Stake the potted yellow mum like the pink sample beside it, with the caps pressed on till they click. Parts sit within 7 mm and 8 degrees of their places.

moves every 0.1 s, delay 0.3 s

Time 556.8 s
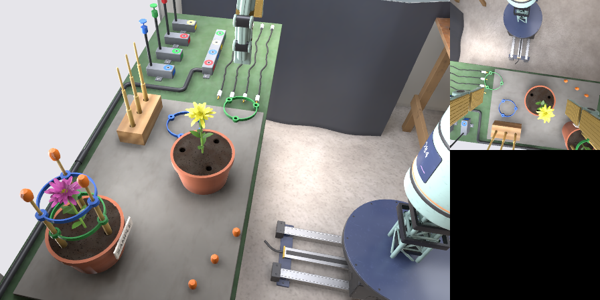C549 R517604422500600500478500402176e624470419

hold
R498497500
R496492501500500500460
R486494503500500500460
R473503506500500500460
R460512509500500500460
R453514512500500500460
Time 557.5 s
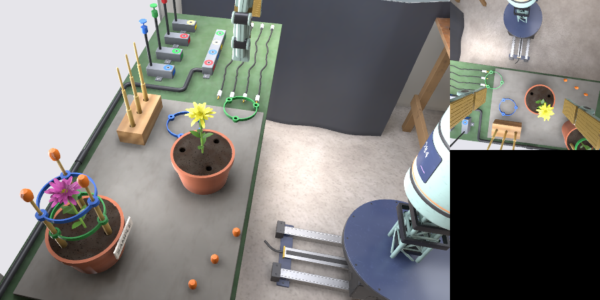C549 R515601423500600500479500402154e623470419

R450514513500500500460
R449515513500500501460
R449515512500500502460
R450514512501500502460
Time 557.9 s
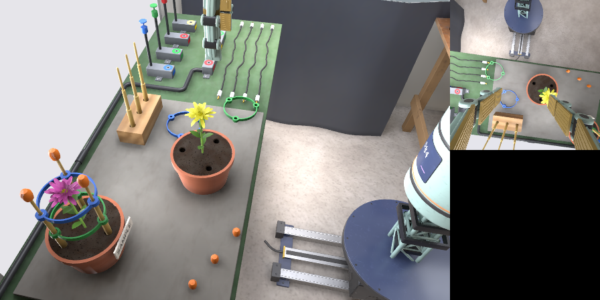C549 R495606428502600500479500402096e604480422

R449515512501500502460
R449515512500500502472
R449515513
R449515513
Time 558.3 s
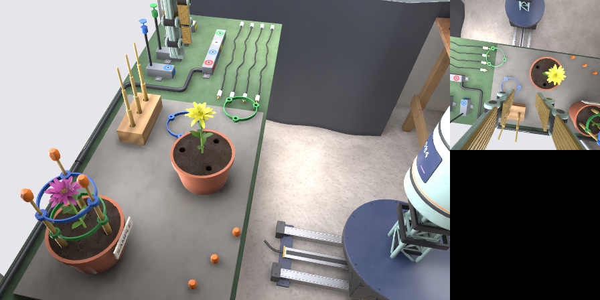C549 R473612433502600500479500402038e584494425

R449515512501500503500
R449515512
R455515511
R464516509
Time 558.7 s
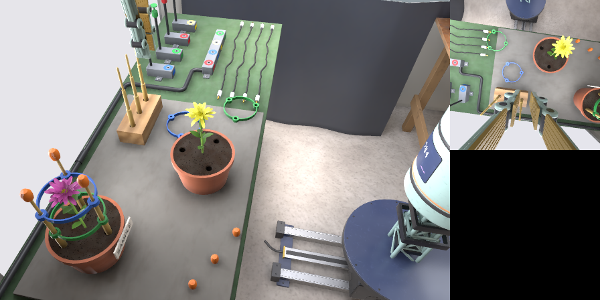C549 R451618439502600499479500402025e565512428

R477513505
R489510502
R497506501
hold
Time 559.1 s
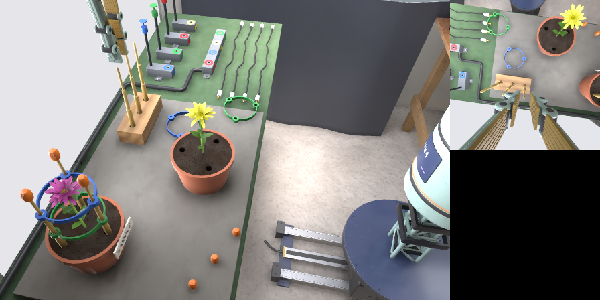C549 R436624443502600500479500402025e552530431

hold
hold
R500508500
R500517500
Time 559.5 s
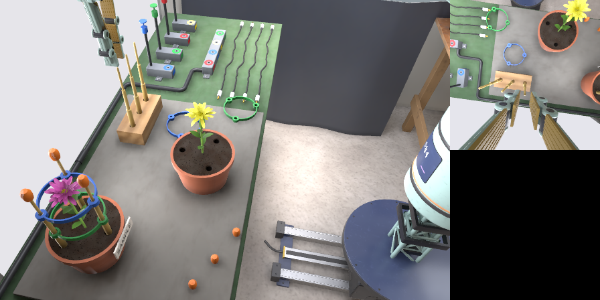C549 R435626443500600500479500402025e552529431

R499523500
R500522500
R500517500
R500510501
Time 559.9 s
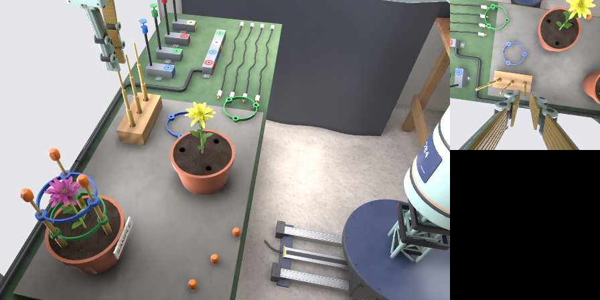C549 R435632443500600500479500402025e551530431

hold
R500501500
hold
R500500500500500500476
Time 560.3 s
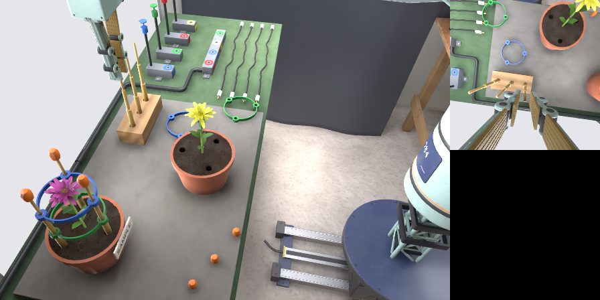C549 R435637443500600500479500402025e551531431

hold
hold
hold
hold
hold
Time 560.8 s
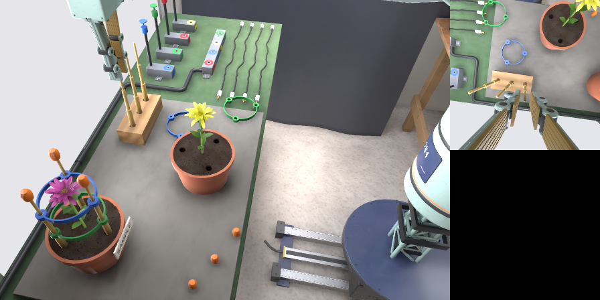C549 R435637443500600500479500402022e551531431

hold
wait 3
R500490500
R500479500
R500468500
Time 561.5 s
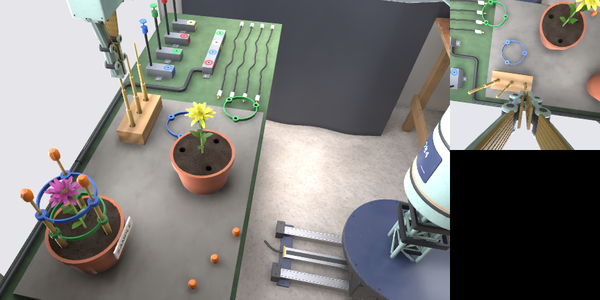C549 R435637443500600500479500402004e551531431

R501464499
R505458493
R510456486
R518465476
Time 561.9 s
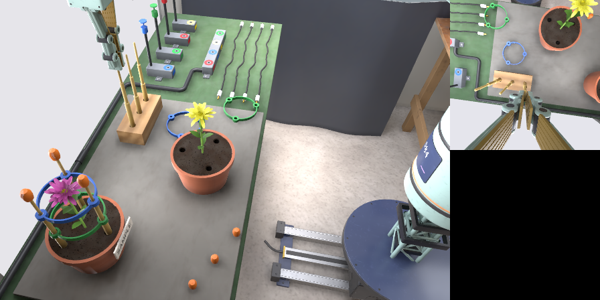C549 R435627443500600500479500402004e553528431

R524477467
R528488460
R531495458
R532499458
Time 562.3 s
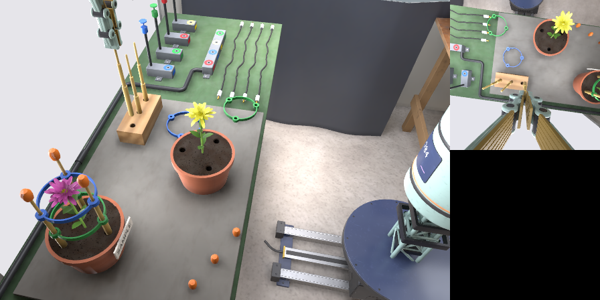C549 R441611435499600500479500402004e561517425

R531499458
R531499458
R531500458
R531499458
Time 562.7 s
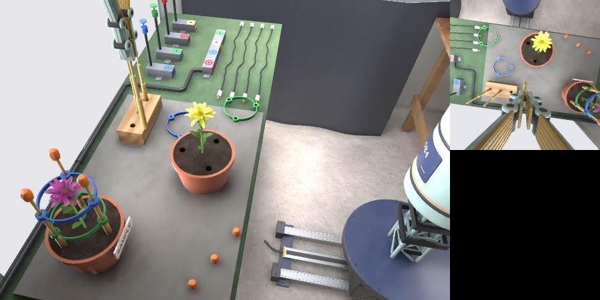C549 R454609417499600501479501402004e573503415

R531499459
R534500462
R536500469
R540499485
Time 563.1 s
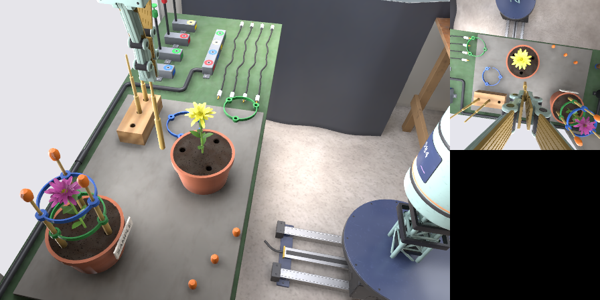C549 R468609398499600501479501402004e584494406

R542499501
R535501510
R524504512
R512507508
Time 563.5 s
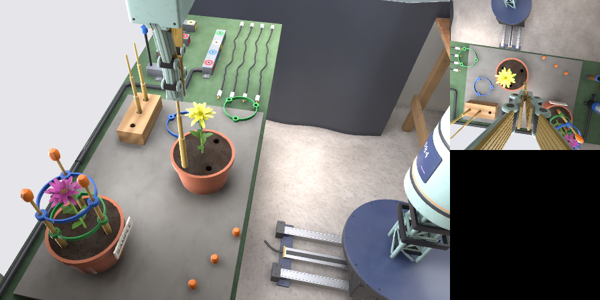C549 R484609387499600501479501402004e598484403

R504507504
R500505501
hold
hold
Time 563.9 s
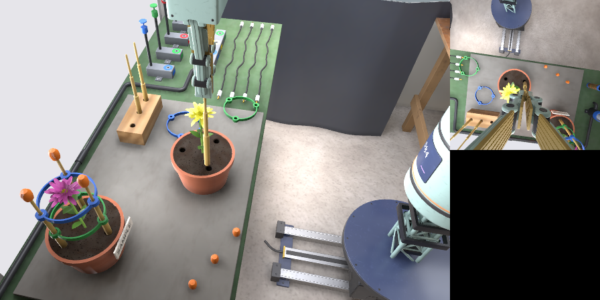C549 R494611391499600500479500402004e602481406

hold
R500505500
R500510500500500501500
R500512500
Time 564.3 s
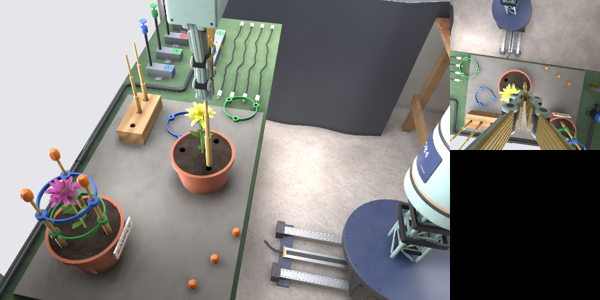C549 R493612391500600500479500402004e601482405

R500513500
R499519500
R500526500
R500526501
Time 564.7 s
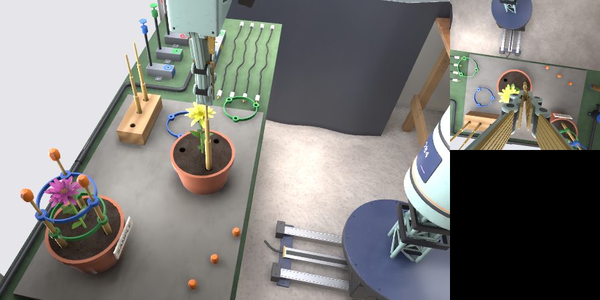C549 R493617391499600500479500402004e600483405

R500522500
R500515500
R500508500500500500510
R500502500500500500509
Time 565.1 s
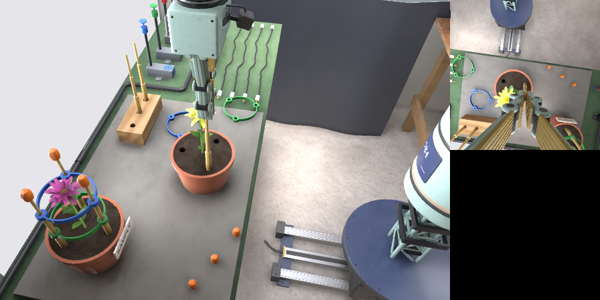C549 R493628391500600500479500402004e596485405

R500501500
hold
hold
hold
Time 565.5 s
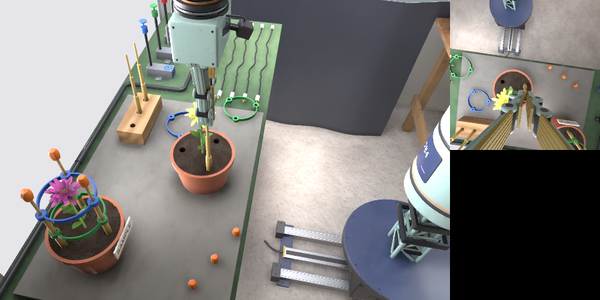C549 R493630391500600500479500402015e595486404

hold
hold
R500490500
R499479502500500500509
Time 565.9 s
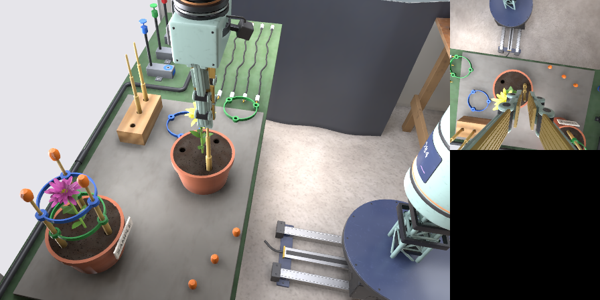C549 R493630391500600500479500402015e595486404

R494471508
R487469515
R479471524
R474472531
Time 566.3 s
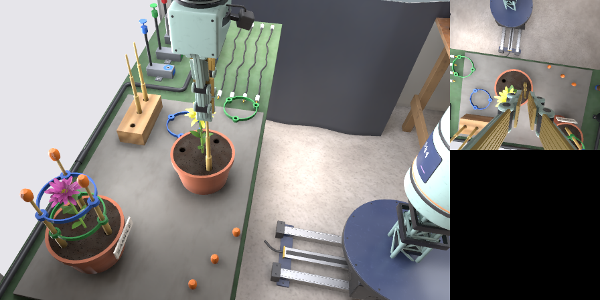C549 R492622392499600500479500402023e598484406

R470475535
R470477534
R474484530
R477492528
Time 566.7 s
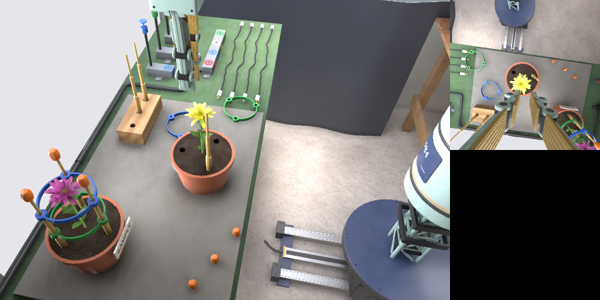C549 R482609405500600500479500402024e594486412

R475501530
R471507534
R467512537
R467513539
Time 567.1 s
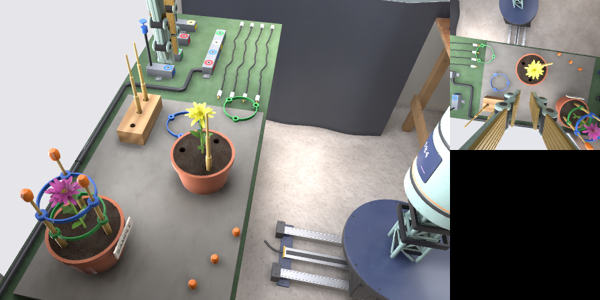C549 R471604418500600500479500402024e586492418

R467514540
R466514540
R466514540
R467514539
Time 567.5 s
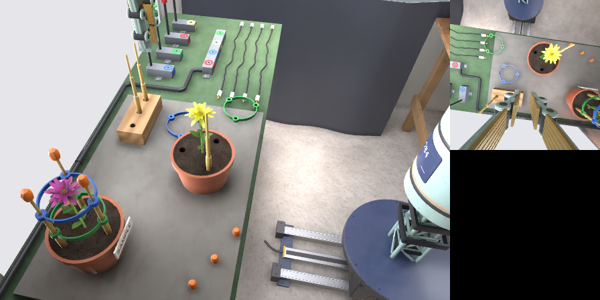C549 R457609435501600499479499402024e573504426

R469516536
R473519531
R482524521501500501500
R491526510
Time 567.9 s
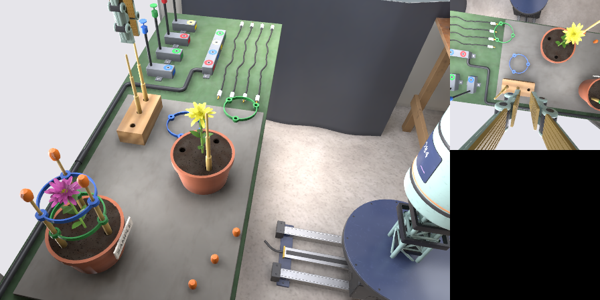C549 R444615452501600499479499402024e559520435

R496521503
R499512501
R500504500
hold
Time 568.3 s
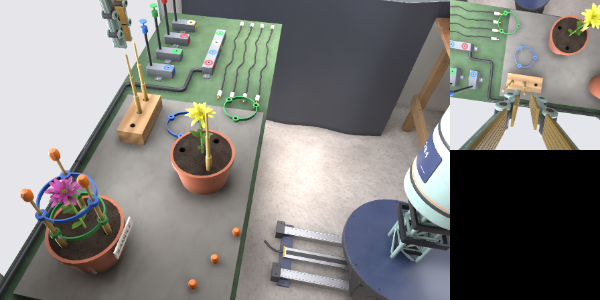C549 R438625458501600499479500402024e553529439

hold
R500501500
hold
hold
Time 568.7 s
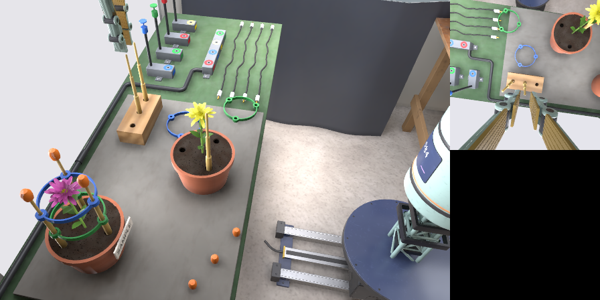C549 R438626458500600500479500402024e554528439

R500508500
R500517500
R500524500
R500523500
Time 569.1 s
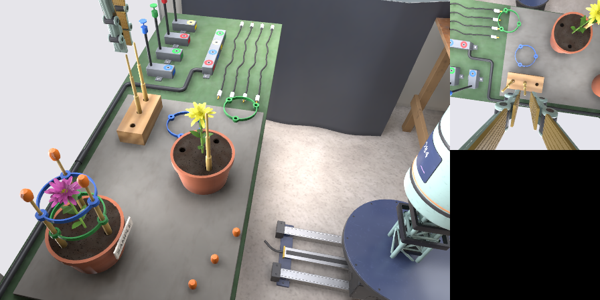C549 R438627458500600500479500402024e554528439

R500516500
R500509500
R501503500
hold
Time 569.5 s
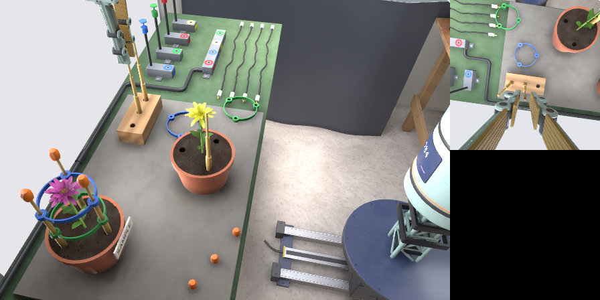C549 R438637458500600500479500402024e553530439

R500500500
R500500500500500500476
hold
hold
hold
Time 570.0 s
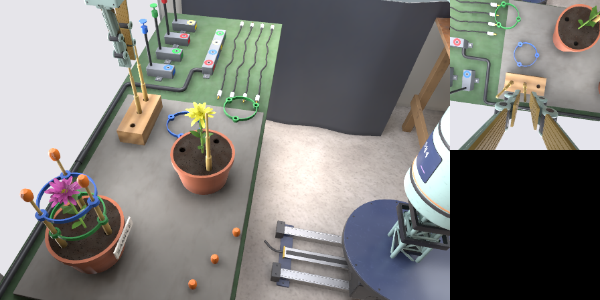C549 R439637458500600500479500402024e553530439

hold
hold
hold
hold
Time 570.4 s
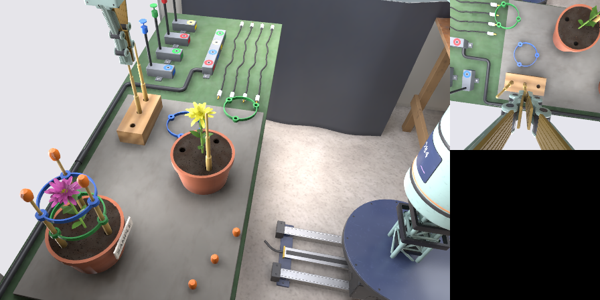C549 R439637458500600500479500402005e553530439

R500490500
R500479500
R500469500
R500465499
R506460496
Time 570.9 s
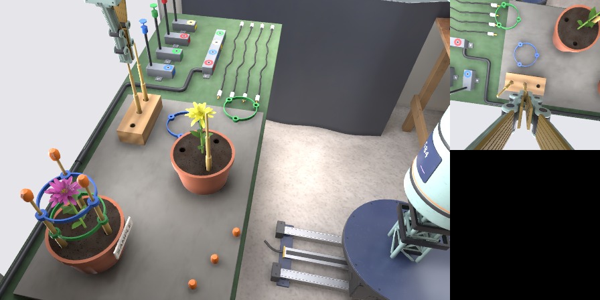C549 R439633458500600500479500402004e554529439

R513457492
R524464486
R534475480
R541487476
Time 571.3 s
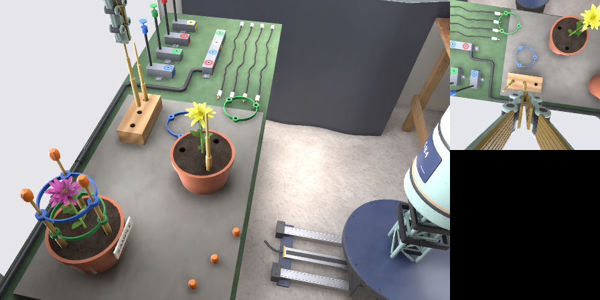C549 R441616456500600500479500402004e558522437

R544494475
R544499474
R544499473
R544499474
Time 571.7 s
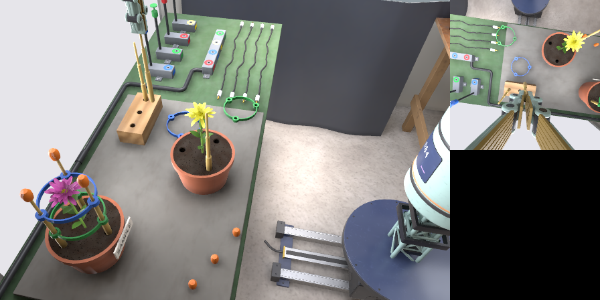C549 R458609446498600501479500402004e574503431

R544499474
R543499472
R541499470
R538499468
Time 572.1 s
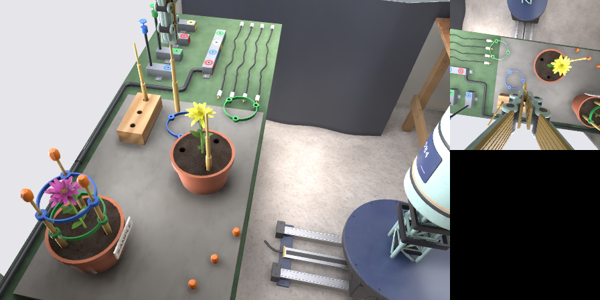C549 R477609434498600501479500402004e591488424

R533500467
R524502471
R515505479
R507507489
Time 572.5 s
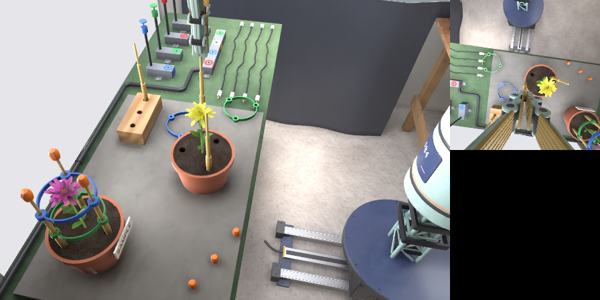C549 R494609420498600501479501402004e605479418

R502507497
hold
hold
hold
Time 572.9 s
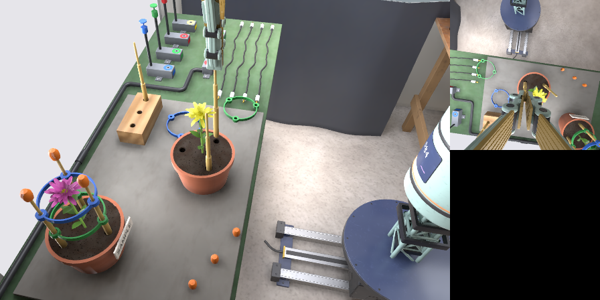C549 R499611414500600501479501402004e606478415

hold
R500506500
R500511500500500501500
R499513500
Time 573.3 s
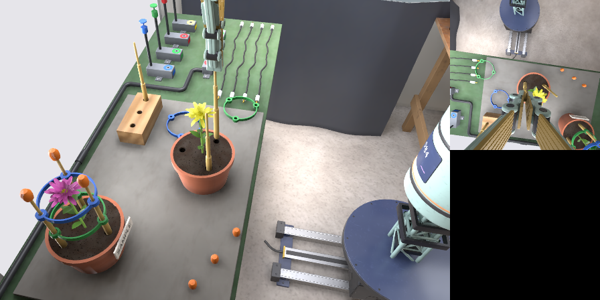C549 R498612414500600500479500402004e606479416

R500513500
R500519500
R500525500
R500526500
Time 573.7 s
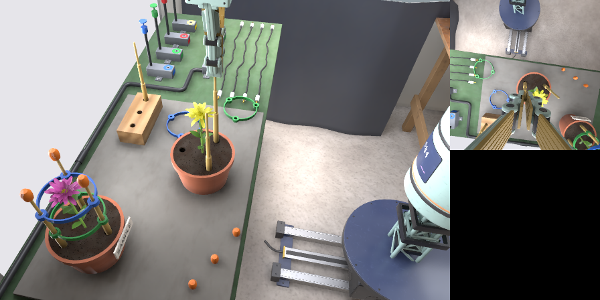C549 R498617414499600500479500402004e604479416

R501523500
R501516500
R500509500500500500510
R500503500500500500509
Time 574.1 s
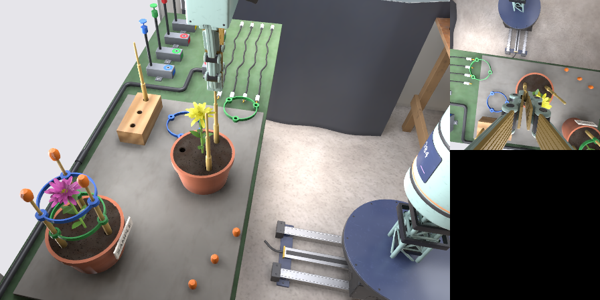C549 R499628414500600500479500402004e600482416

hold
hold
hold
hold
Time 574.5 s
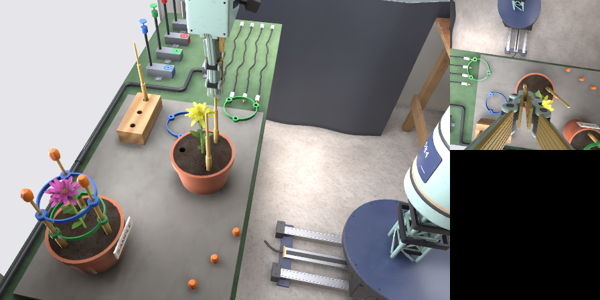C549 R498630414500600500479500402015e599483416

R500489500
R498477502500500500509
R492468509
R483467517
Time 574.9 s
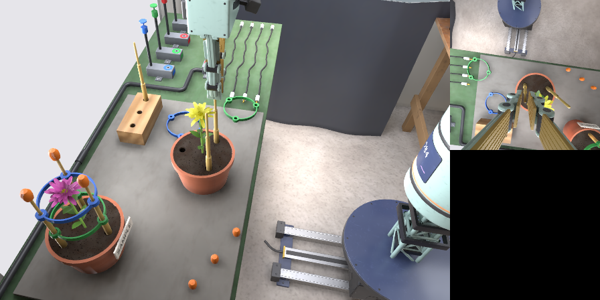C549 R498629414500600500479500402015e600482416

R475468525
R469470530
R467474532
R468478531
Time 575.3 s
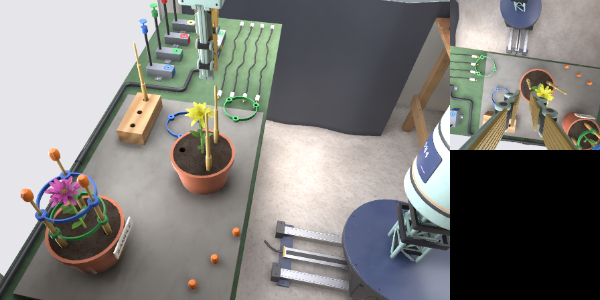C549 R492614421499600500479500402024e601482419

R472487528
R473498527
R469507530
R464511535
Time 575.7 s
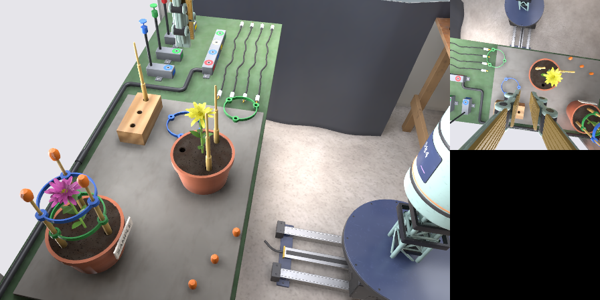C549 R479604434500600499479499402024e592488425

R461514539
R461515539
R461515539
R461516538
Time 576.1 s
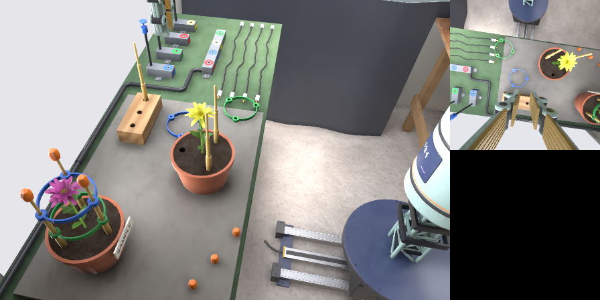C549 R465608449501600499479499402024e578499433

R463517537
R466520533
R476525523501500501500
R487529512
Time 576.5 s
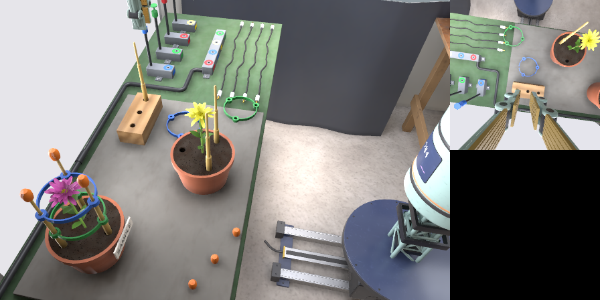C549 R448614466501600499479499402024e563517443

R495523504
R499513501
R500505500
hold
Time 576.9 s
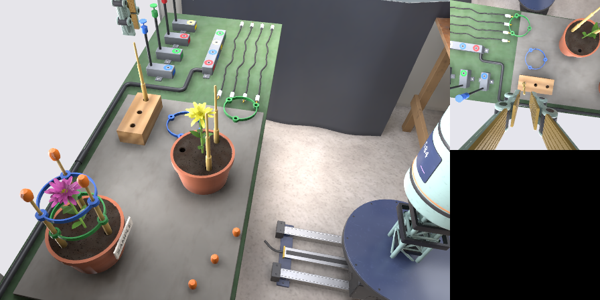C549 R442625472501600499479499402024e555529447

hold
R500509500
R500518500
R499524500
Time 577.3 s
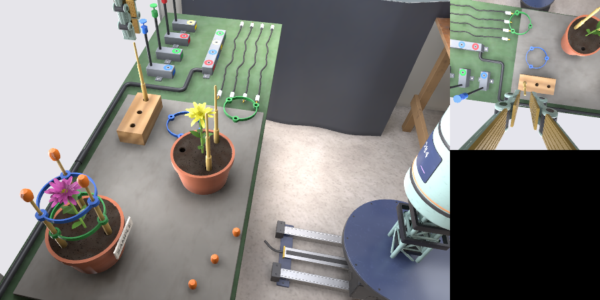C549 R442626472500600500479500402024e556527447

R500522500
R500516500
R500509500
hold
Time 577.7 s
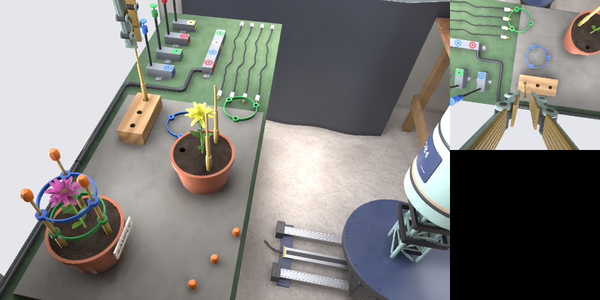C549 R442635472501600500479500402024e555529447

hold
hold
R500500500500500500476
hold
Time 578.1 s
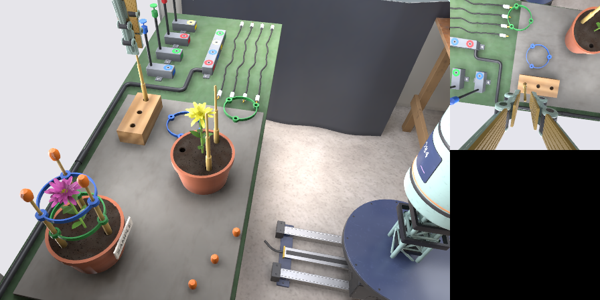C549 R442637473500600500479500402024e554530447

hold
hold
hold
hold
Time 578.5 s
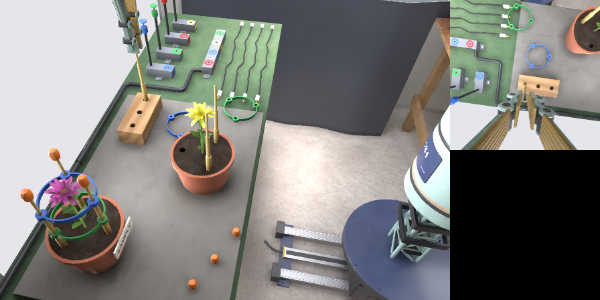C549 R442637473500600500479500402005e554530447

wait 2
R500490500
R500480500
R500470499
R500466499
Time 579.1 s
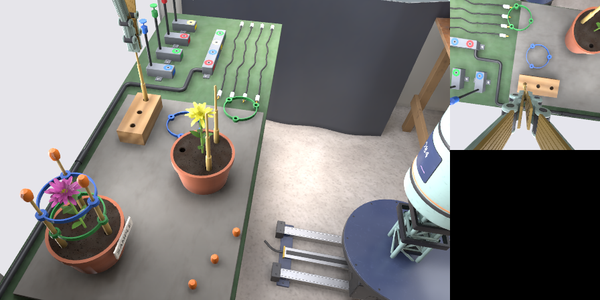C549 R442636473500600500479500402004e555529447

R503460494
R507457487
R513464476
R518474466
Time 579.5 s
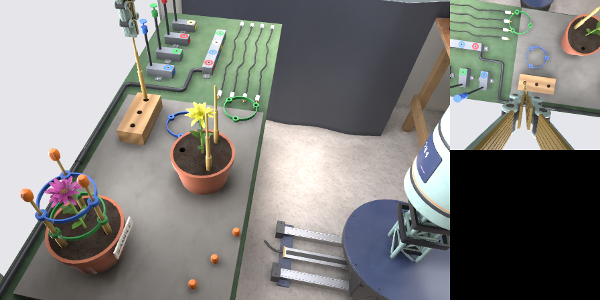C549 R442621472500600500479500402004e557525446

R522487459
R524494456
R524499455
R524500455
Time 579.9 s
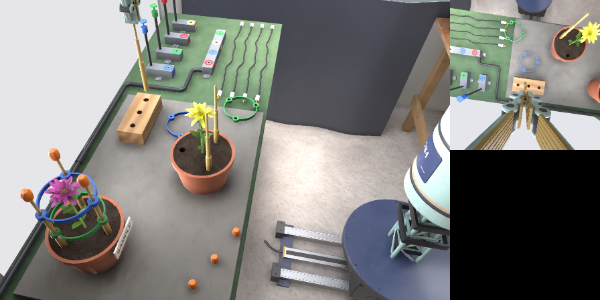C549 R449609457499600500479500402004e566513437

R525500455
R524499456
R524499455
R524499455
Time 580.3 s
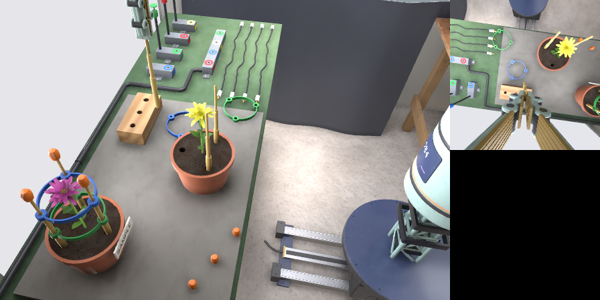C549 R460609437499600501479501402004e576501427

R523499456
R522500459499500499500
R517503468
R512504478
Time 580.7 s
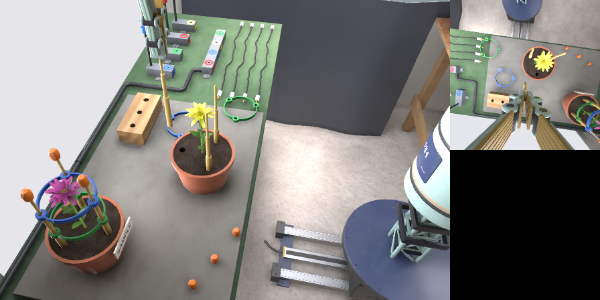C549 R470609418499600501479501402004e585493417

R506506489
R502507497
R499505500
hold
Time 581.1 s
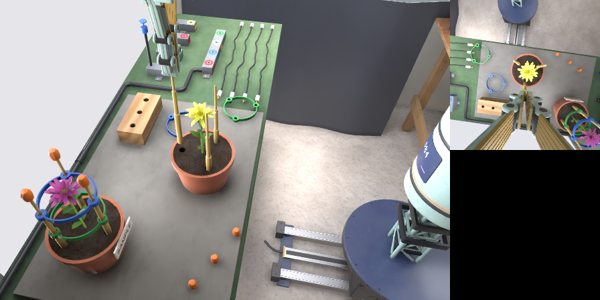C549 R476611407500600501479501402004e588490412

R500500500
hold
hold
R500505500
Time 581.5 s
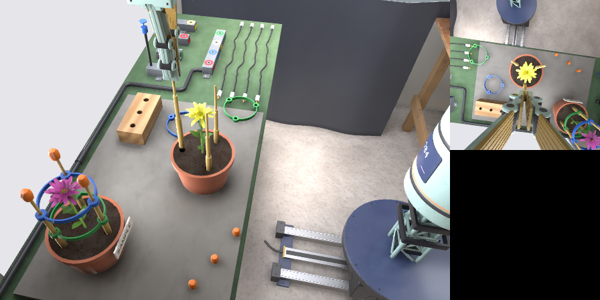C549 R476612407500600500479500402004e588491412

R500510500
R499513500
R499513500
R500519500
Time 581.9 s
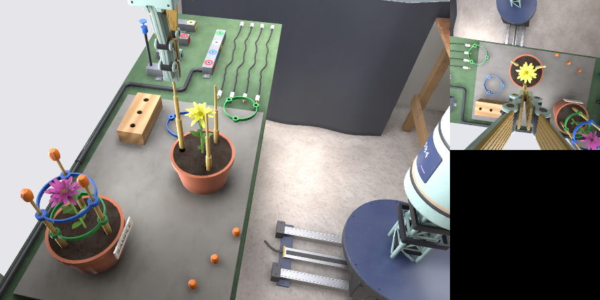C549 R476614407500600500479500402004e587491412

R501525500
R500526500
R500523500
R500516500
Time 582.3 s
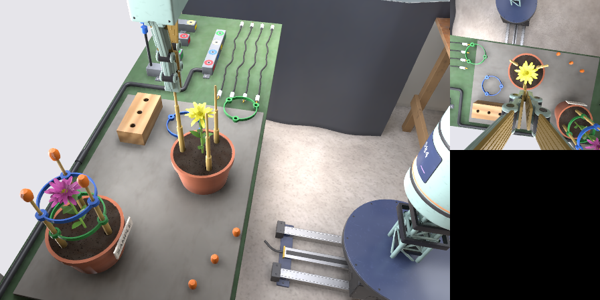C549 R476623407500600500479500402004e584493412

R500508500500500500510
R500502500500500500509
hold
hold
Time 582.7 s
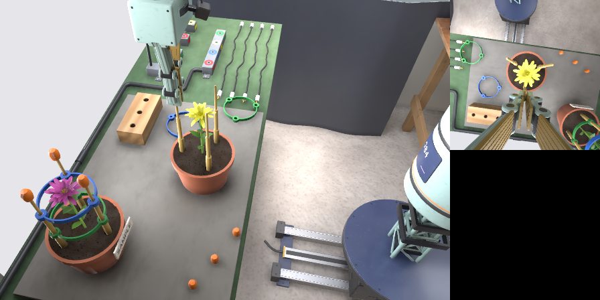C549 R476630407501600500479500402005e582495412

hold
hold
hold
hold
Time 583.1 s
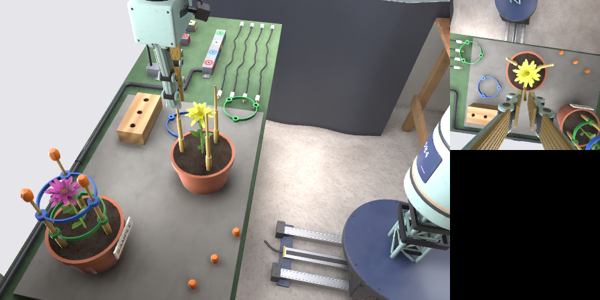C549 R475630407500600500479500402015e582495412

R501490501
R501479502500501500540
R505473508500503501540
R510475516500505500540
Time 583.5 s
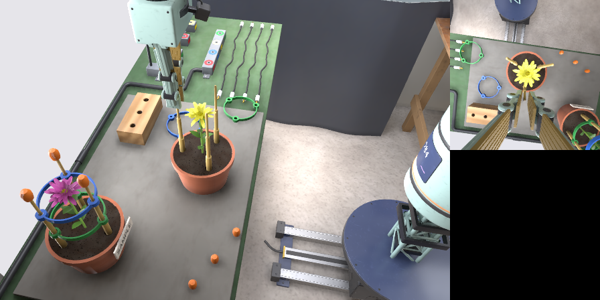C549 R476629407501600500479500402015e583495412

R518477528500509500540
R523480536500513500540
R526483539500515499540
R523487536500515499540
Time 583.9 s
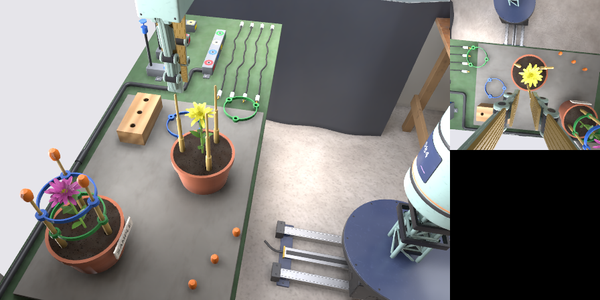C549 R480618414499600500471500404042e590489415

R518494529500512499540
R515503523501510498540
R515517523501511498538
R517531526501514499500
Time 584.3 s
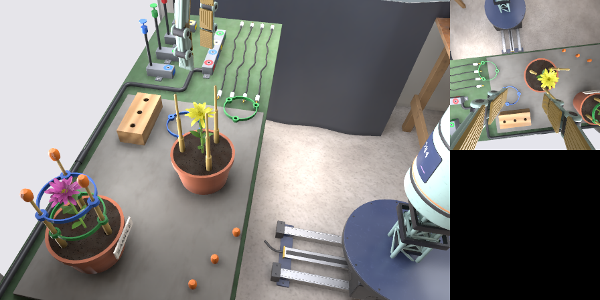C549 R490612429498600499451498413100e600482423

R518538528501516499500
R517541527501517499500
R517542527501518500500
R518542527501518500500
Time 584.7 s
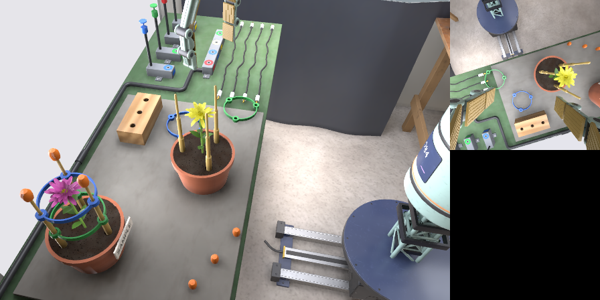C549 R498623440500600499434499425138e601482428

R518541526501517500500
R517543526501517500500
R517543526501517500500
R517542526501517500500
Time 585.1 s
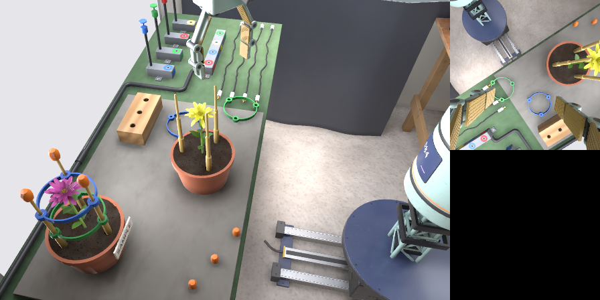C549 R506642452500600499416500446138e597485435

R517542526501516500500
R516542526501515500500
R516544525501510500500
R514544522501505500500
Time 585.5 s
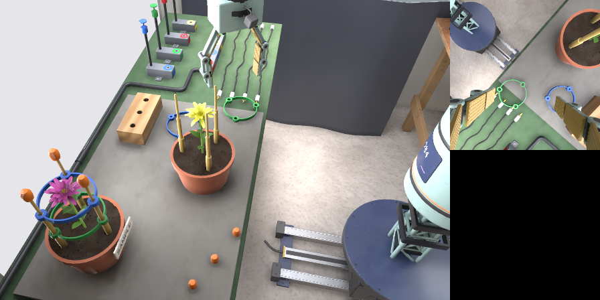C549 R513662463500600499405500470138e591491443

R510539514501502500500
R505532506
R502521502
R500512501
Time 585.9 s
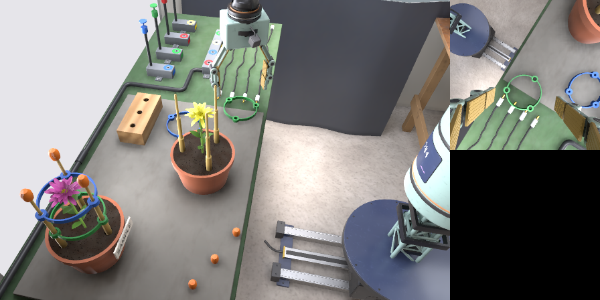C549 R519681472500600498402500480138e583499452

R500504500
hold
hold
R500508500
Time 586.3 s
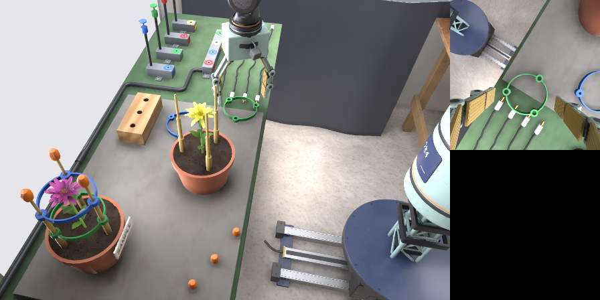C549 R520687473500600499402500480138e579503453

R500516500
R500521500
R500520500
R499515500
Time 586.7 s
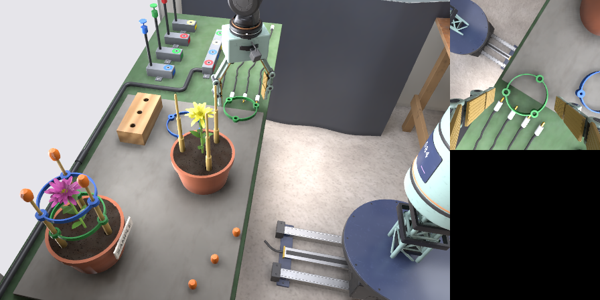C549 R520691473500600500402500480138e577505454

R500509500
hold
hold
R500500500
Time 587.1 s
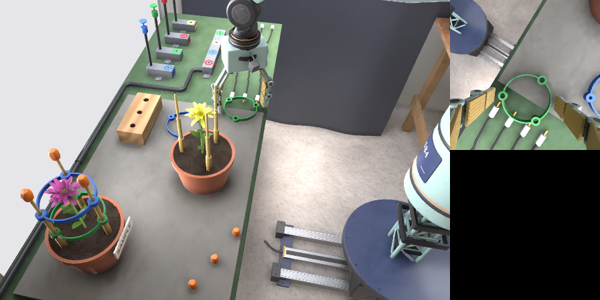C549 R519697473501600500402500480138e573509455

R500500500500500500476
hold
hold
hold
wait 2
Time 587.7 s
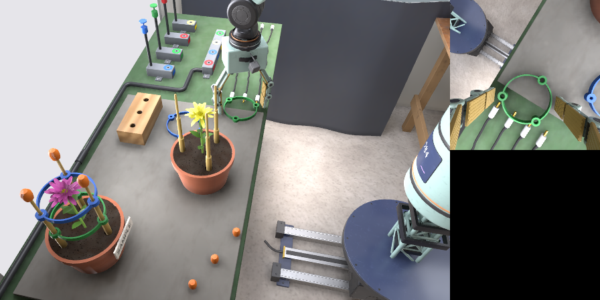C549 R520697473500600500402500480138e573509455

hold
hold
hold
hold
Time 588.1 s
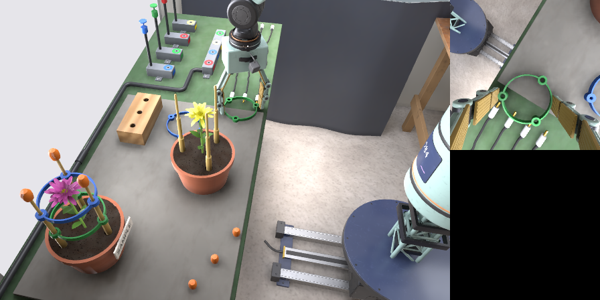C549 R520697473500600500402500480121e573509455

R500489500500500500490
R500476499
R499461496
R496453491500499500500
R494449484500496499500
R491450479500493499500
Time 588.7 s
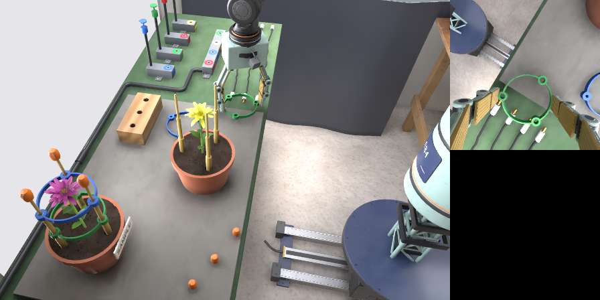C549 R520690473500600500402500480121e579503453

R489452477500491499500
R490451477499490499500
R490451477499489499500
R490451477499489499500
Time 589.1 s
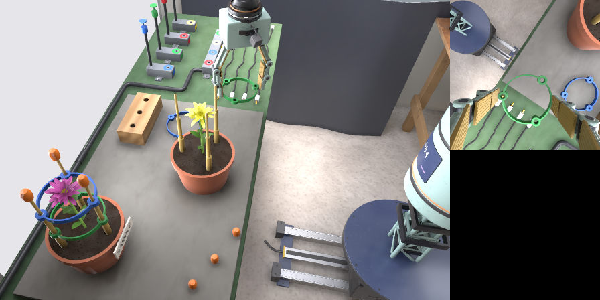C549 R516668466499600501404500473121e590491443

R490451476499490500500
R490451476499489500500
R489452475499489500500
R487455473499489499500
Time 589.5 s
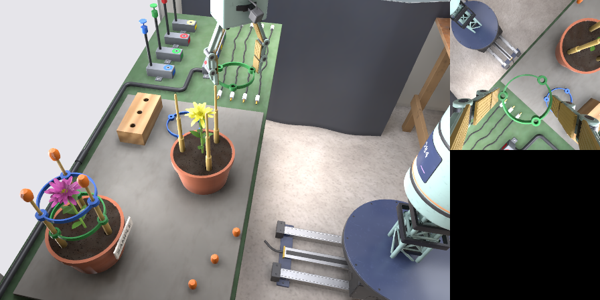C549 R512646455500600501409500458121e600483435

R485461467499489499500
R482468460499490499500
R480478454499490499500
R479486451499489500500
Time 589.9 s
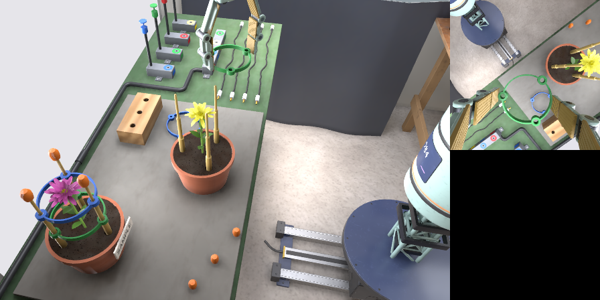C549 R507625444500600501418500443121e607478428

R478493449499490500500
R479495449498492501500
R481497455498494501500
R485497465
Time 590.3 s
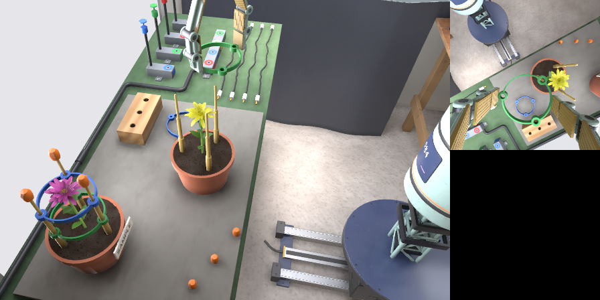C549 R498616424501600501428501431121e603480418

R490501478
R495504489
hold
R499501499
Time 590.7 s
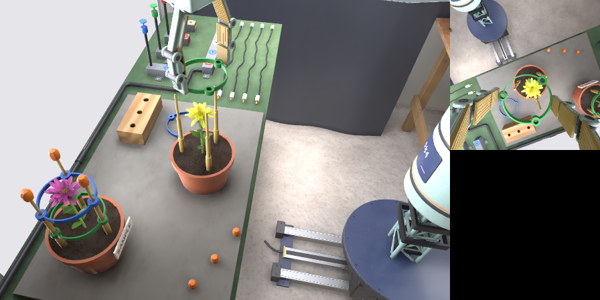C549 R491614406501600501433501426121e598483412

hold
hold
R501510500500499500500
R501519500
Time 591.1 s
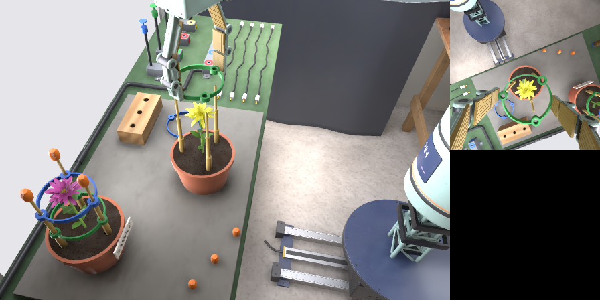C549 R490615405500600500433500426121e598483412

R500523500
R500521500
R500517500501499500500
R500512500
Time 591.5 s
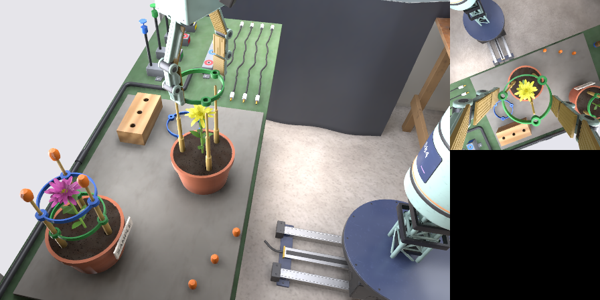C549 R490621405500600500433500426121e596485411

R500507499500500500500
R500507500
hold
hold
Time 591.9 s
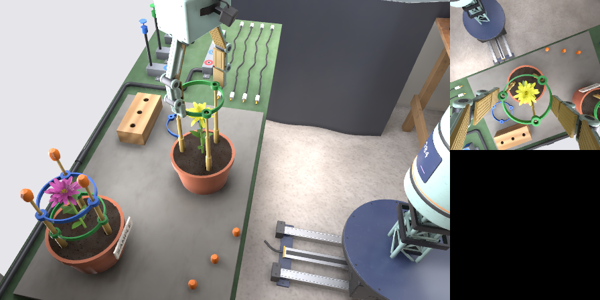C549 R490627405500600500434501425121e593487411

hold
hold
hold
R500500500500500500500
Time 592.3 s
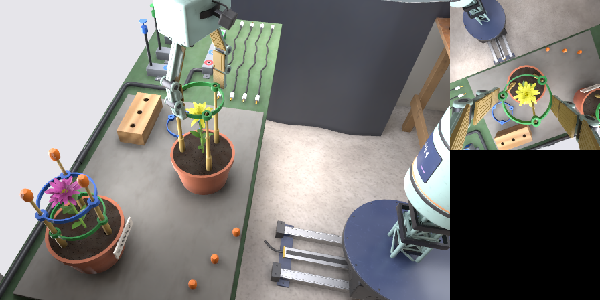C549 R490628405501600501434501425121e593487411

hold
hold
hold
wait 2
R500500500500500500514
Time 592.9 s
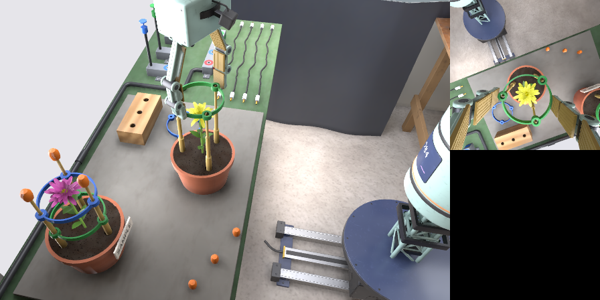C549 R490628405501600501434501425121e593487411

hold
hold
hold
hold
hold
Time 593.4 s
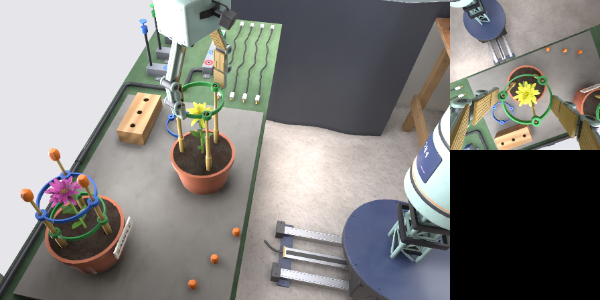C549 R490628405501600501434501425135e593487411

R499499500
R499492500499500501500
R500487500499498501500
R502486501500492500500
R501490501500486500460
R502494502500483500460
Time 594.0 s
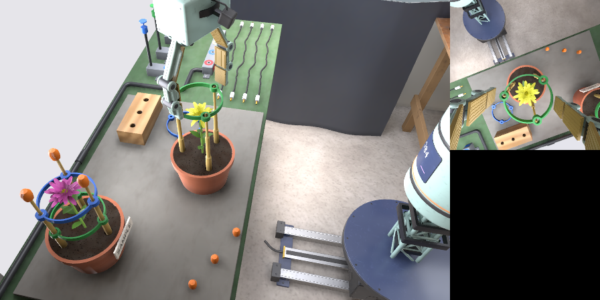C549 R490626405500600500434500425135e594486411

R503497503500482500460
R503500503500482500460
R503500504500482500460
R504499505500482500460
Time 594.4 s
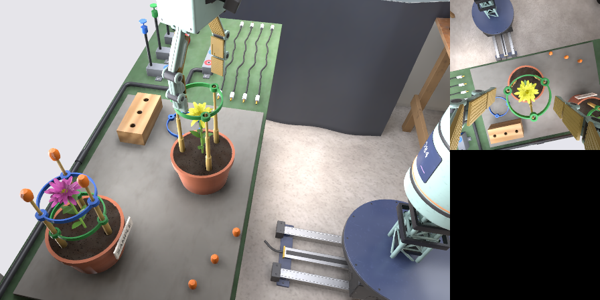C549 R491621406500600500452500412122e597484412

R504500505500482499460
R503500504500483499460
R503500504500483500460
R504499505500482500469
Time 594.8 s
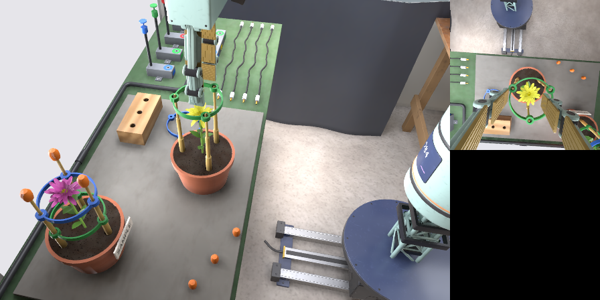C549 R492621407500600500478500402065e598484413

R504499505500482500500
R503501504500482500500
R504500504500482500500
R504500504500483500500
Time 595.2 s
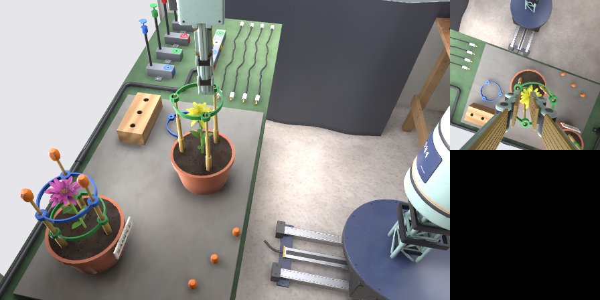C549 R494621409500600500506500400012e599483414

R503500504500483500500
R503500504501482500500
R503500504501482500500
R504500504500482500500
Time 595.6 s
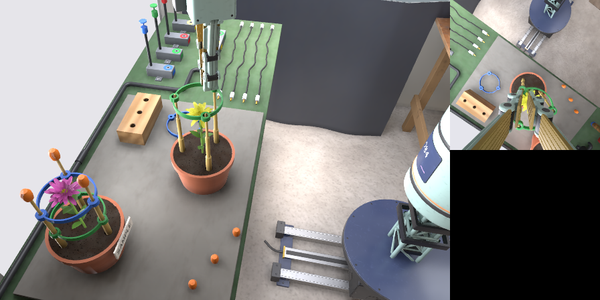C549 R495621411500600500533500406012e600482415

R504501504500482500500
R504500505500483500500
R504501505500484500500
R503506504500489500500
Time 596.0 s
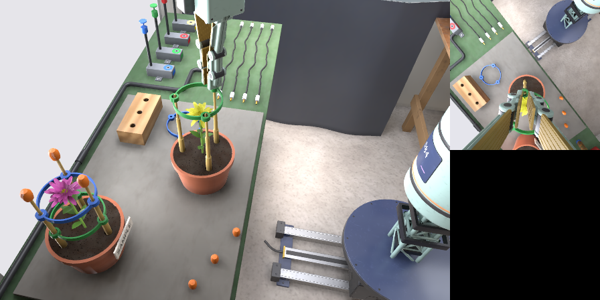C549 R497622413500600500558500419012e602481415

R502513502500494499500
R501522501
R501530501
R501538500
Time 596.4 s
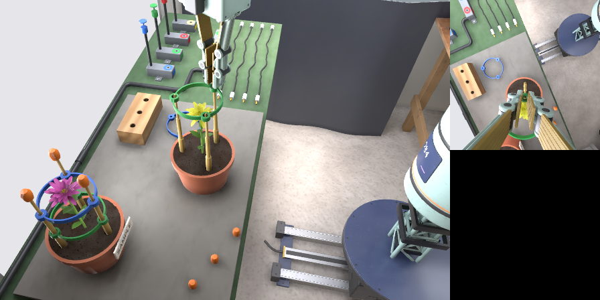C549 R499623415500600500574500432012e601481416

R500539500
R501539500
R501540500
R501539500
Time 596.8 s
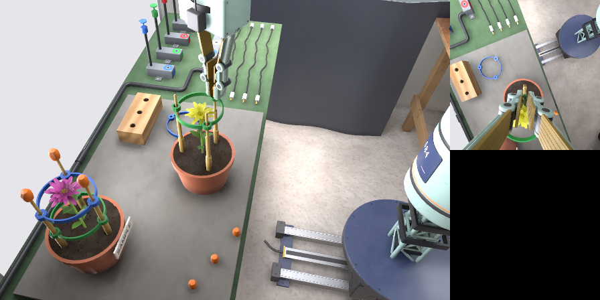C549 R499634415500600500574500433012e596485416

R501537501
R500533501
R501524500
R501518500
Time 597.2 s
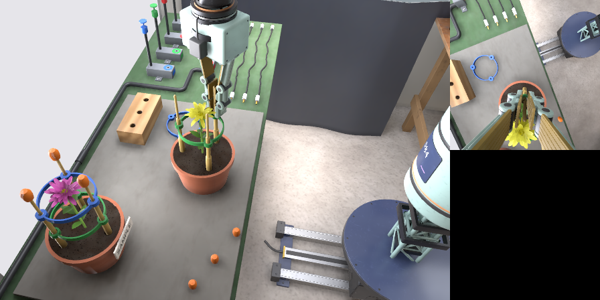C549 R499649415501600500574499433012e588490416

R500514500
hold
hold
R500499499
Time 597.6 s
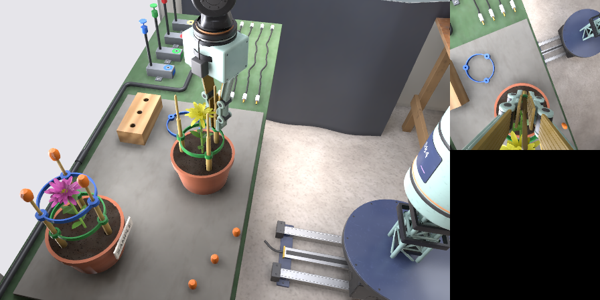C549 R499657415500600500574500433012e585492416

R500487500500500499540
R498467503500500500540
R495452507500501500540
R492449511500504500540
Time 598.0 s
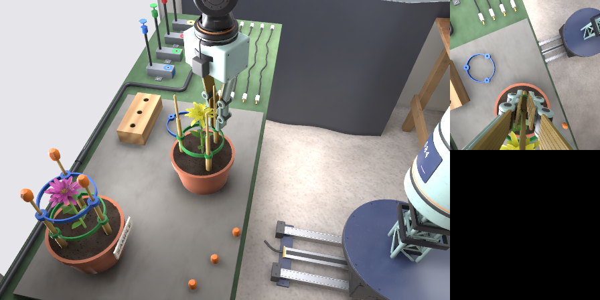C549 R499657415500600500574500433012e587491416

R489451514500508499540
R488451517500512499540
R486452518500514499540
R485456520501515499540
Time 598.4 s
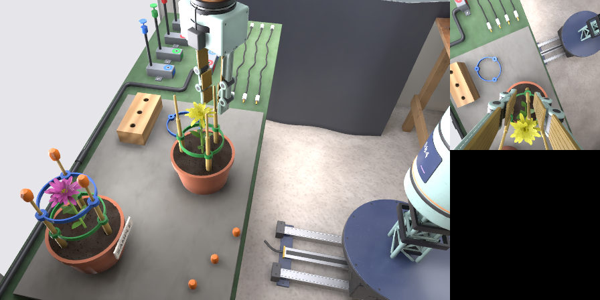C549 R497637419499600500571500430057e596485418

R484462521501514500540
R485477521500512500531
R486496521500510500500
R484520520501511500500
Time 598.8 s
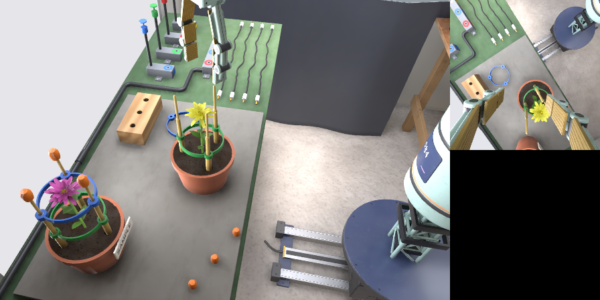C549 R491616427500600500555500417114e598483422

R485537520501513500500
R486546519501515500500
R488549517500515501500
R489550515501516501500
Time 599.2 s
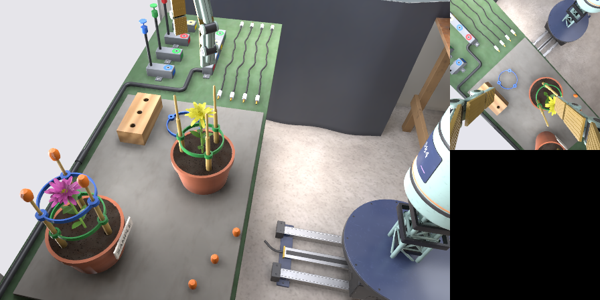C549 R484618436500600500540499408138e591489427

R490550515501516501500
R490551513501515502500
R491551513501515502500
R491551513500515501500
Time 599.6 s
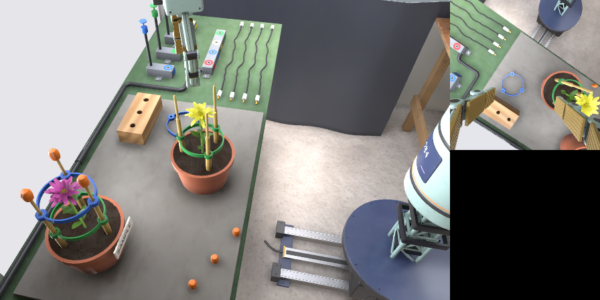C549 R479639444502600500517499402138e579499431

R491551513500513501500
R491551513501509502500
R492550510501505502500
R494544507
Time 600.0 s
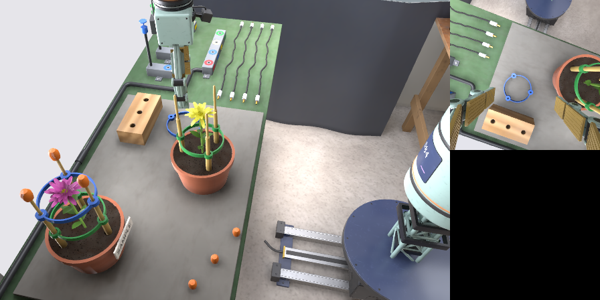C549 R475662449502600499495499400138e568510436

R497535503
R500521500
R500511500
R501504500
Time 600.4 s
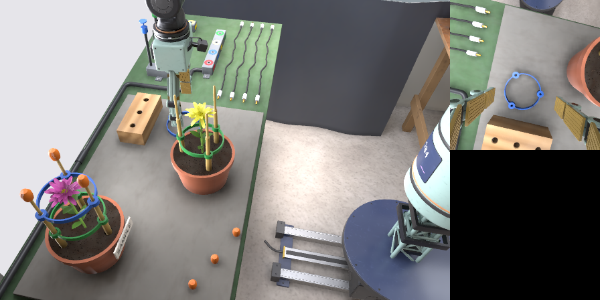C549 R472682453501600499488500401138e559521439

hold
hold
hold
R499508500
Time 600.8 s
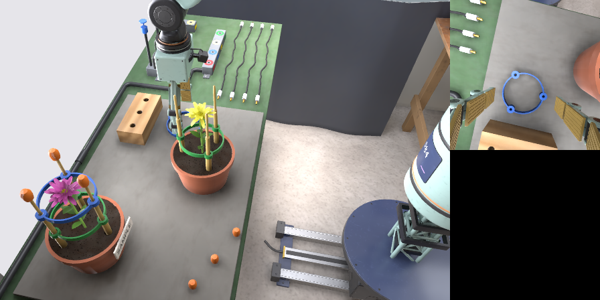C549 R472687453500600500488500401138e558522439

R499517500
R500522501
R501521501
R500514500
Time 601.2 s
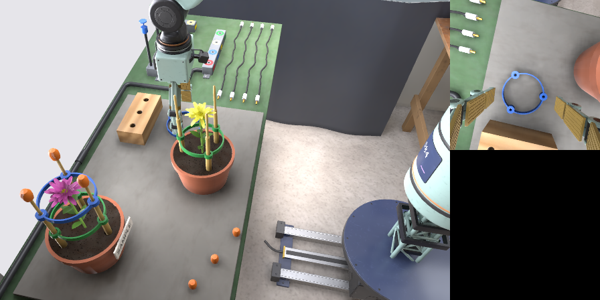C549 R472689453500600500488500401138e556525439

R499509500
R500503500
hold
hold
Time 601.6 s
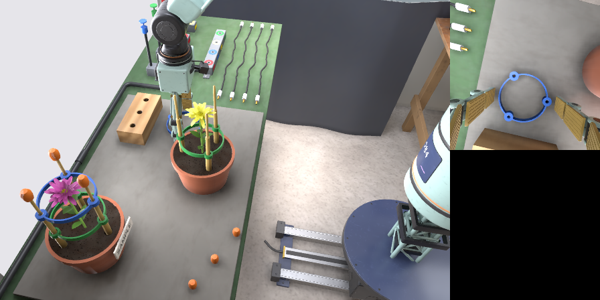C549 R472697454500600500488500401138e554529440

R500499500500500500476
R500500500
hold
hold
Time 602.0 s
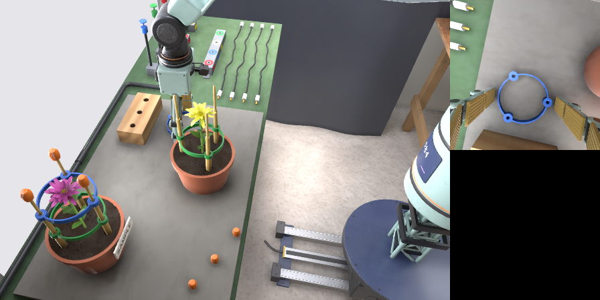C549 R472697454500600500488500401138e554529440

hold
hold
hold
hold
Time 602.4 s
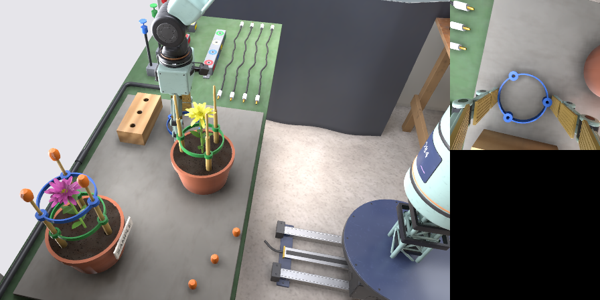C549 R472697454500600500488500401121e554528440

R500491500500500500490
R500479499
R501463497
R502455495
R504450491500497499500
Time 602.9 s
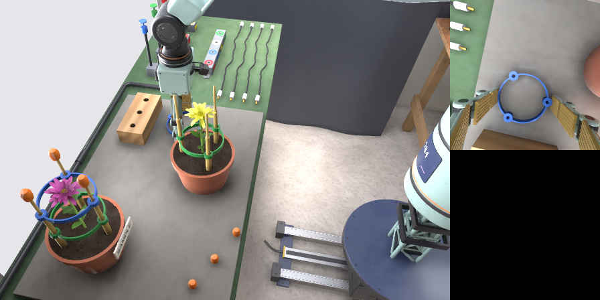C549 R472695454500600500488500401121e556526439

R504450487500495499500
R505450484500493499500
R505451484500492499500
R505451485499492499500
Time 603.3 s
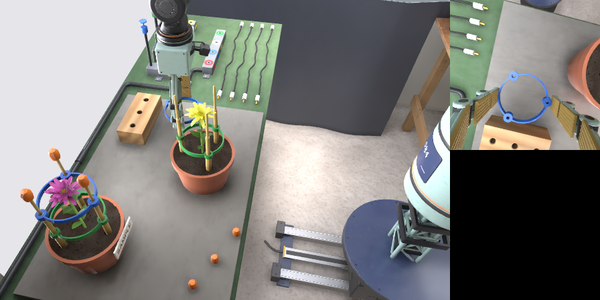C549 R473675451499600500491500400121e565513435

R505451485499492498500
R505451484499492498500
R505452482500492499500
R507453480500492499500
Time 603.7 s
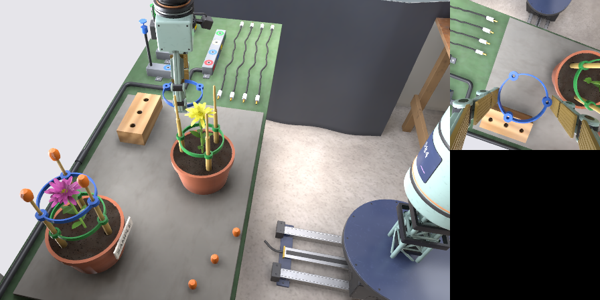C549 R476653444499600500503500400121e575502431

R508454477500492499500
R509458473499492499500
R511462468499492498500
R513467463500492498500
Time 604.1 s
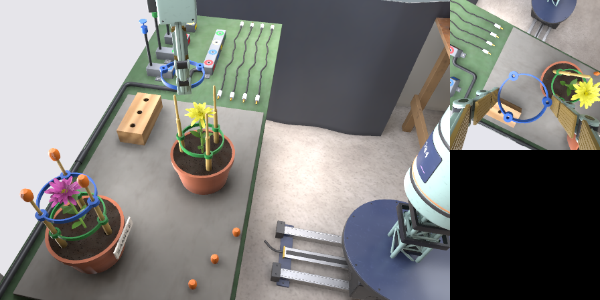C549 R478631436499600501515501401121e586492425

R514474458500492499500
R515482456499493499500
R514490458499495499500
R511500467499497499500
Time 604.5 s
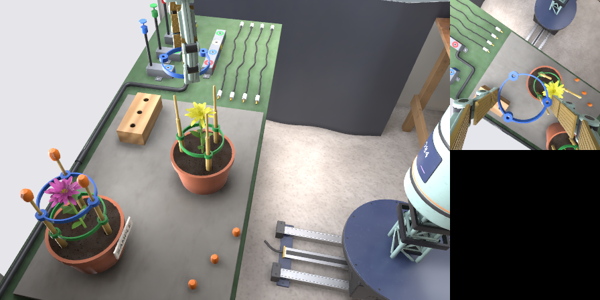C549 R483615421499600501527501404121e594486417

R507508478
R503510489
R501508496
R500505500
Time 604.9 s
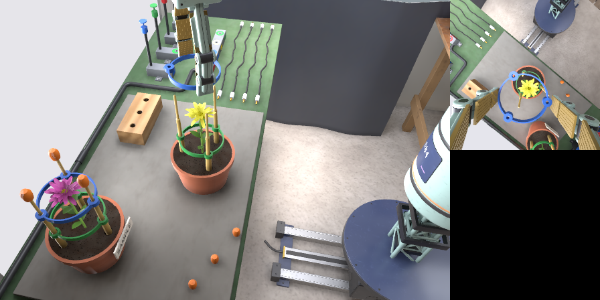C549 R489612404499600502534502406121e598483410

hold
hold
hold
R500509500
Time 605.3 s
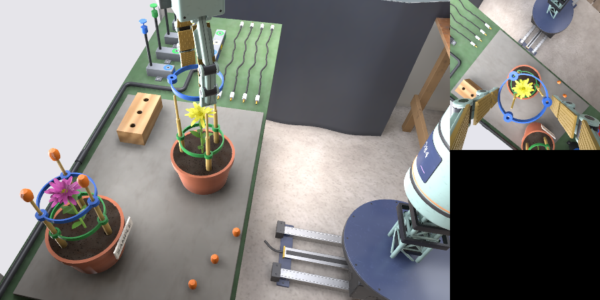C549 R489615403500600500534500406121e597484410

R501519500500499500500
R500524500
R500521500
R500516500
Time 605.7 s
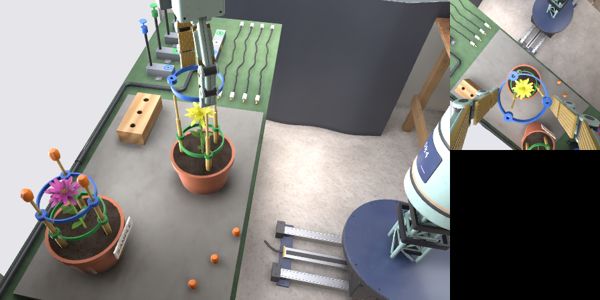C549 R489618403500600500534500406121e596485410

R501511500
R501508500
R500507500
hold
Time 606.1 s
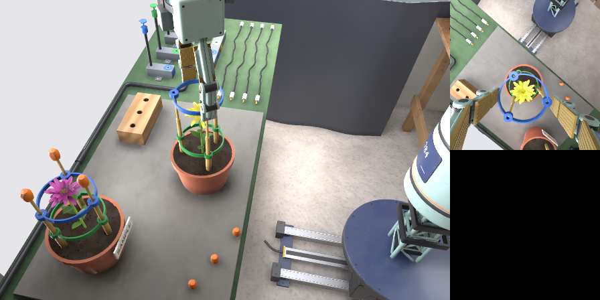C549 R489626403500600500534500406121e593487410

R499504500
hold
hold
R500500500500500500500
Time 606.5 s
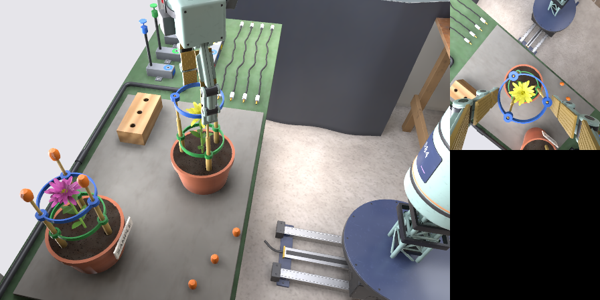C549 R489628403500600499534499406121e593487410

hold
hold
hold
hold
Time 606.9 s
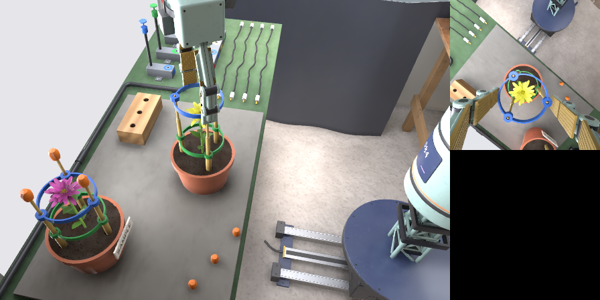C549 R489628403500600499534499406121e593487411

R500500500500500500514
hold
hold
hold
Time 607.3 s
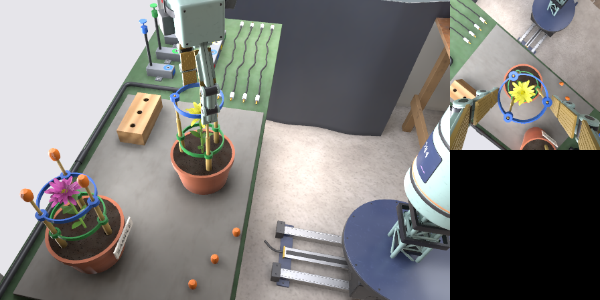C549 R489628403500600499534499406121e593487411

hold
R500496500501500500500
R500489500
R500485500501505500500
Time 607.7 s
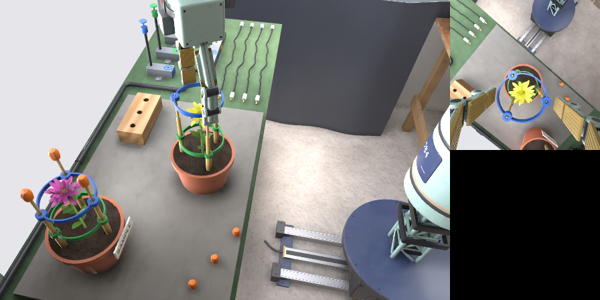C549 R489628403500600499534499406135e593487410

R501487500500512500460
R501492497500516500460
R501496496500517500460
R501499495500518500460
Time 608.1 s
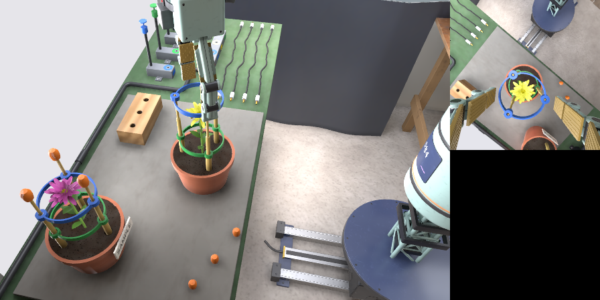C549 R489623403500600500529500404135e595486410

R502500496500518500460
R502499495500518500460
R502500495500518500460
R502500495500517500460
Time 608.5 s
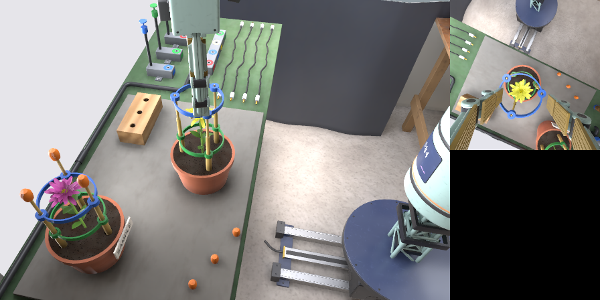C549 R490622401500600500502500400091e596485409

R502500495500517500460
R502500494499518500472
R502501494499518500500
R502500495500517499500
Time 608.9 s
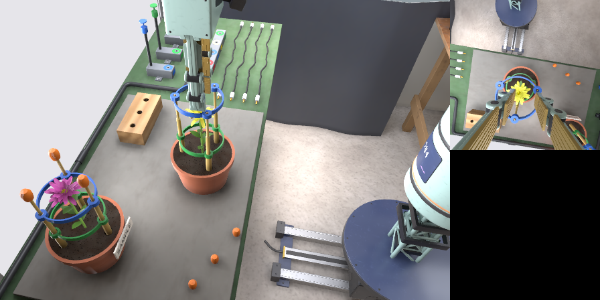C549 R491621399500600500475500403033e597485408

R502500495500518499500
R502500495500518500500
R502500496500517500500
R502500495500517500500
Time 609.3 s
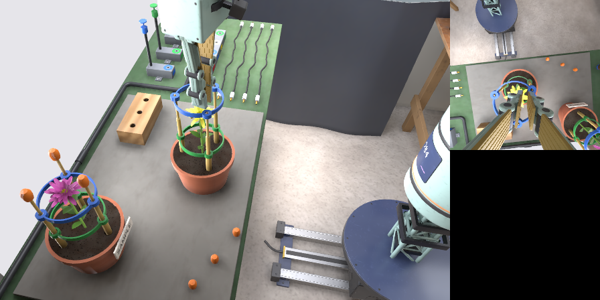C549 R492621396500600500449500414012e597485407

R501501495500518500500
R502500495500518500500
R502500495500518500500
R502500495499518500500
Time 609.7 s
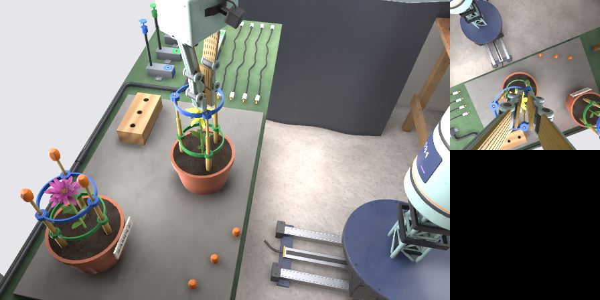C549 R492622394500600500428500431012e597484406

R502499494499517500500
R502501494500515500500
R502505494500513500500
R501512496500508500500
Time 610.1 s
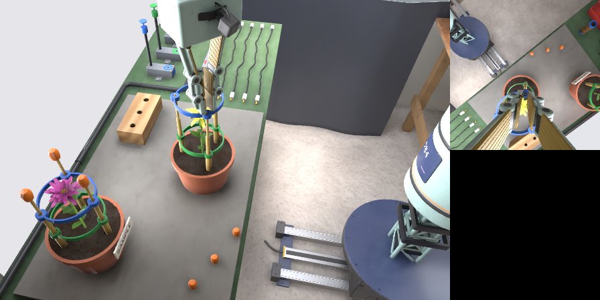C549 R493622392500600500411500454012e598484405

R501519499500503500500
R500526499
R500536500
R500537500
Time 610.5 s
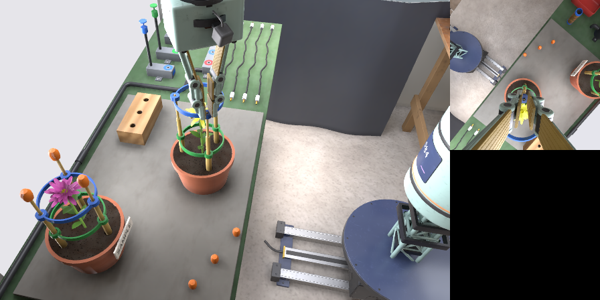C549 R494624390500600500405500469012e597485404

R501532500
R501525500
R500519500
R500512501
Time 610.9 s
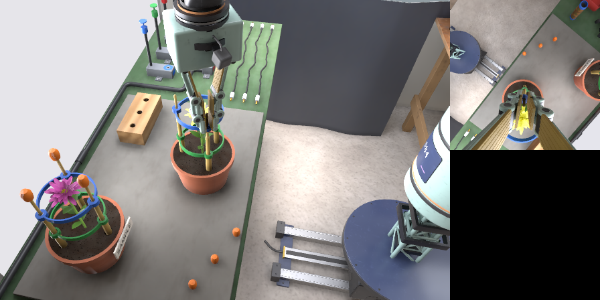C549 R494636390500600500405500469012e592488403

hold
hold
R500500500
R501489500499500499522
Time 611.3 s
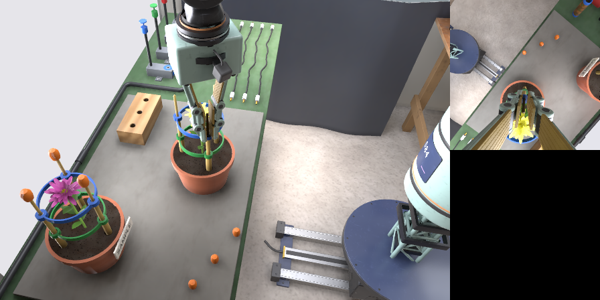C549 R494640389500600500405500469012e591489403

R502474498
R503464494
R507467486
R511472480
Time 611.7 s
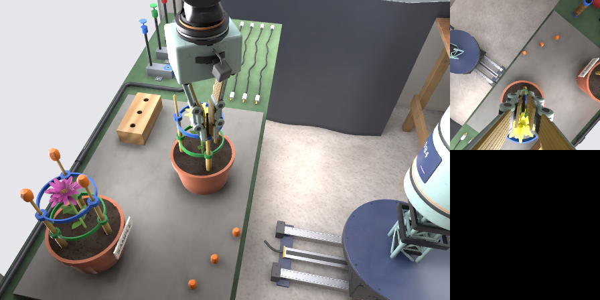C549 R494637389500600500405500469017e593487404

R512476478
R510483480
R507499484
R506515486
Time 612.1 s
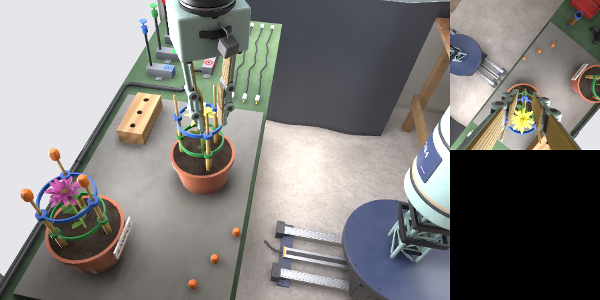C549 R498622383500600500405500469034e601482401

R507532486
R509542484
R509547482
R509547483
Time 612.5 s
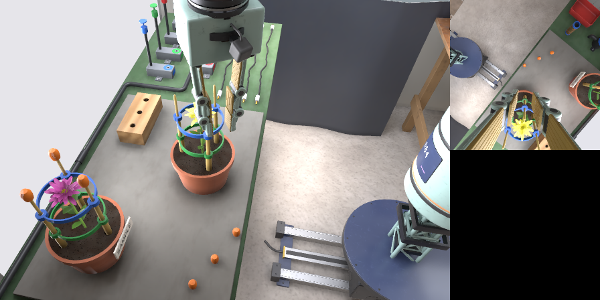C549 R501624376500600500405500469034e601483397

R509548483
R508548483
R508548484
R509547484
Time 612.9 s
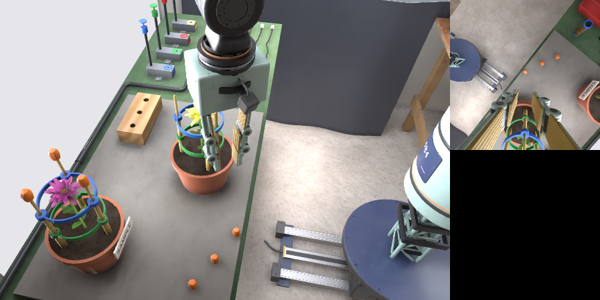C549 R505645368501600500405501469034e593489391

R508547484
R507547487
R505541492
R502531496
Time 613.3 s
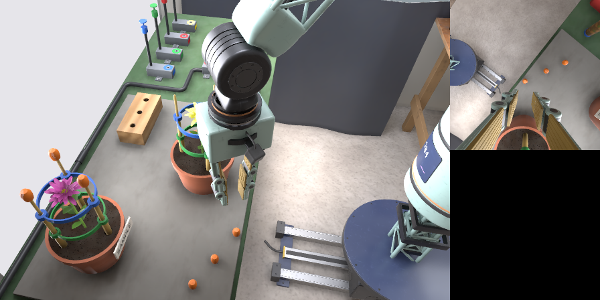C549 R508666361501600500405501469034e584498384

R501520499
R500511500
R500504500500500501500
hold
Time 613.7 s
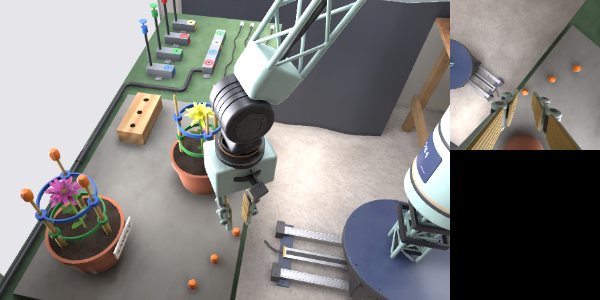C549 R510683357501600500405501469034e577505380

hold
hold
R500507500
R500516501
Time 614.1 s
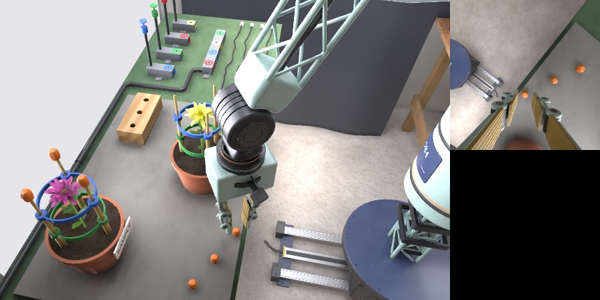C549 R510685357500600500405500469034e577506380

R499522501
R500521501
R500515500
R500508500
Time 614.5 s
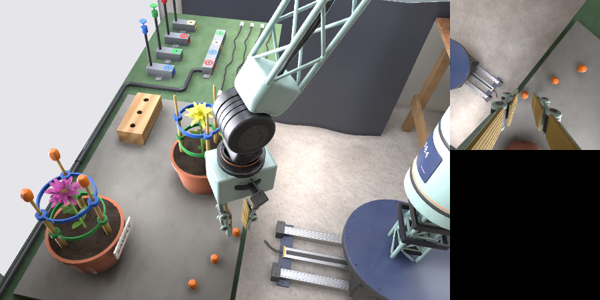C549 R510689358500600500405500469034e573509379

R500503500
hold
hold
R500500500500500500466
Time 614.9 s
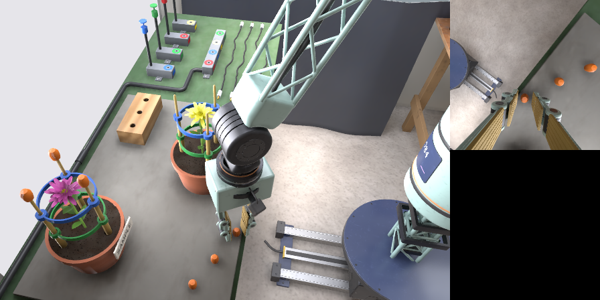C549 R510695358500600500405500469034e571512378

hold
hold
hold
hold
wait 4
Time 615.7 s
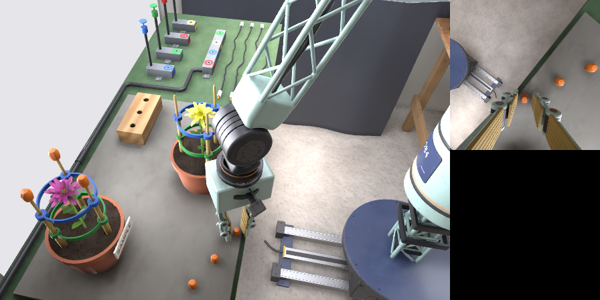C549 R510695358500600500405500469031e571512378

hold
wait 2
R500490500
R500479501
R499465503
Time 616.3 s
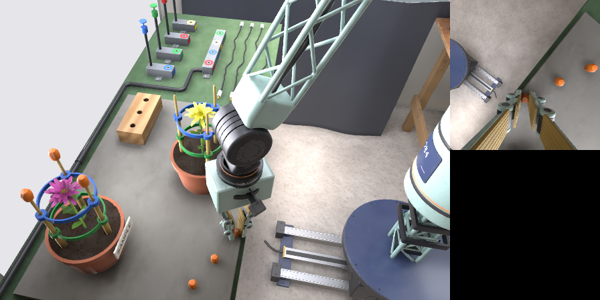C549 R510695358500600500405500469017e571512378

R495456506
R492451511
R489452514
R489453516
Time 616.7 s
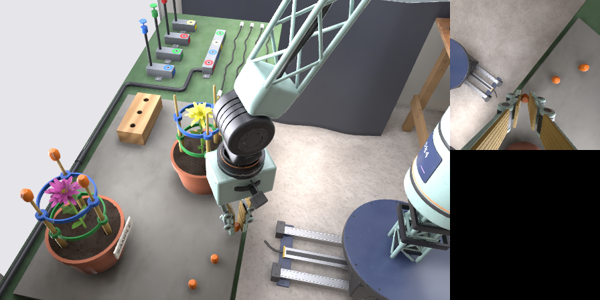C549 R509684359499600500405499469017e578503382

R489453517
R488453516
R487453516
R488453516
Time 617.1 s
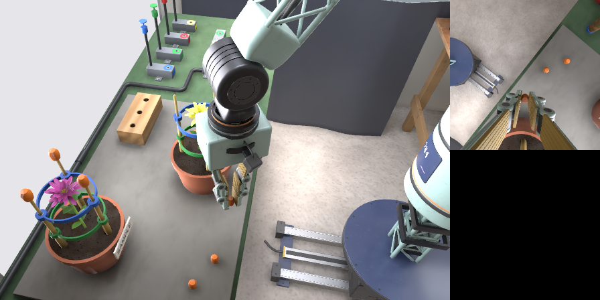C549 R505662365500600499405499469017e587494389

R489453516
R488453516
R487453517
R485457520
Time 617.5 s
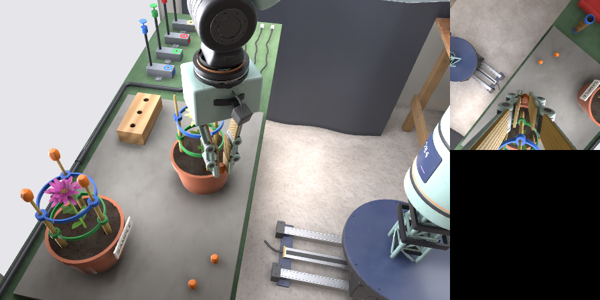C549 R500641372500600499405499469017e594487395

R482462524
R477473532
R472484537
R470491541
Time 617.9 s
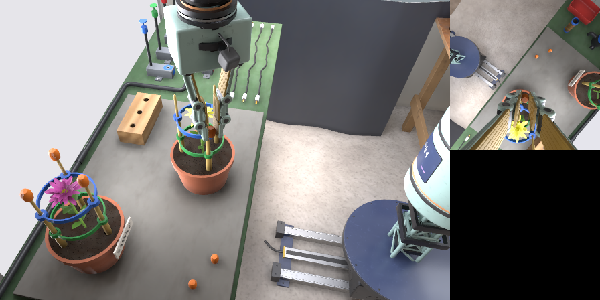C549 R494621380500600500405500469017e598484401

R470492541
R474493535
R480496526
R488499516
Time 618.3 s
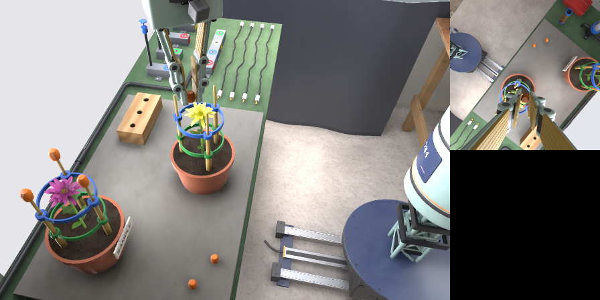C549 R483614397501600499405501469017e591488409

R494503508
hold
hold
hold
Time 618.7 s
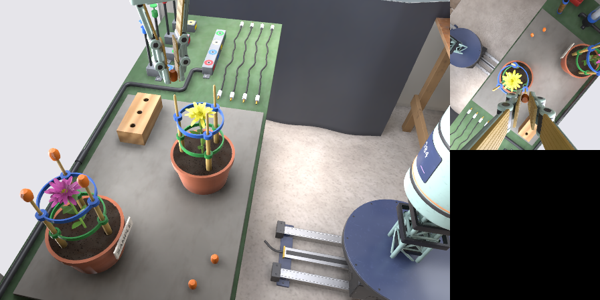C549 R475612407501600499405500469017e587491412

hold
R500508500
R500516499
R500522499
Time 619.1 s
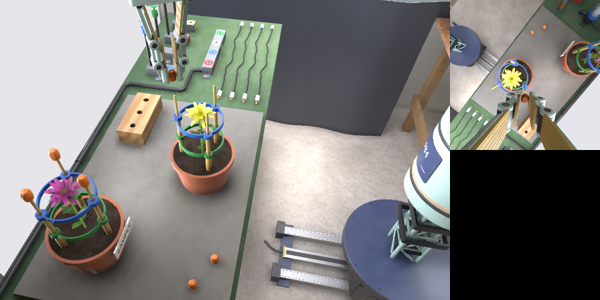C549 R475612407500600500405500469017e587491412

R500522499
R501519500
R500515500
R501514501
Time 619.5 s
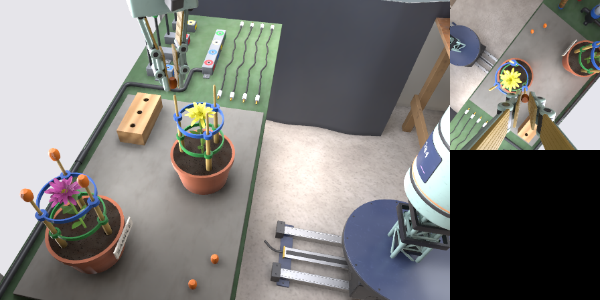C549 R475620407501600500405501469017e585493412

R501514501
R501512501
R500514500
hold
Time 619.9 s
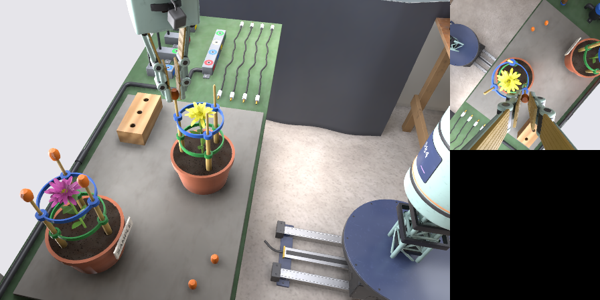C549 R476626407500600500405500469017e583494412

R500513500500500499513
R500509500
R500506500
R500503500
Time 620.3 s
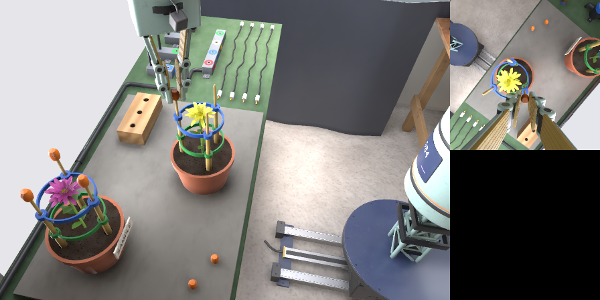C549 R476626407499600500405500469017e583494412

hold
hold
hold
hold
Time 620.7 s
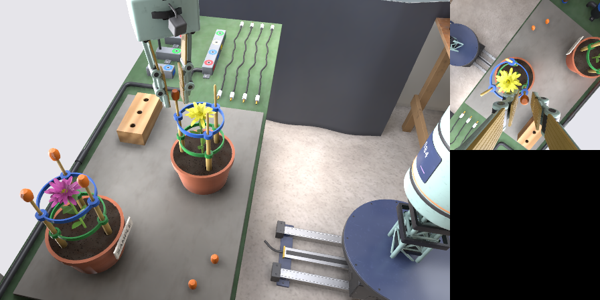C549 R476628407500600500405500469031e583495412

hold
R500489499
R501479497500500500504
R505473488
R507476477
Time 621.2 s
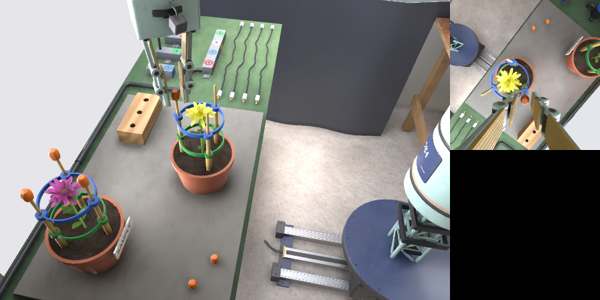C549 R476627407500600500405500469031e584494412

R511485464
R514497455
R516509451
R516515452
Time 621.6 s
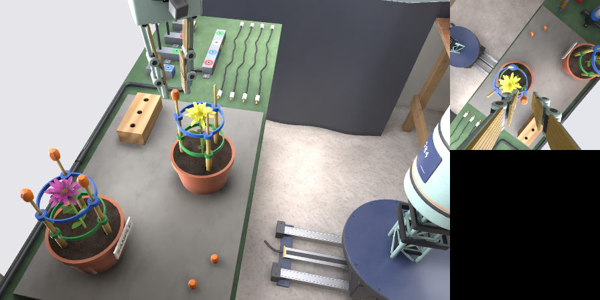C549 R478616399500600500405500469035e589490408

R515521455
R513527458
R513532461
R512536464
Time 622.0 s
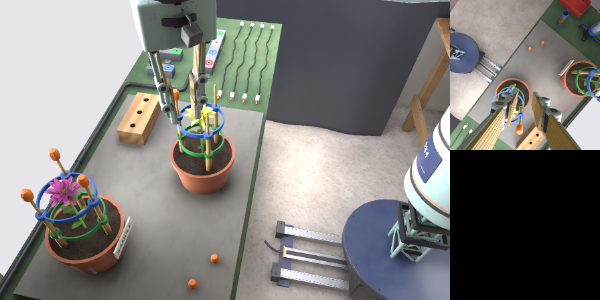C549 R485621379500600501405500470035e591490397

R510541468
R508543472
R508545475
R508546476
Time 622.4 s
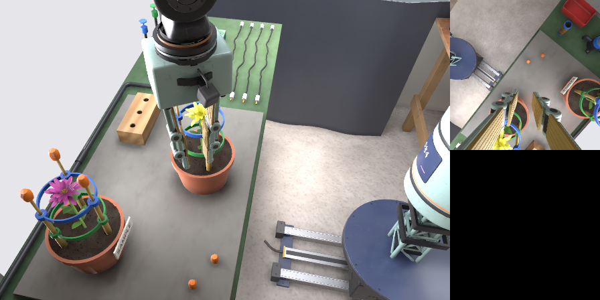C549 R490636361500600501405501470035e588494388

R508546477
R507546477
R507547478
R507546480
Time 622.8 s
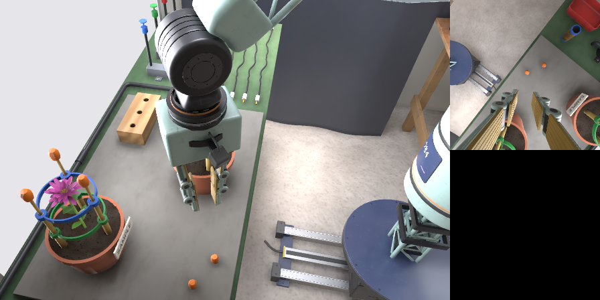C549 R493656350501600501405501469035e581502379

R505540488
R502533494
R501522499
R500511500
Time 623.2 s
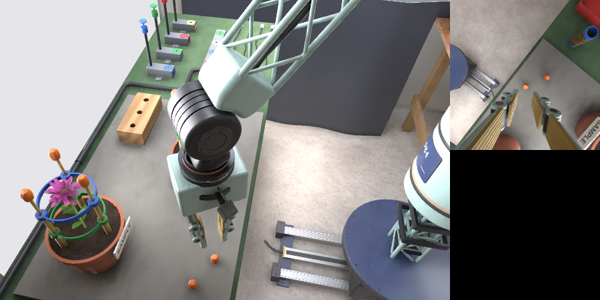C549 R496676341501600501405501469035e574511372

R500503501499500501500
R500501500
hold
hold
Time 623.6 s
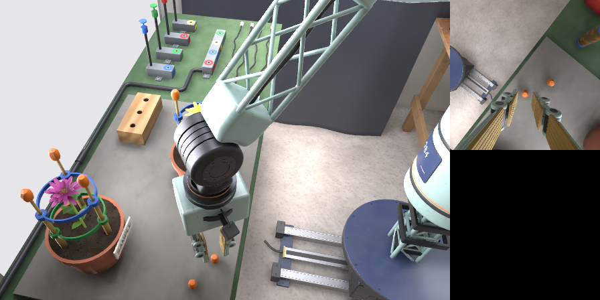C549 R496684340500600500405501469035e571514371

R499508500
R500516500
R500522500
R500521500
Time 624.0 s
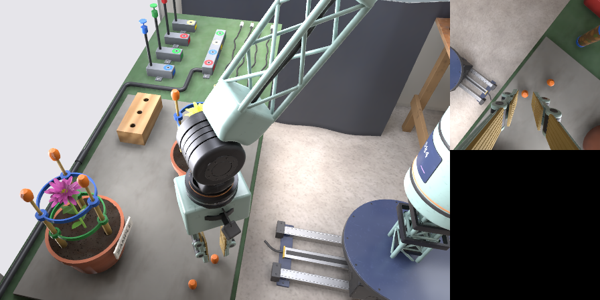C549 R496685340500600500405500469035e571515370

R499515500
R500508500
R500503500
R500501500
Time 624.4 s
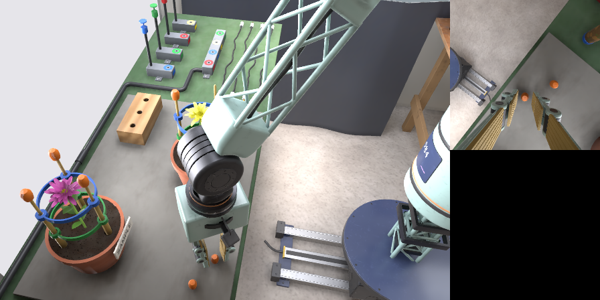C549 R496694340500600500405500469035e567520369

hold
R500499500500500500466
hold
hold
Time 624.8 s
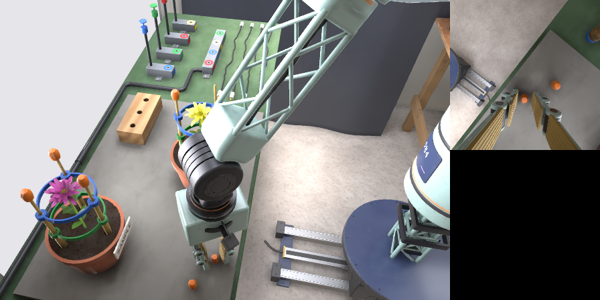C549 R496695340500600500405500469035e567520369

hold
hold
hold
hold
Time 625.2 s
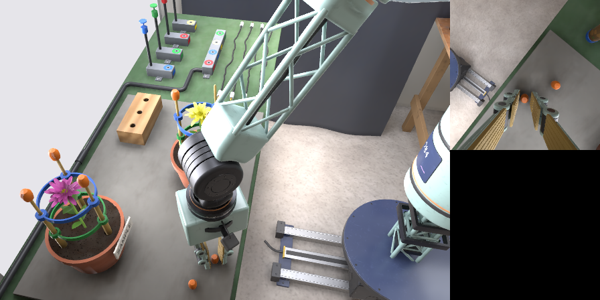C549 R496695340500600500405500469018e567520369

hold
R500489500
R500477501
R501462506
R500454511
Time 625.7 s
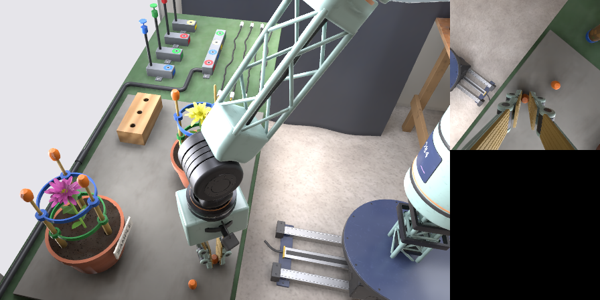C549 R496694340500600500405500469017e568519369

R501449518
R501451522
R500452524
R500451525
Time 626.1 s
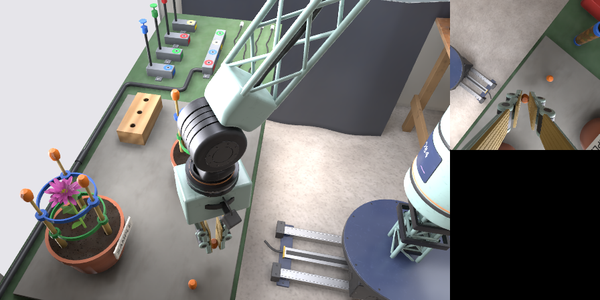C549 R496674345499600499405499469017e576507375

R500452525
R500452525
R500453526
R500454528
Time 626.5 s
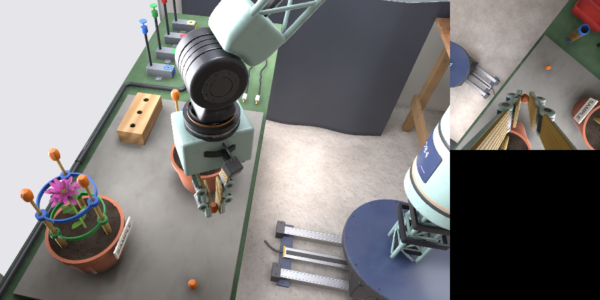C549 R497653356499600499405499469017e586496385

R500456532
R500459536
R500464541
R500468544
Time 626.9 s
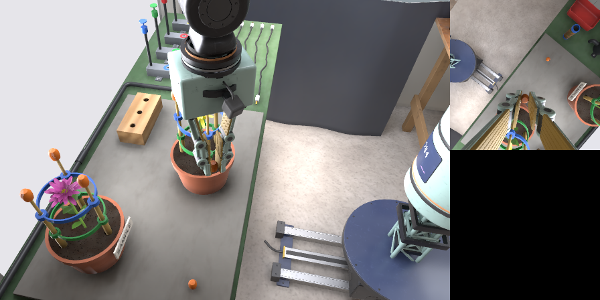C549 R497632368499600499405499469017e596487394

R500473547
R500478550
R500484553
R500488552
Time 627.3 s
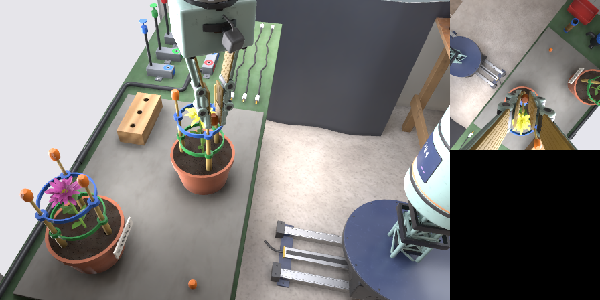C549 R497618386499600499405499469017e603481404

R500493546
R500498537
R500501524
R500503512
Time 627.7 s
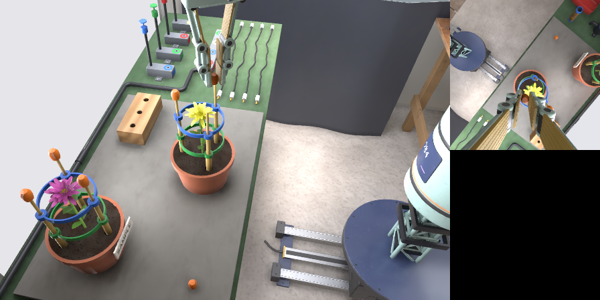C549 R498612408500600498405499469017e606479414

hold
R500502500
hold
hold
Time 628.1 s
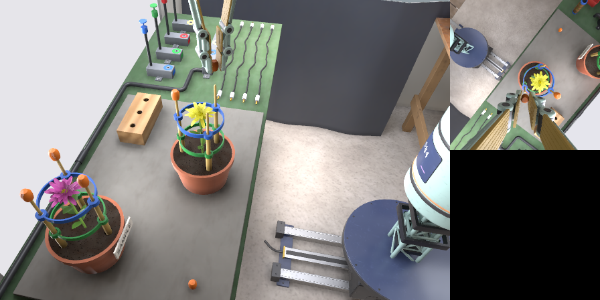C549 R498612415500600500405500469017e605479416

R500508500
R500516500
R500522500
R500522499
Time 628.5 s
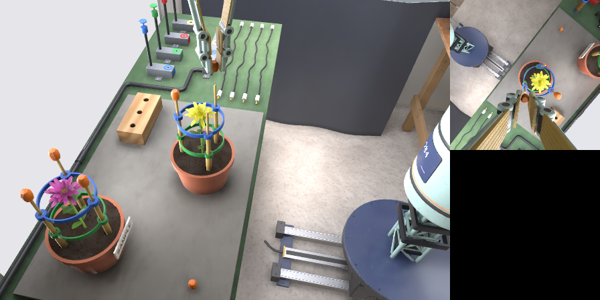C549 R498614415500600500405500469017e605479416

R500519499
R501515499
R501514499
R501514499
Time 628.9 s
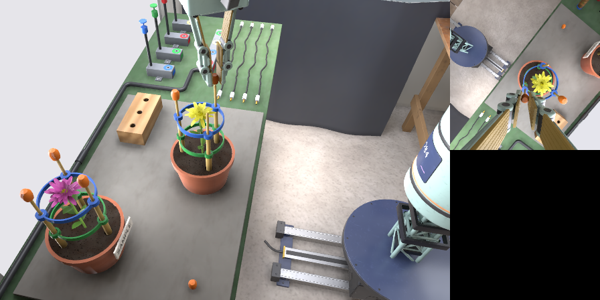C549 R498623415500600500405500469017e601481416

R501513500
R500515500
hold
R501512500500500499512
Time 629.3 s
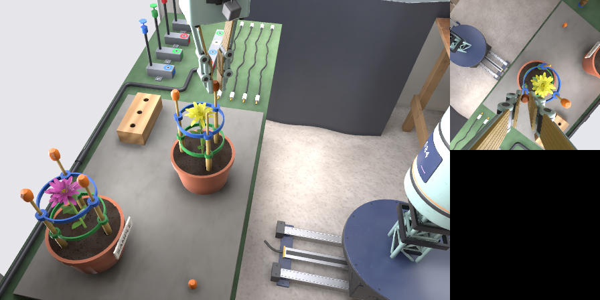C549 R498626414499600500405499469017e600482416

R501508500
R500505500
hold
hold
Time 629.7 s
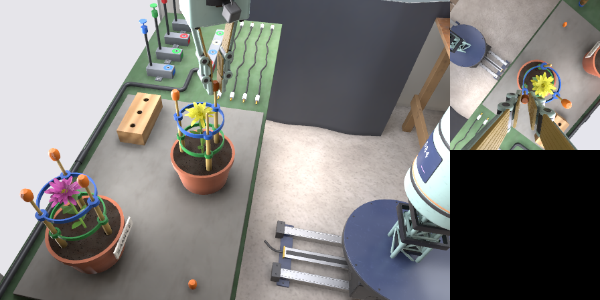C549 R498627414500600500405500470017e600482416

hold
hold
hold
R500499500
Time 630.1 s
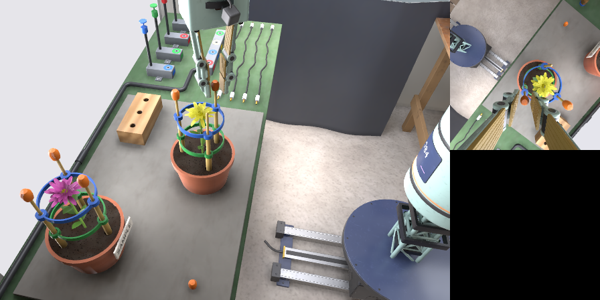C549 R498628414500600500405500469030e599483416

hold
hold
hold
R500489500
R500477498500500500504
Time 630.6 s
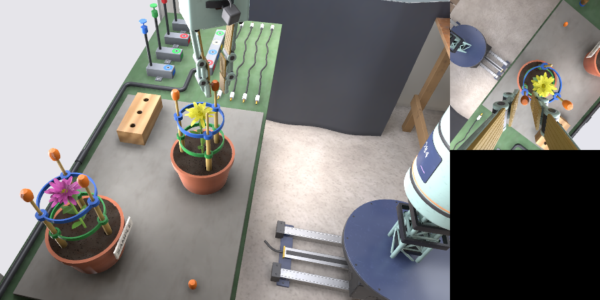C549 R498628414500600500405500469030e599482416

R499466489
R497464479
R494474465
R493490454
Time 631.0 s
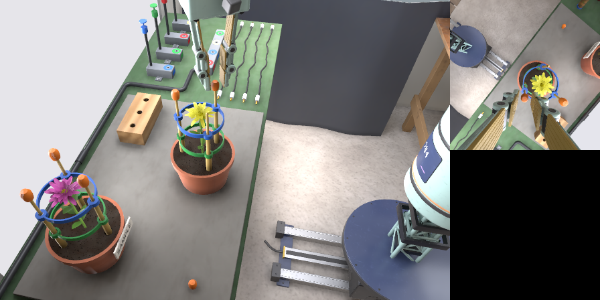C549 R498619412500600500405500470034e603480415

R491505447
R492512447
R492520448
R492526450
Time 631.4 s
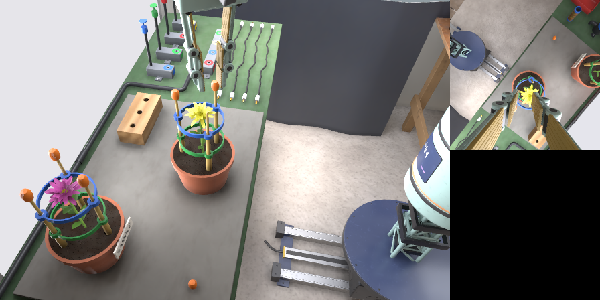C549 R495613394500600501405500470034e602481407

R493531453
R494535455
R493538458
R494540461
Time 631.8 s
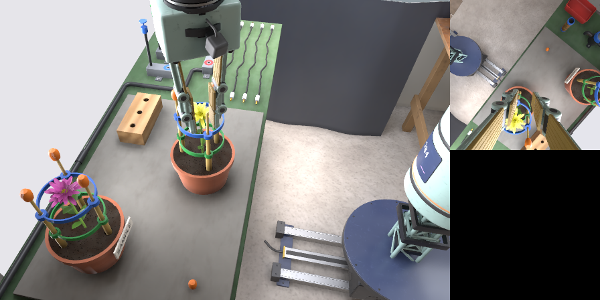C549 R492623373501600501405501470034e595487396

R494542463
R495544463
R495545464
R495544464
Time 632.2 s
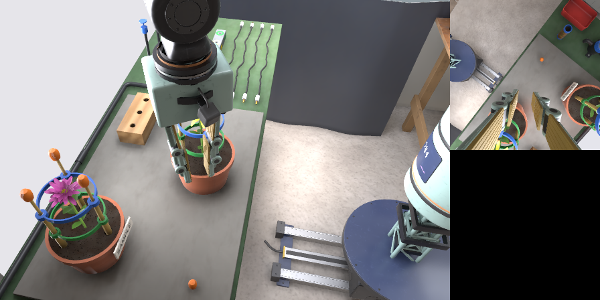C549 R489640355501600501405502470034e585496385

R495544464
R494544464
R495545465
R495545468
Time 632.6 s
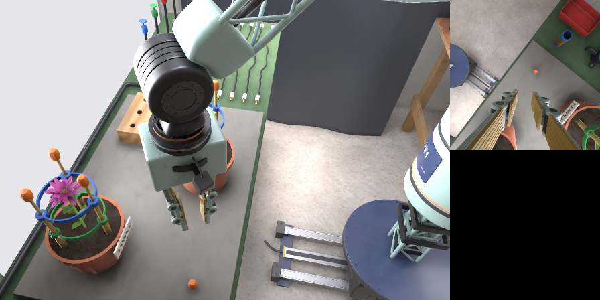C549 R486658340501600501405502470034e576508374

R497542478
R498537488
R499525496
R500514499
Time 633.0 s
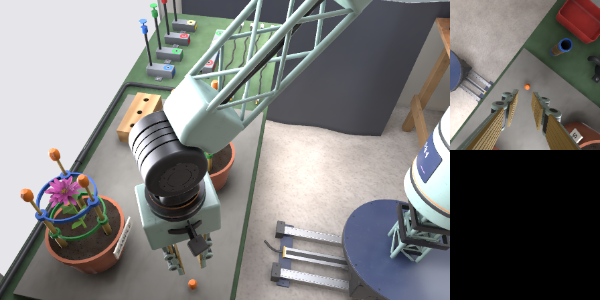C549 R484677327501600501405502470034e568521364

R501506501
hold
R500500500
hold
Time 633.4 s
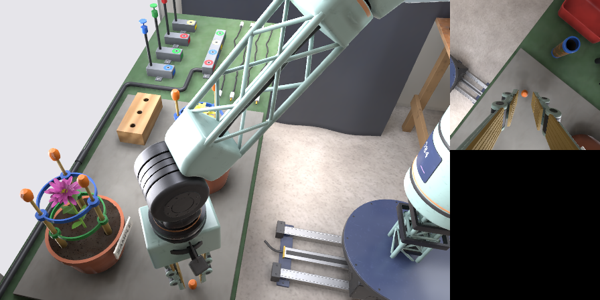C549 R484685326500600500405501469034e566525363

R500501500
R500508500
R500516500
R500521500
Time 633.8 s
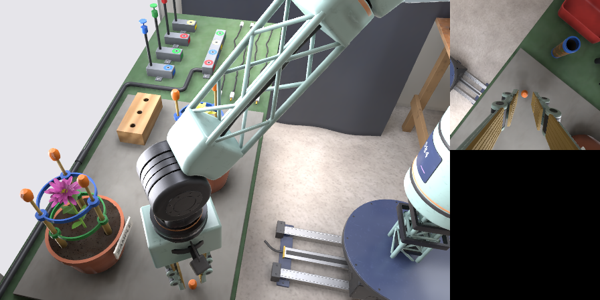C549 R484685326500600500405500469034e566525363

R500521501
R500516501
R500509500
hold
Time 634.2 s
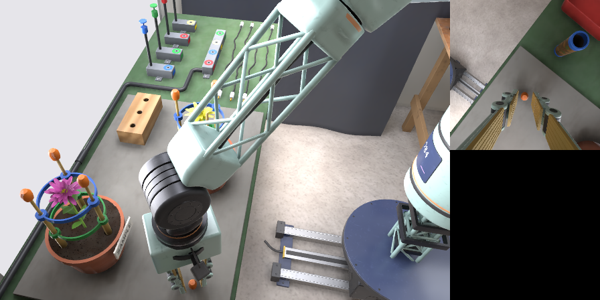C549 R484693326501600500405501469034e563529362

hold
hold
R500500500500500500466
hold
hold
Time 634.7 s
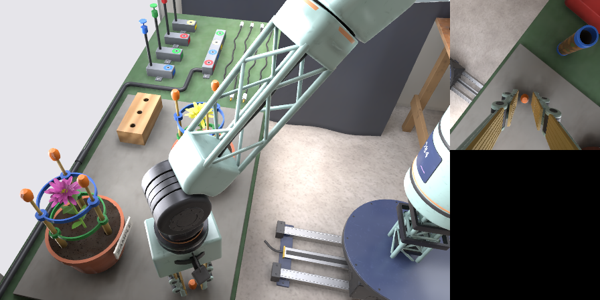C549 R484695326500600500405500469034e563530361

hold
hold
hold
hold
hold
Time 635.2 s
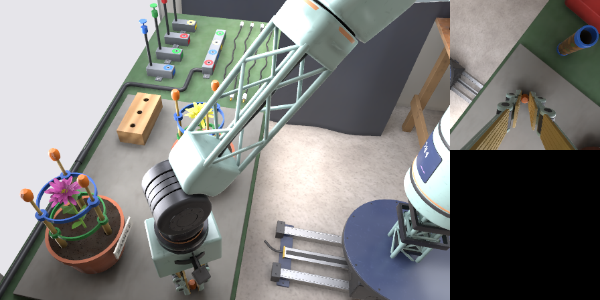C549 R484695326500600500405500469017e563530361

R500489500
R500476501
R501460507
R502453514
R503450521
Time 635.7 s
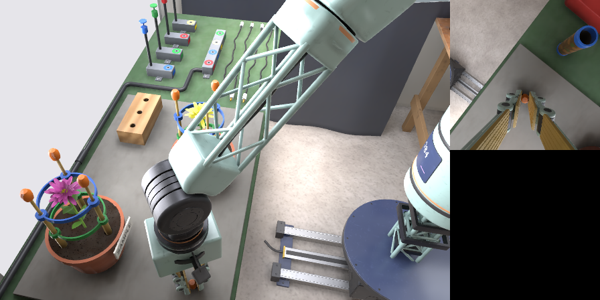C549 R484692326500600500405500469017e564527362

R504451525
R504453527
R504452528
R504453528
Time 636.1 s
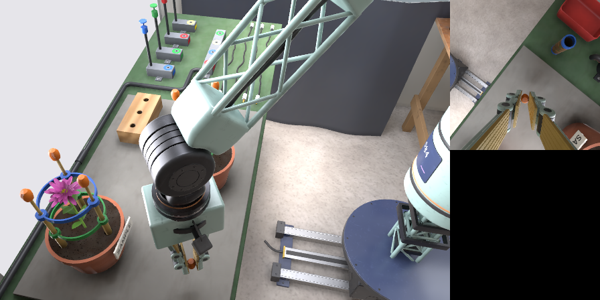C549 R485672333499600499405499469017e573513370

R504453528
R504453529
R504454530
R504456533
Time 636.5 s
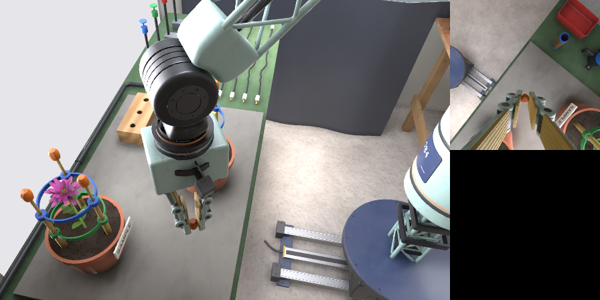C549 R487650345499600499405499470017e582500380

R504458536
R505462540
R506465543
R506471546
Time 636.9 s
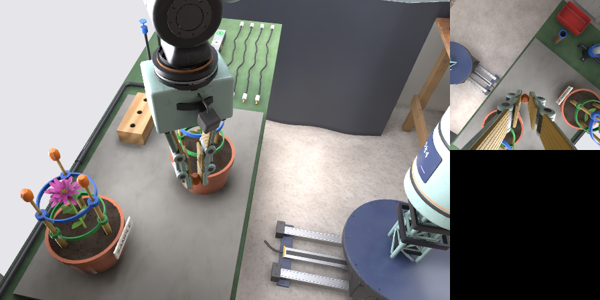C549 R489630359499600499405499470017e591491390

R507476548
R505484544
R505491537
R503498523
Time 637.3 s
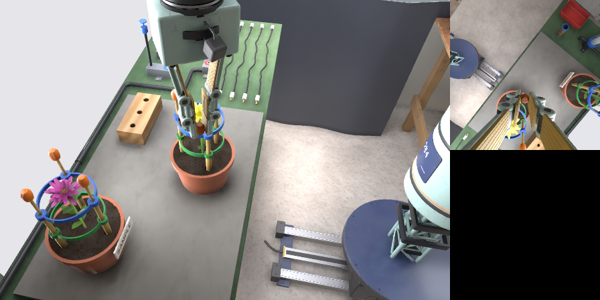C549 R492616378499600499405499470017e599483401

R501502511
R500503503
R500502501
hold
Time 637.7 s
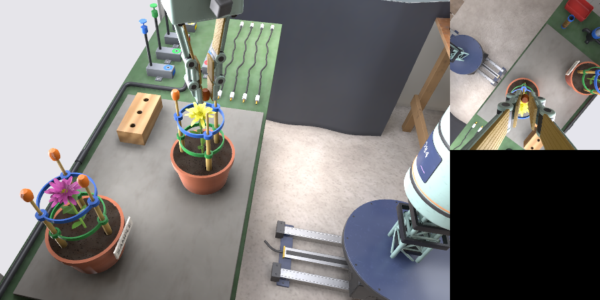C549 R494612391500600499405499470017e602482406

hold
R500508499
R500516499
R500522499
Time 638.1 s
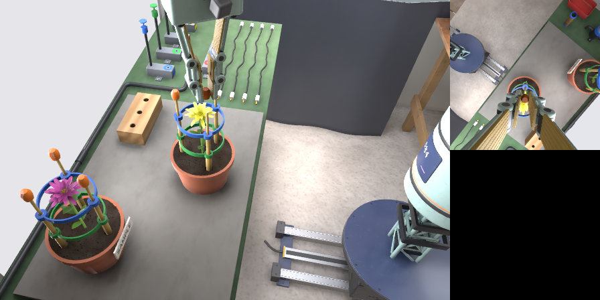C549 R494613392500600500405500469017e601482406

R500522499
R500519499
R500516499
R500514500
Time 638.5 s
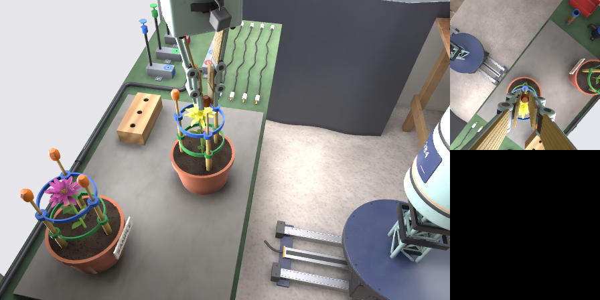C549 R494620391501600500405501469017e598484405

R500514500
R500513500
R500515500
R501515500
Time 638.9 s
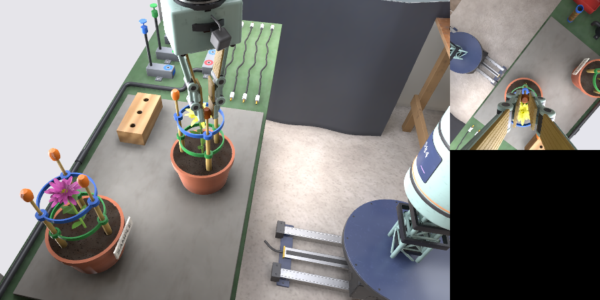C549 R493626391500600500405500469017e596485405

R501512500500500500512
R501507500
R500503500
R500502500
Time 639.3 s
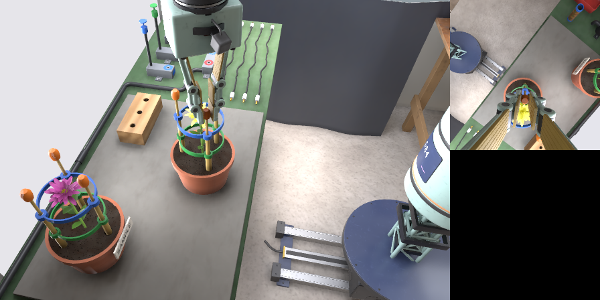C549 R493627391500600500405500470017e596485405

hold
hold
hold
hold
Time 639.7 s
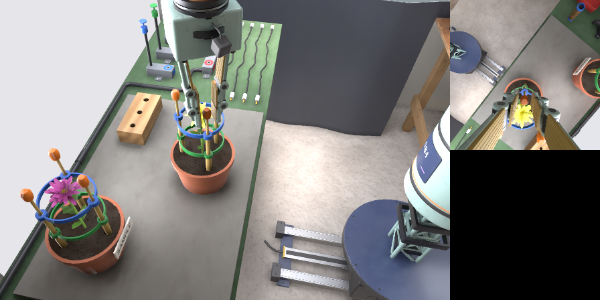C549 R494628391500600500405500470030e596485405

hold
R500491500
R500480500500500500540
R501467500500500500540
R502460501500500500540
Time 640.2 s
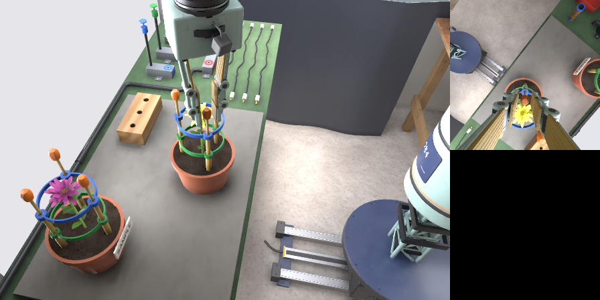C549 R494628391500600500405500470030e596485405

R510456502500500499539
R520458503
R528465503
R534473504
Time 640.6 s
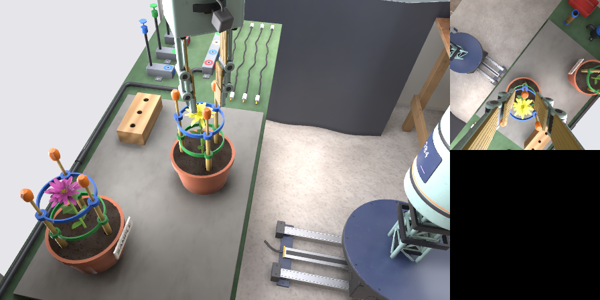C549 R494612391499600500405499470063e604480406

R529481504
R520488503
R510495501
R503499500
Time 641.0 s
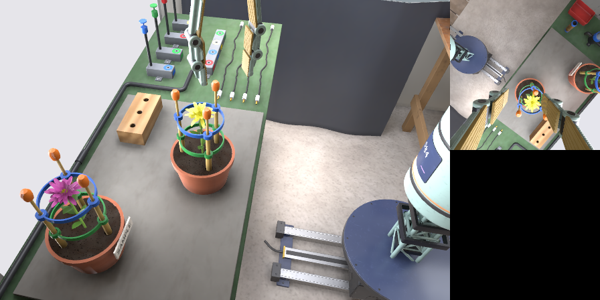C549 R507598392499600500405499470081e619472408

hold
hold
hold
hold
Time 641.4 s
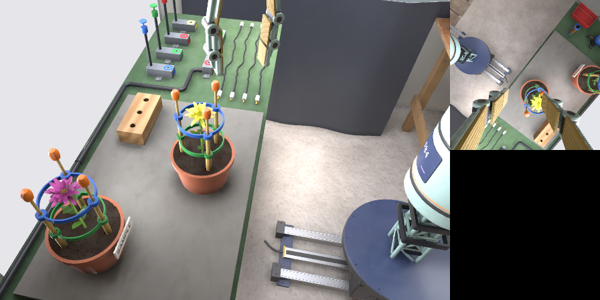C549 R511596393500600500405500470081e621471408

hold
hold
hold
hold
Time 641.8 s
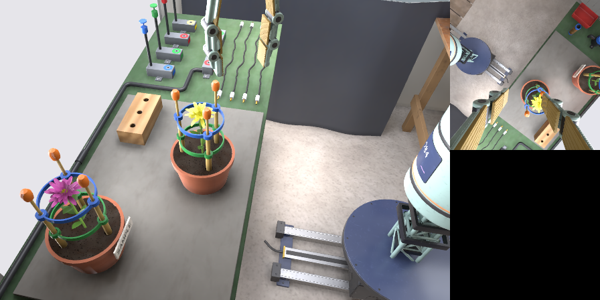C549 R511596393500600500405500470081e621471408

hold
hold
hold
hold
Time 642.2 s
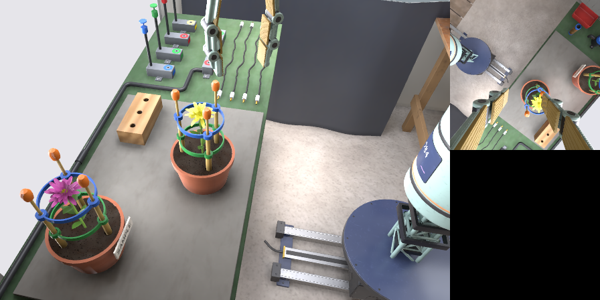C549 R511596393500600500405500470081e621471408

hold
hold
hold
hold
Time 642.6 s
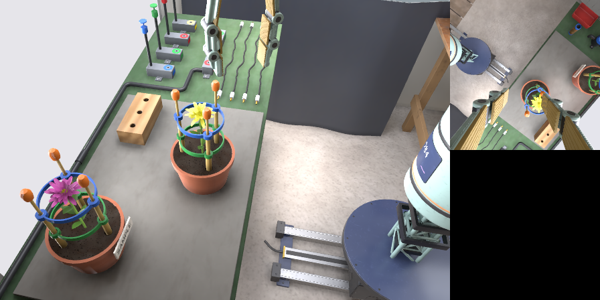C549 R511596393500600500405500470081e621471408

done
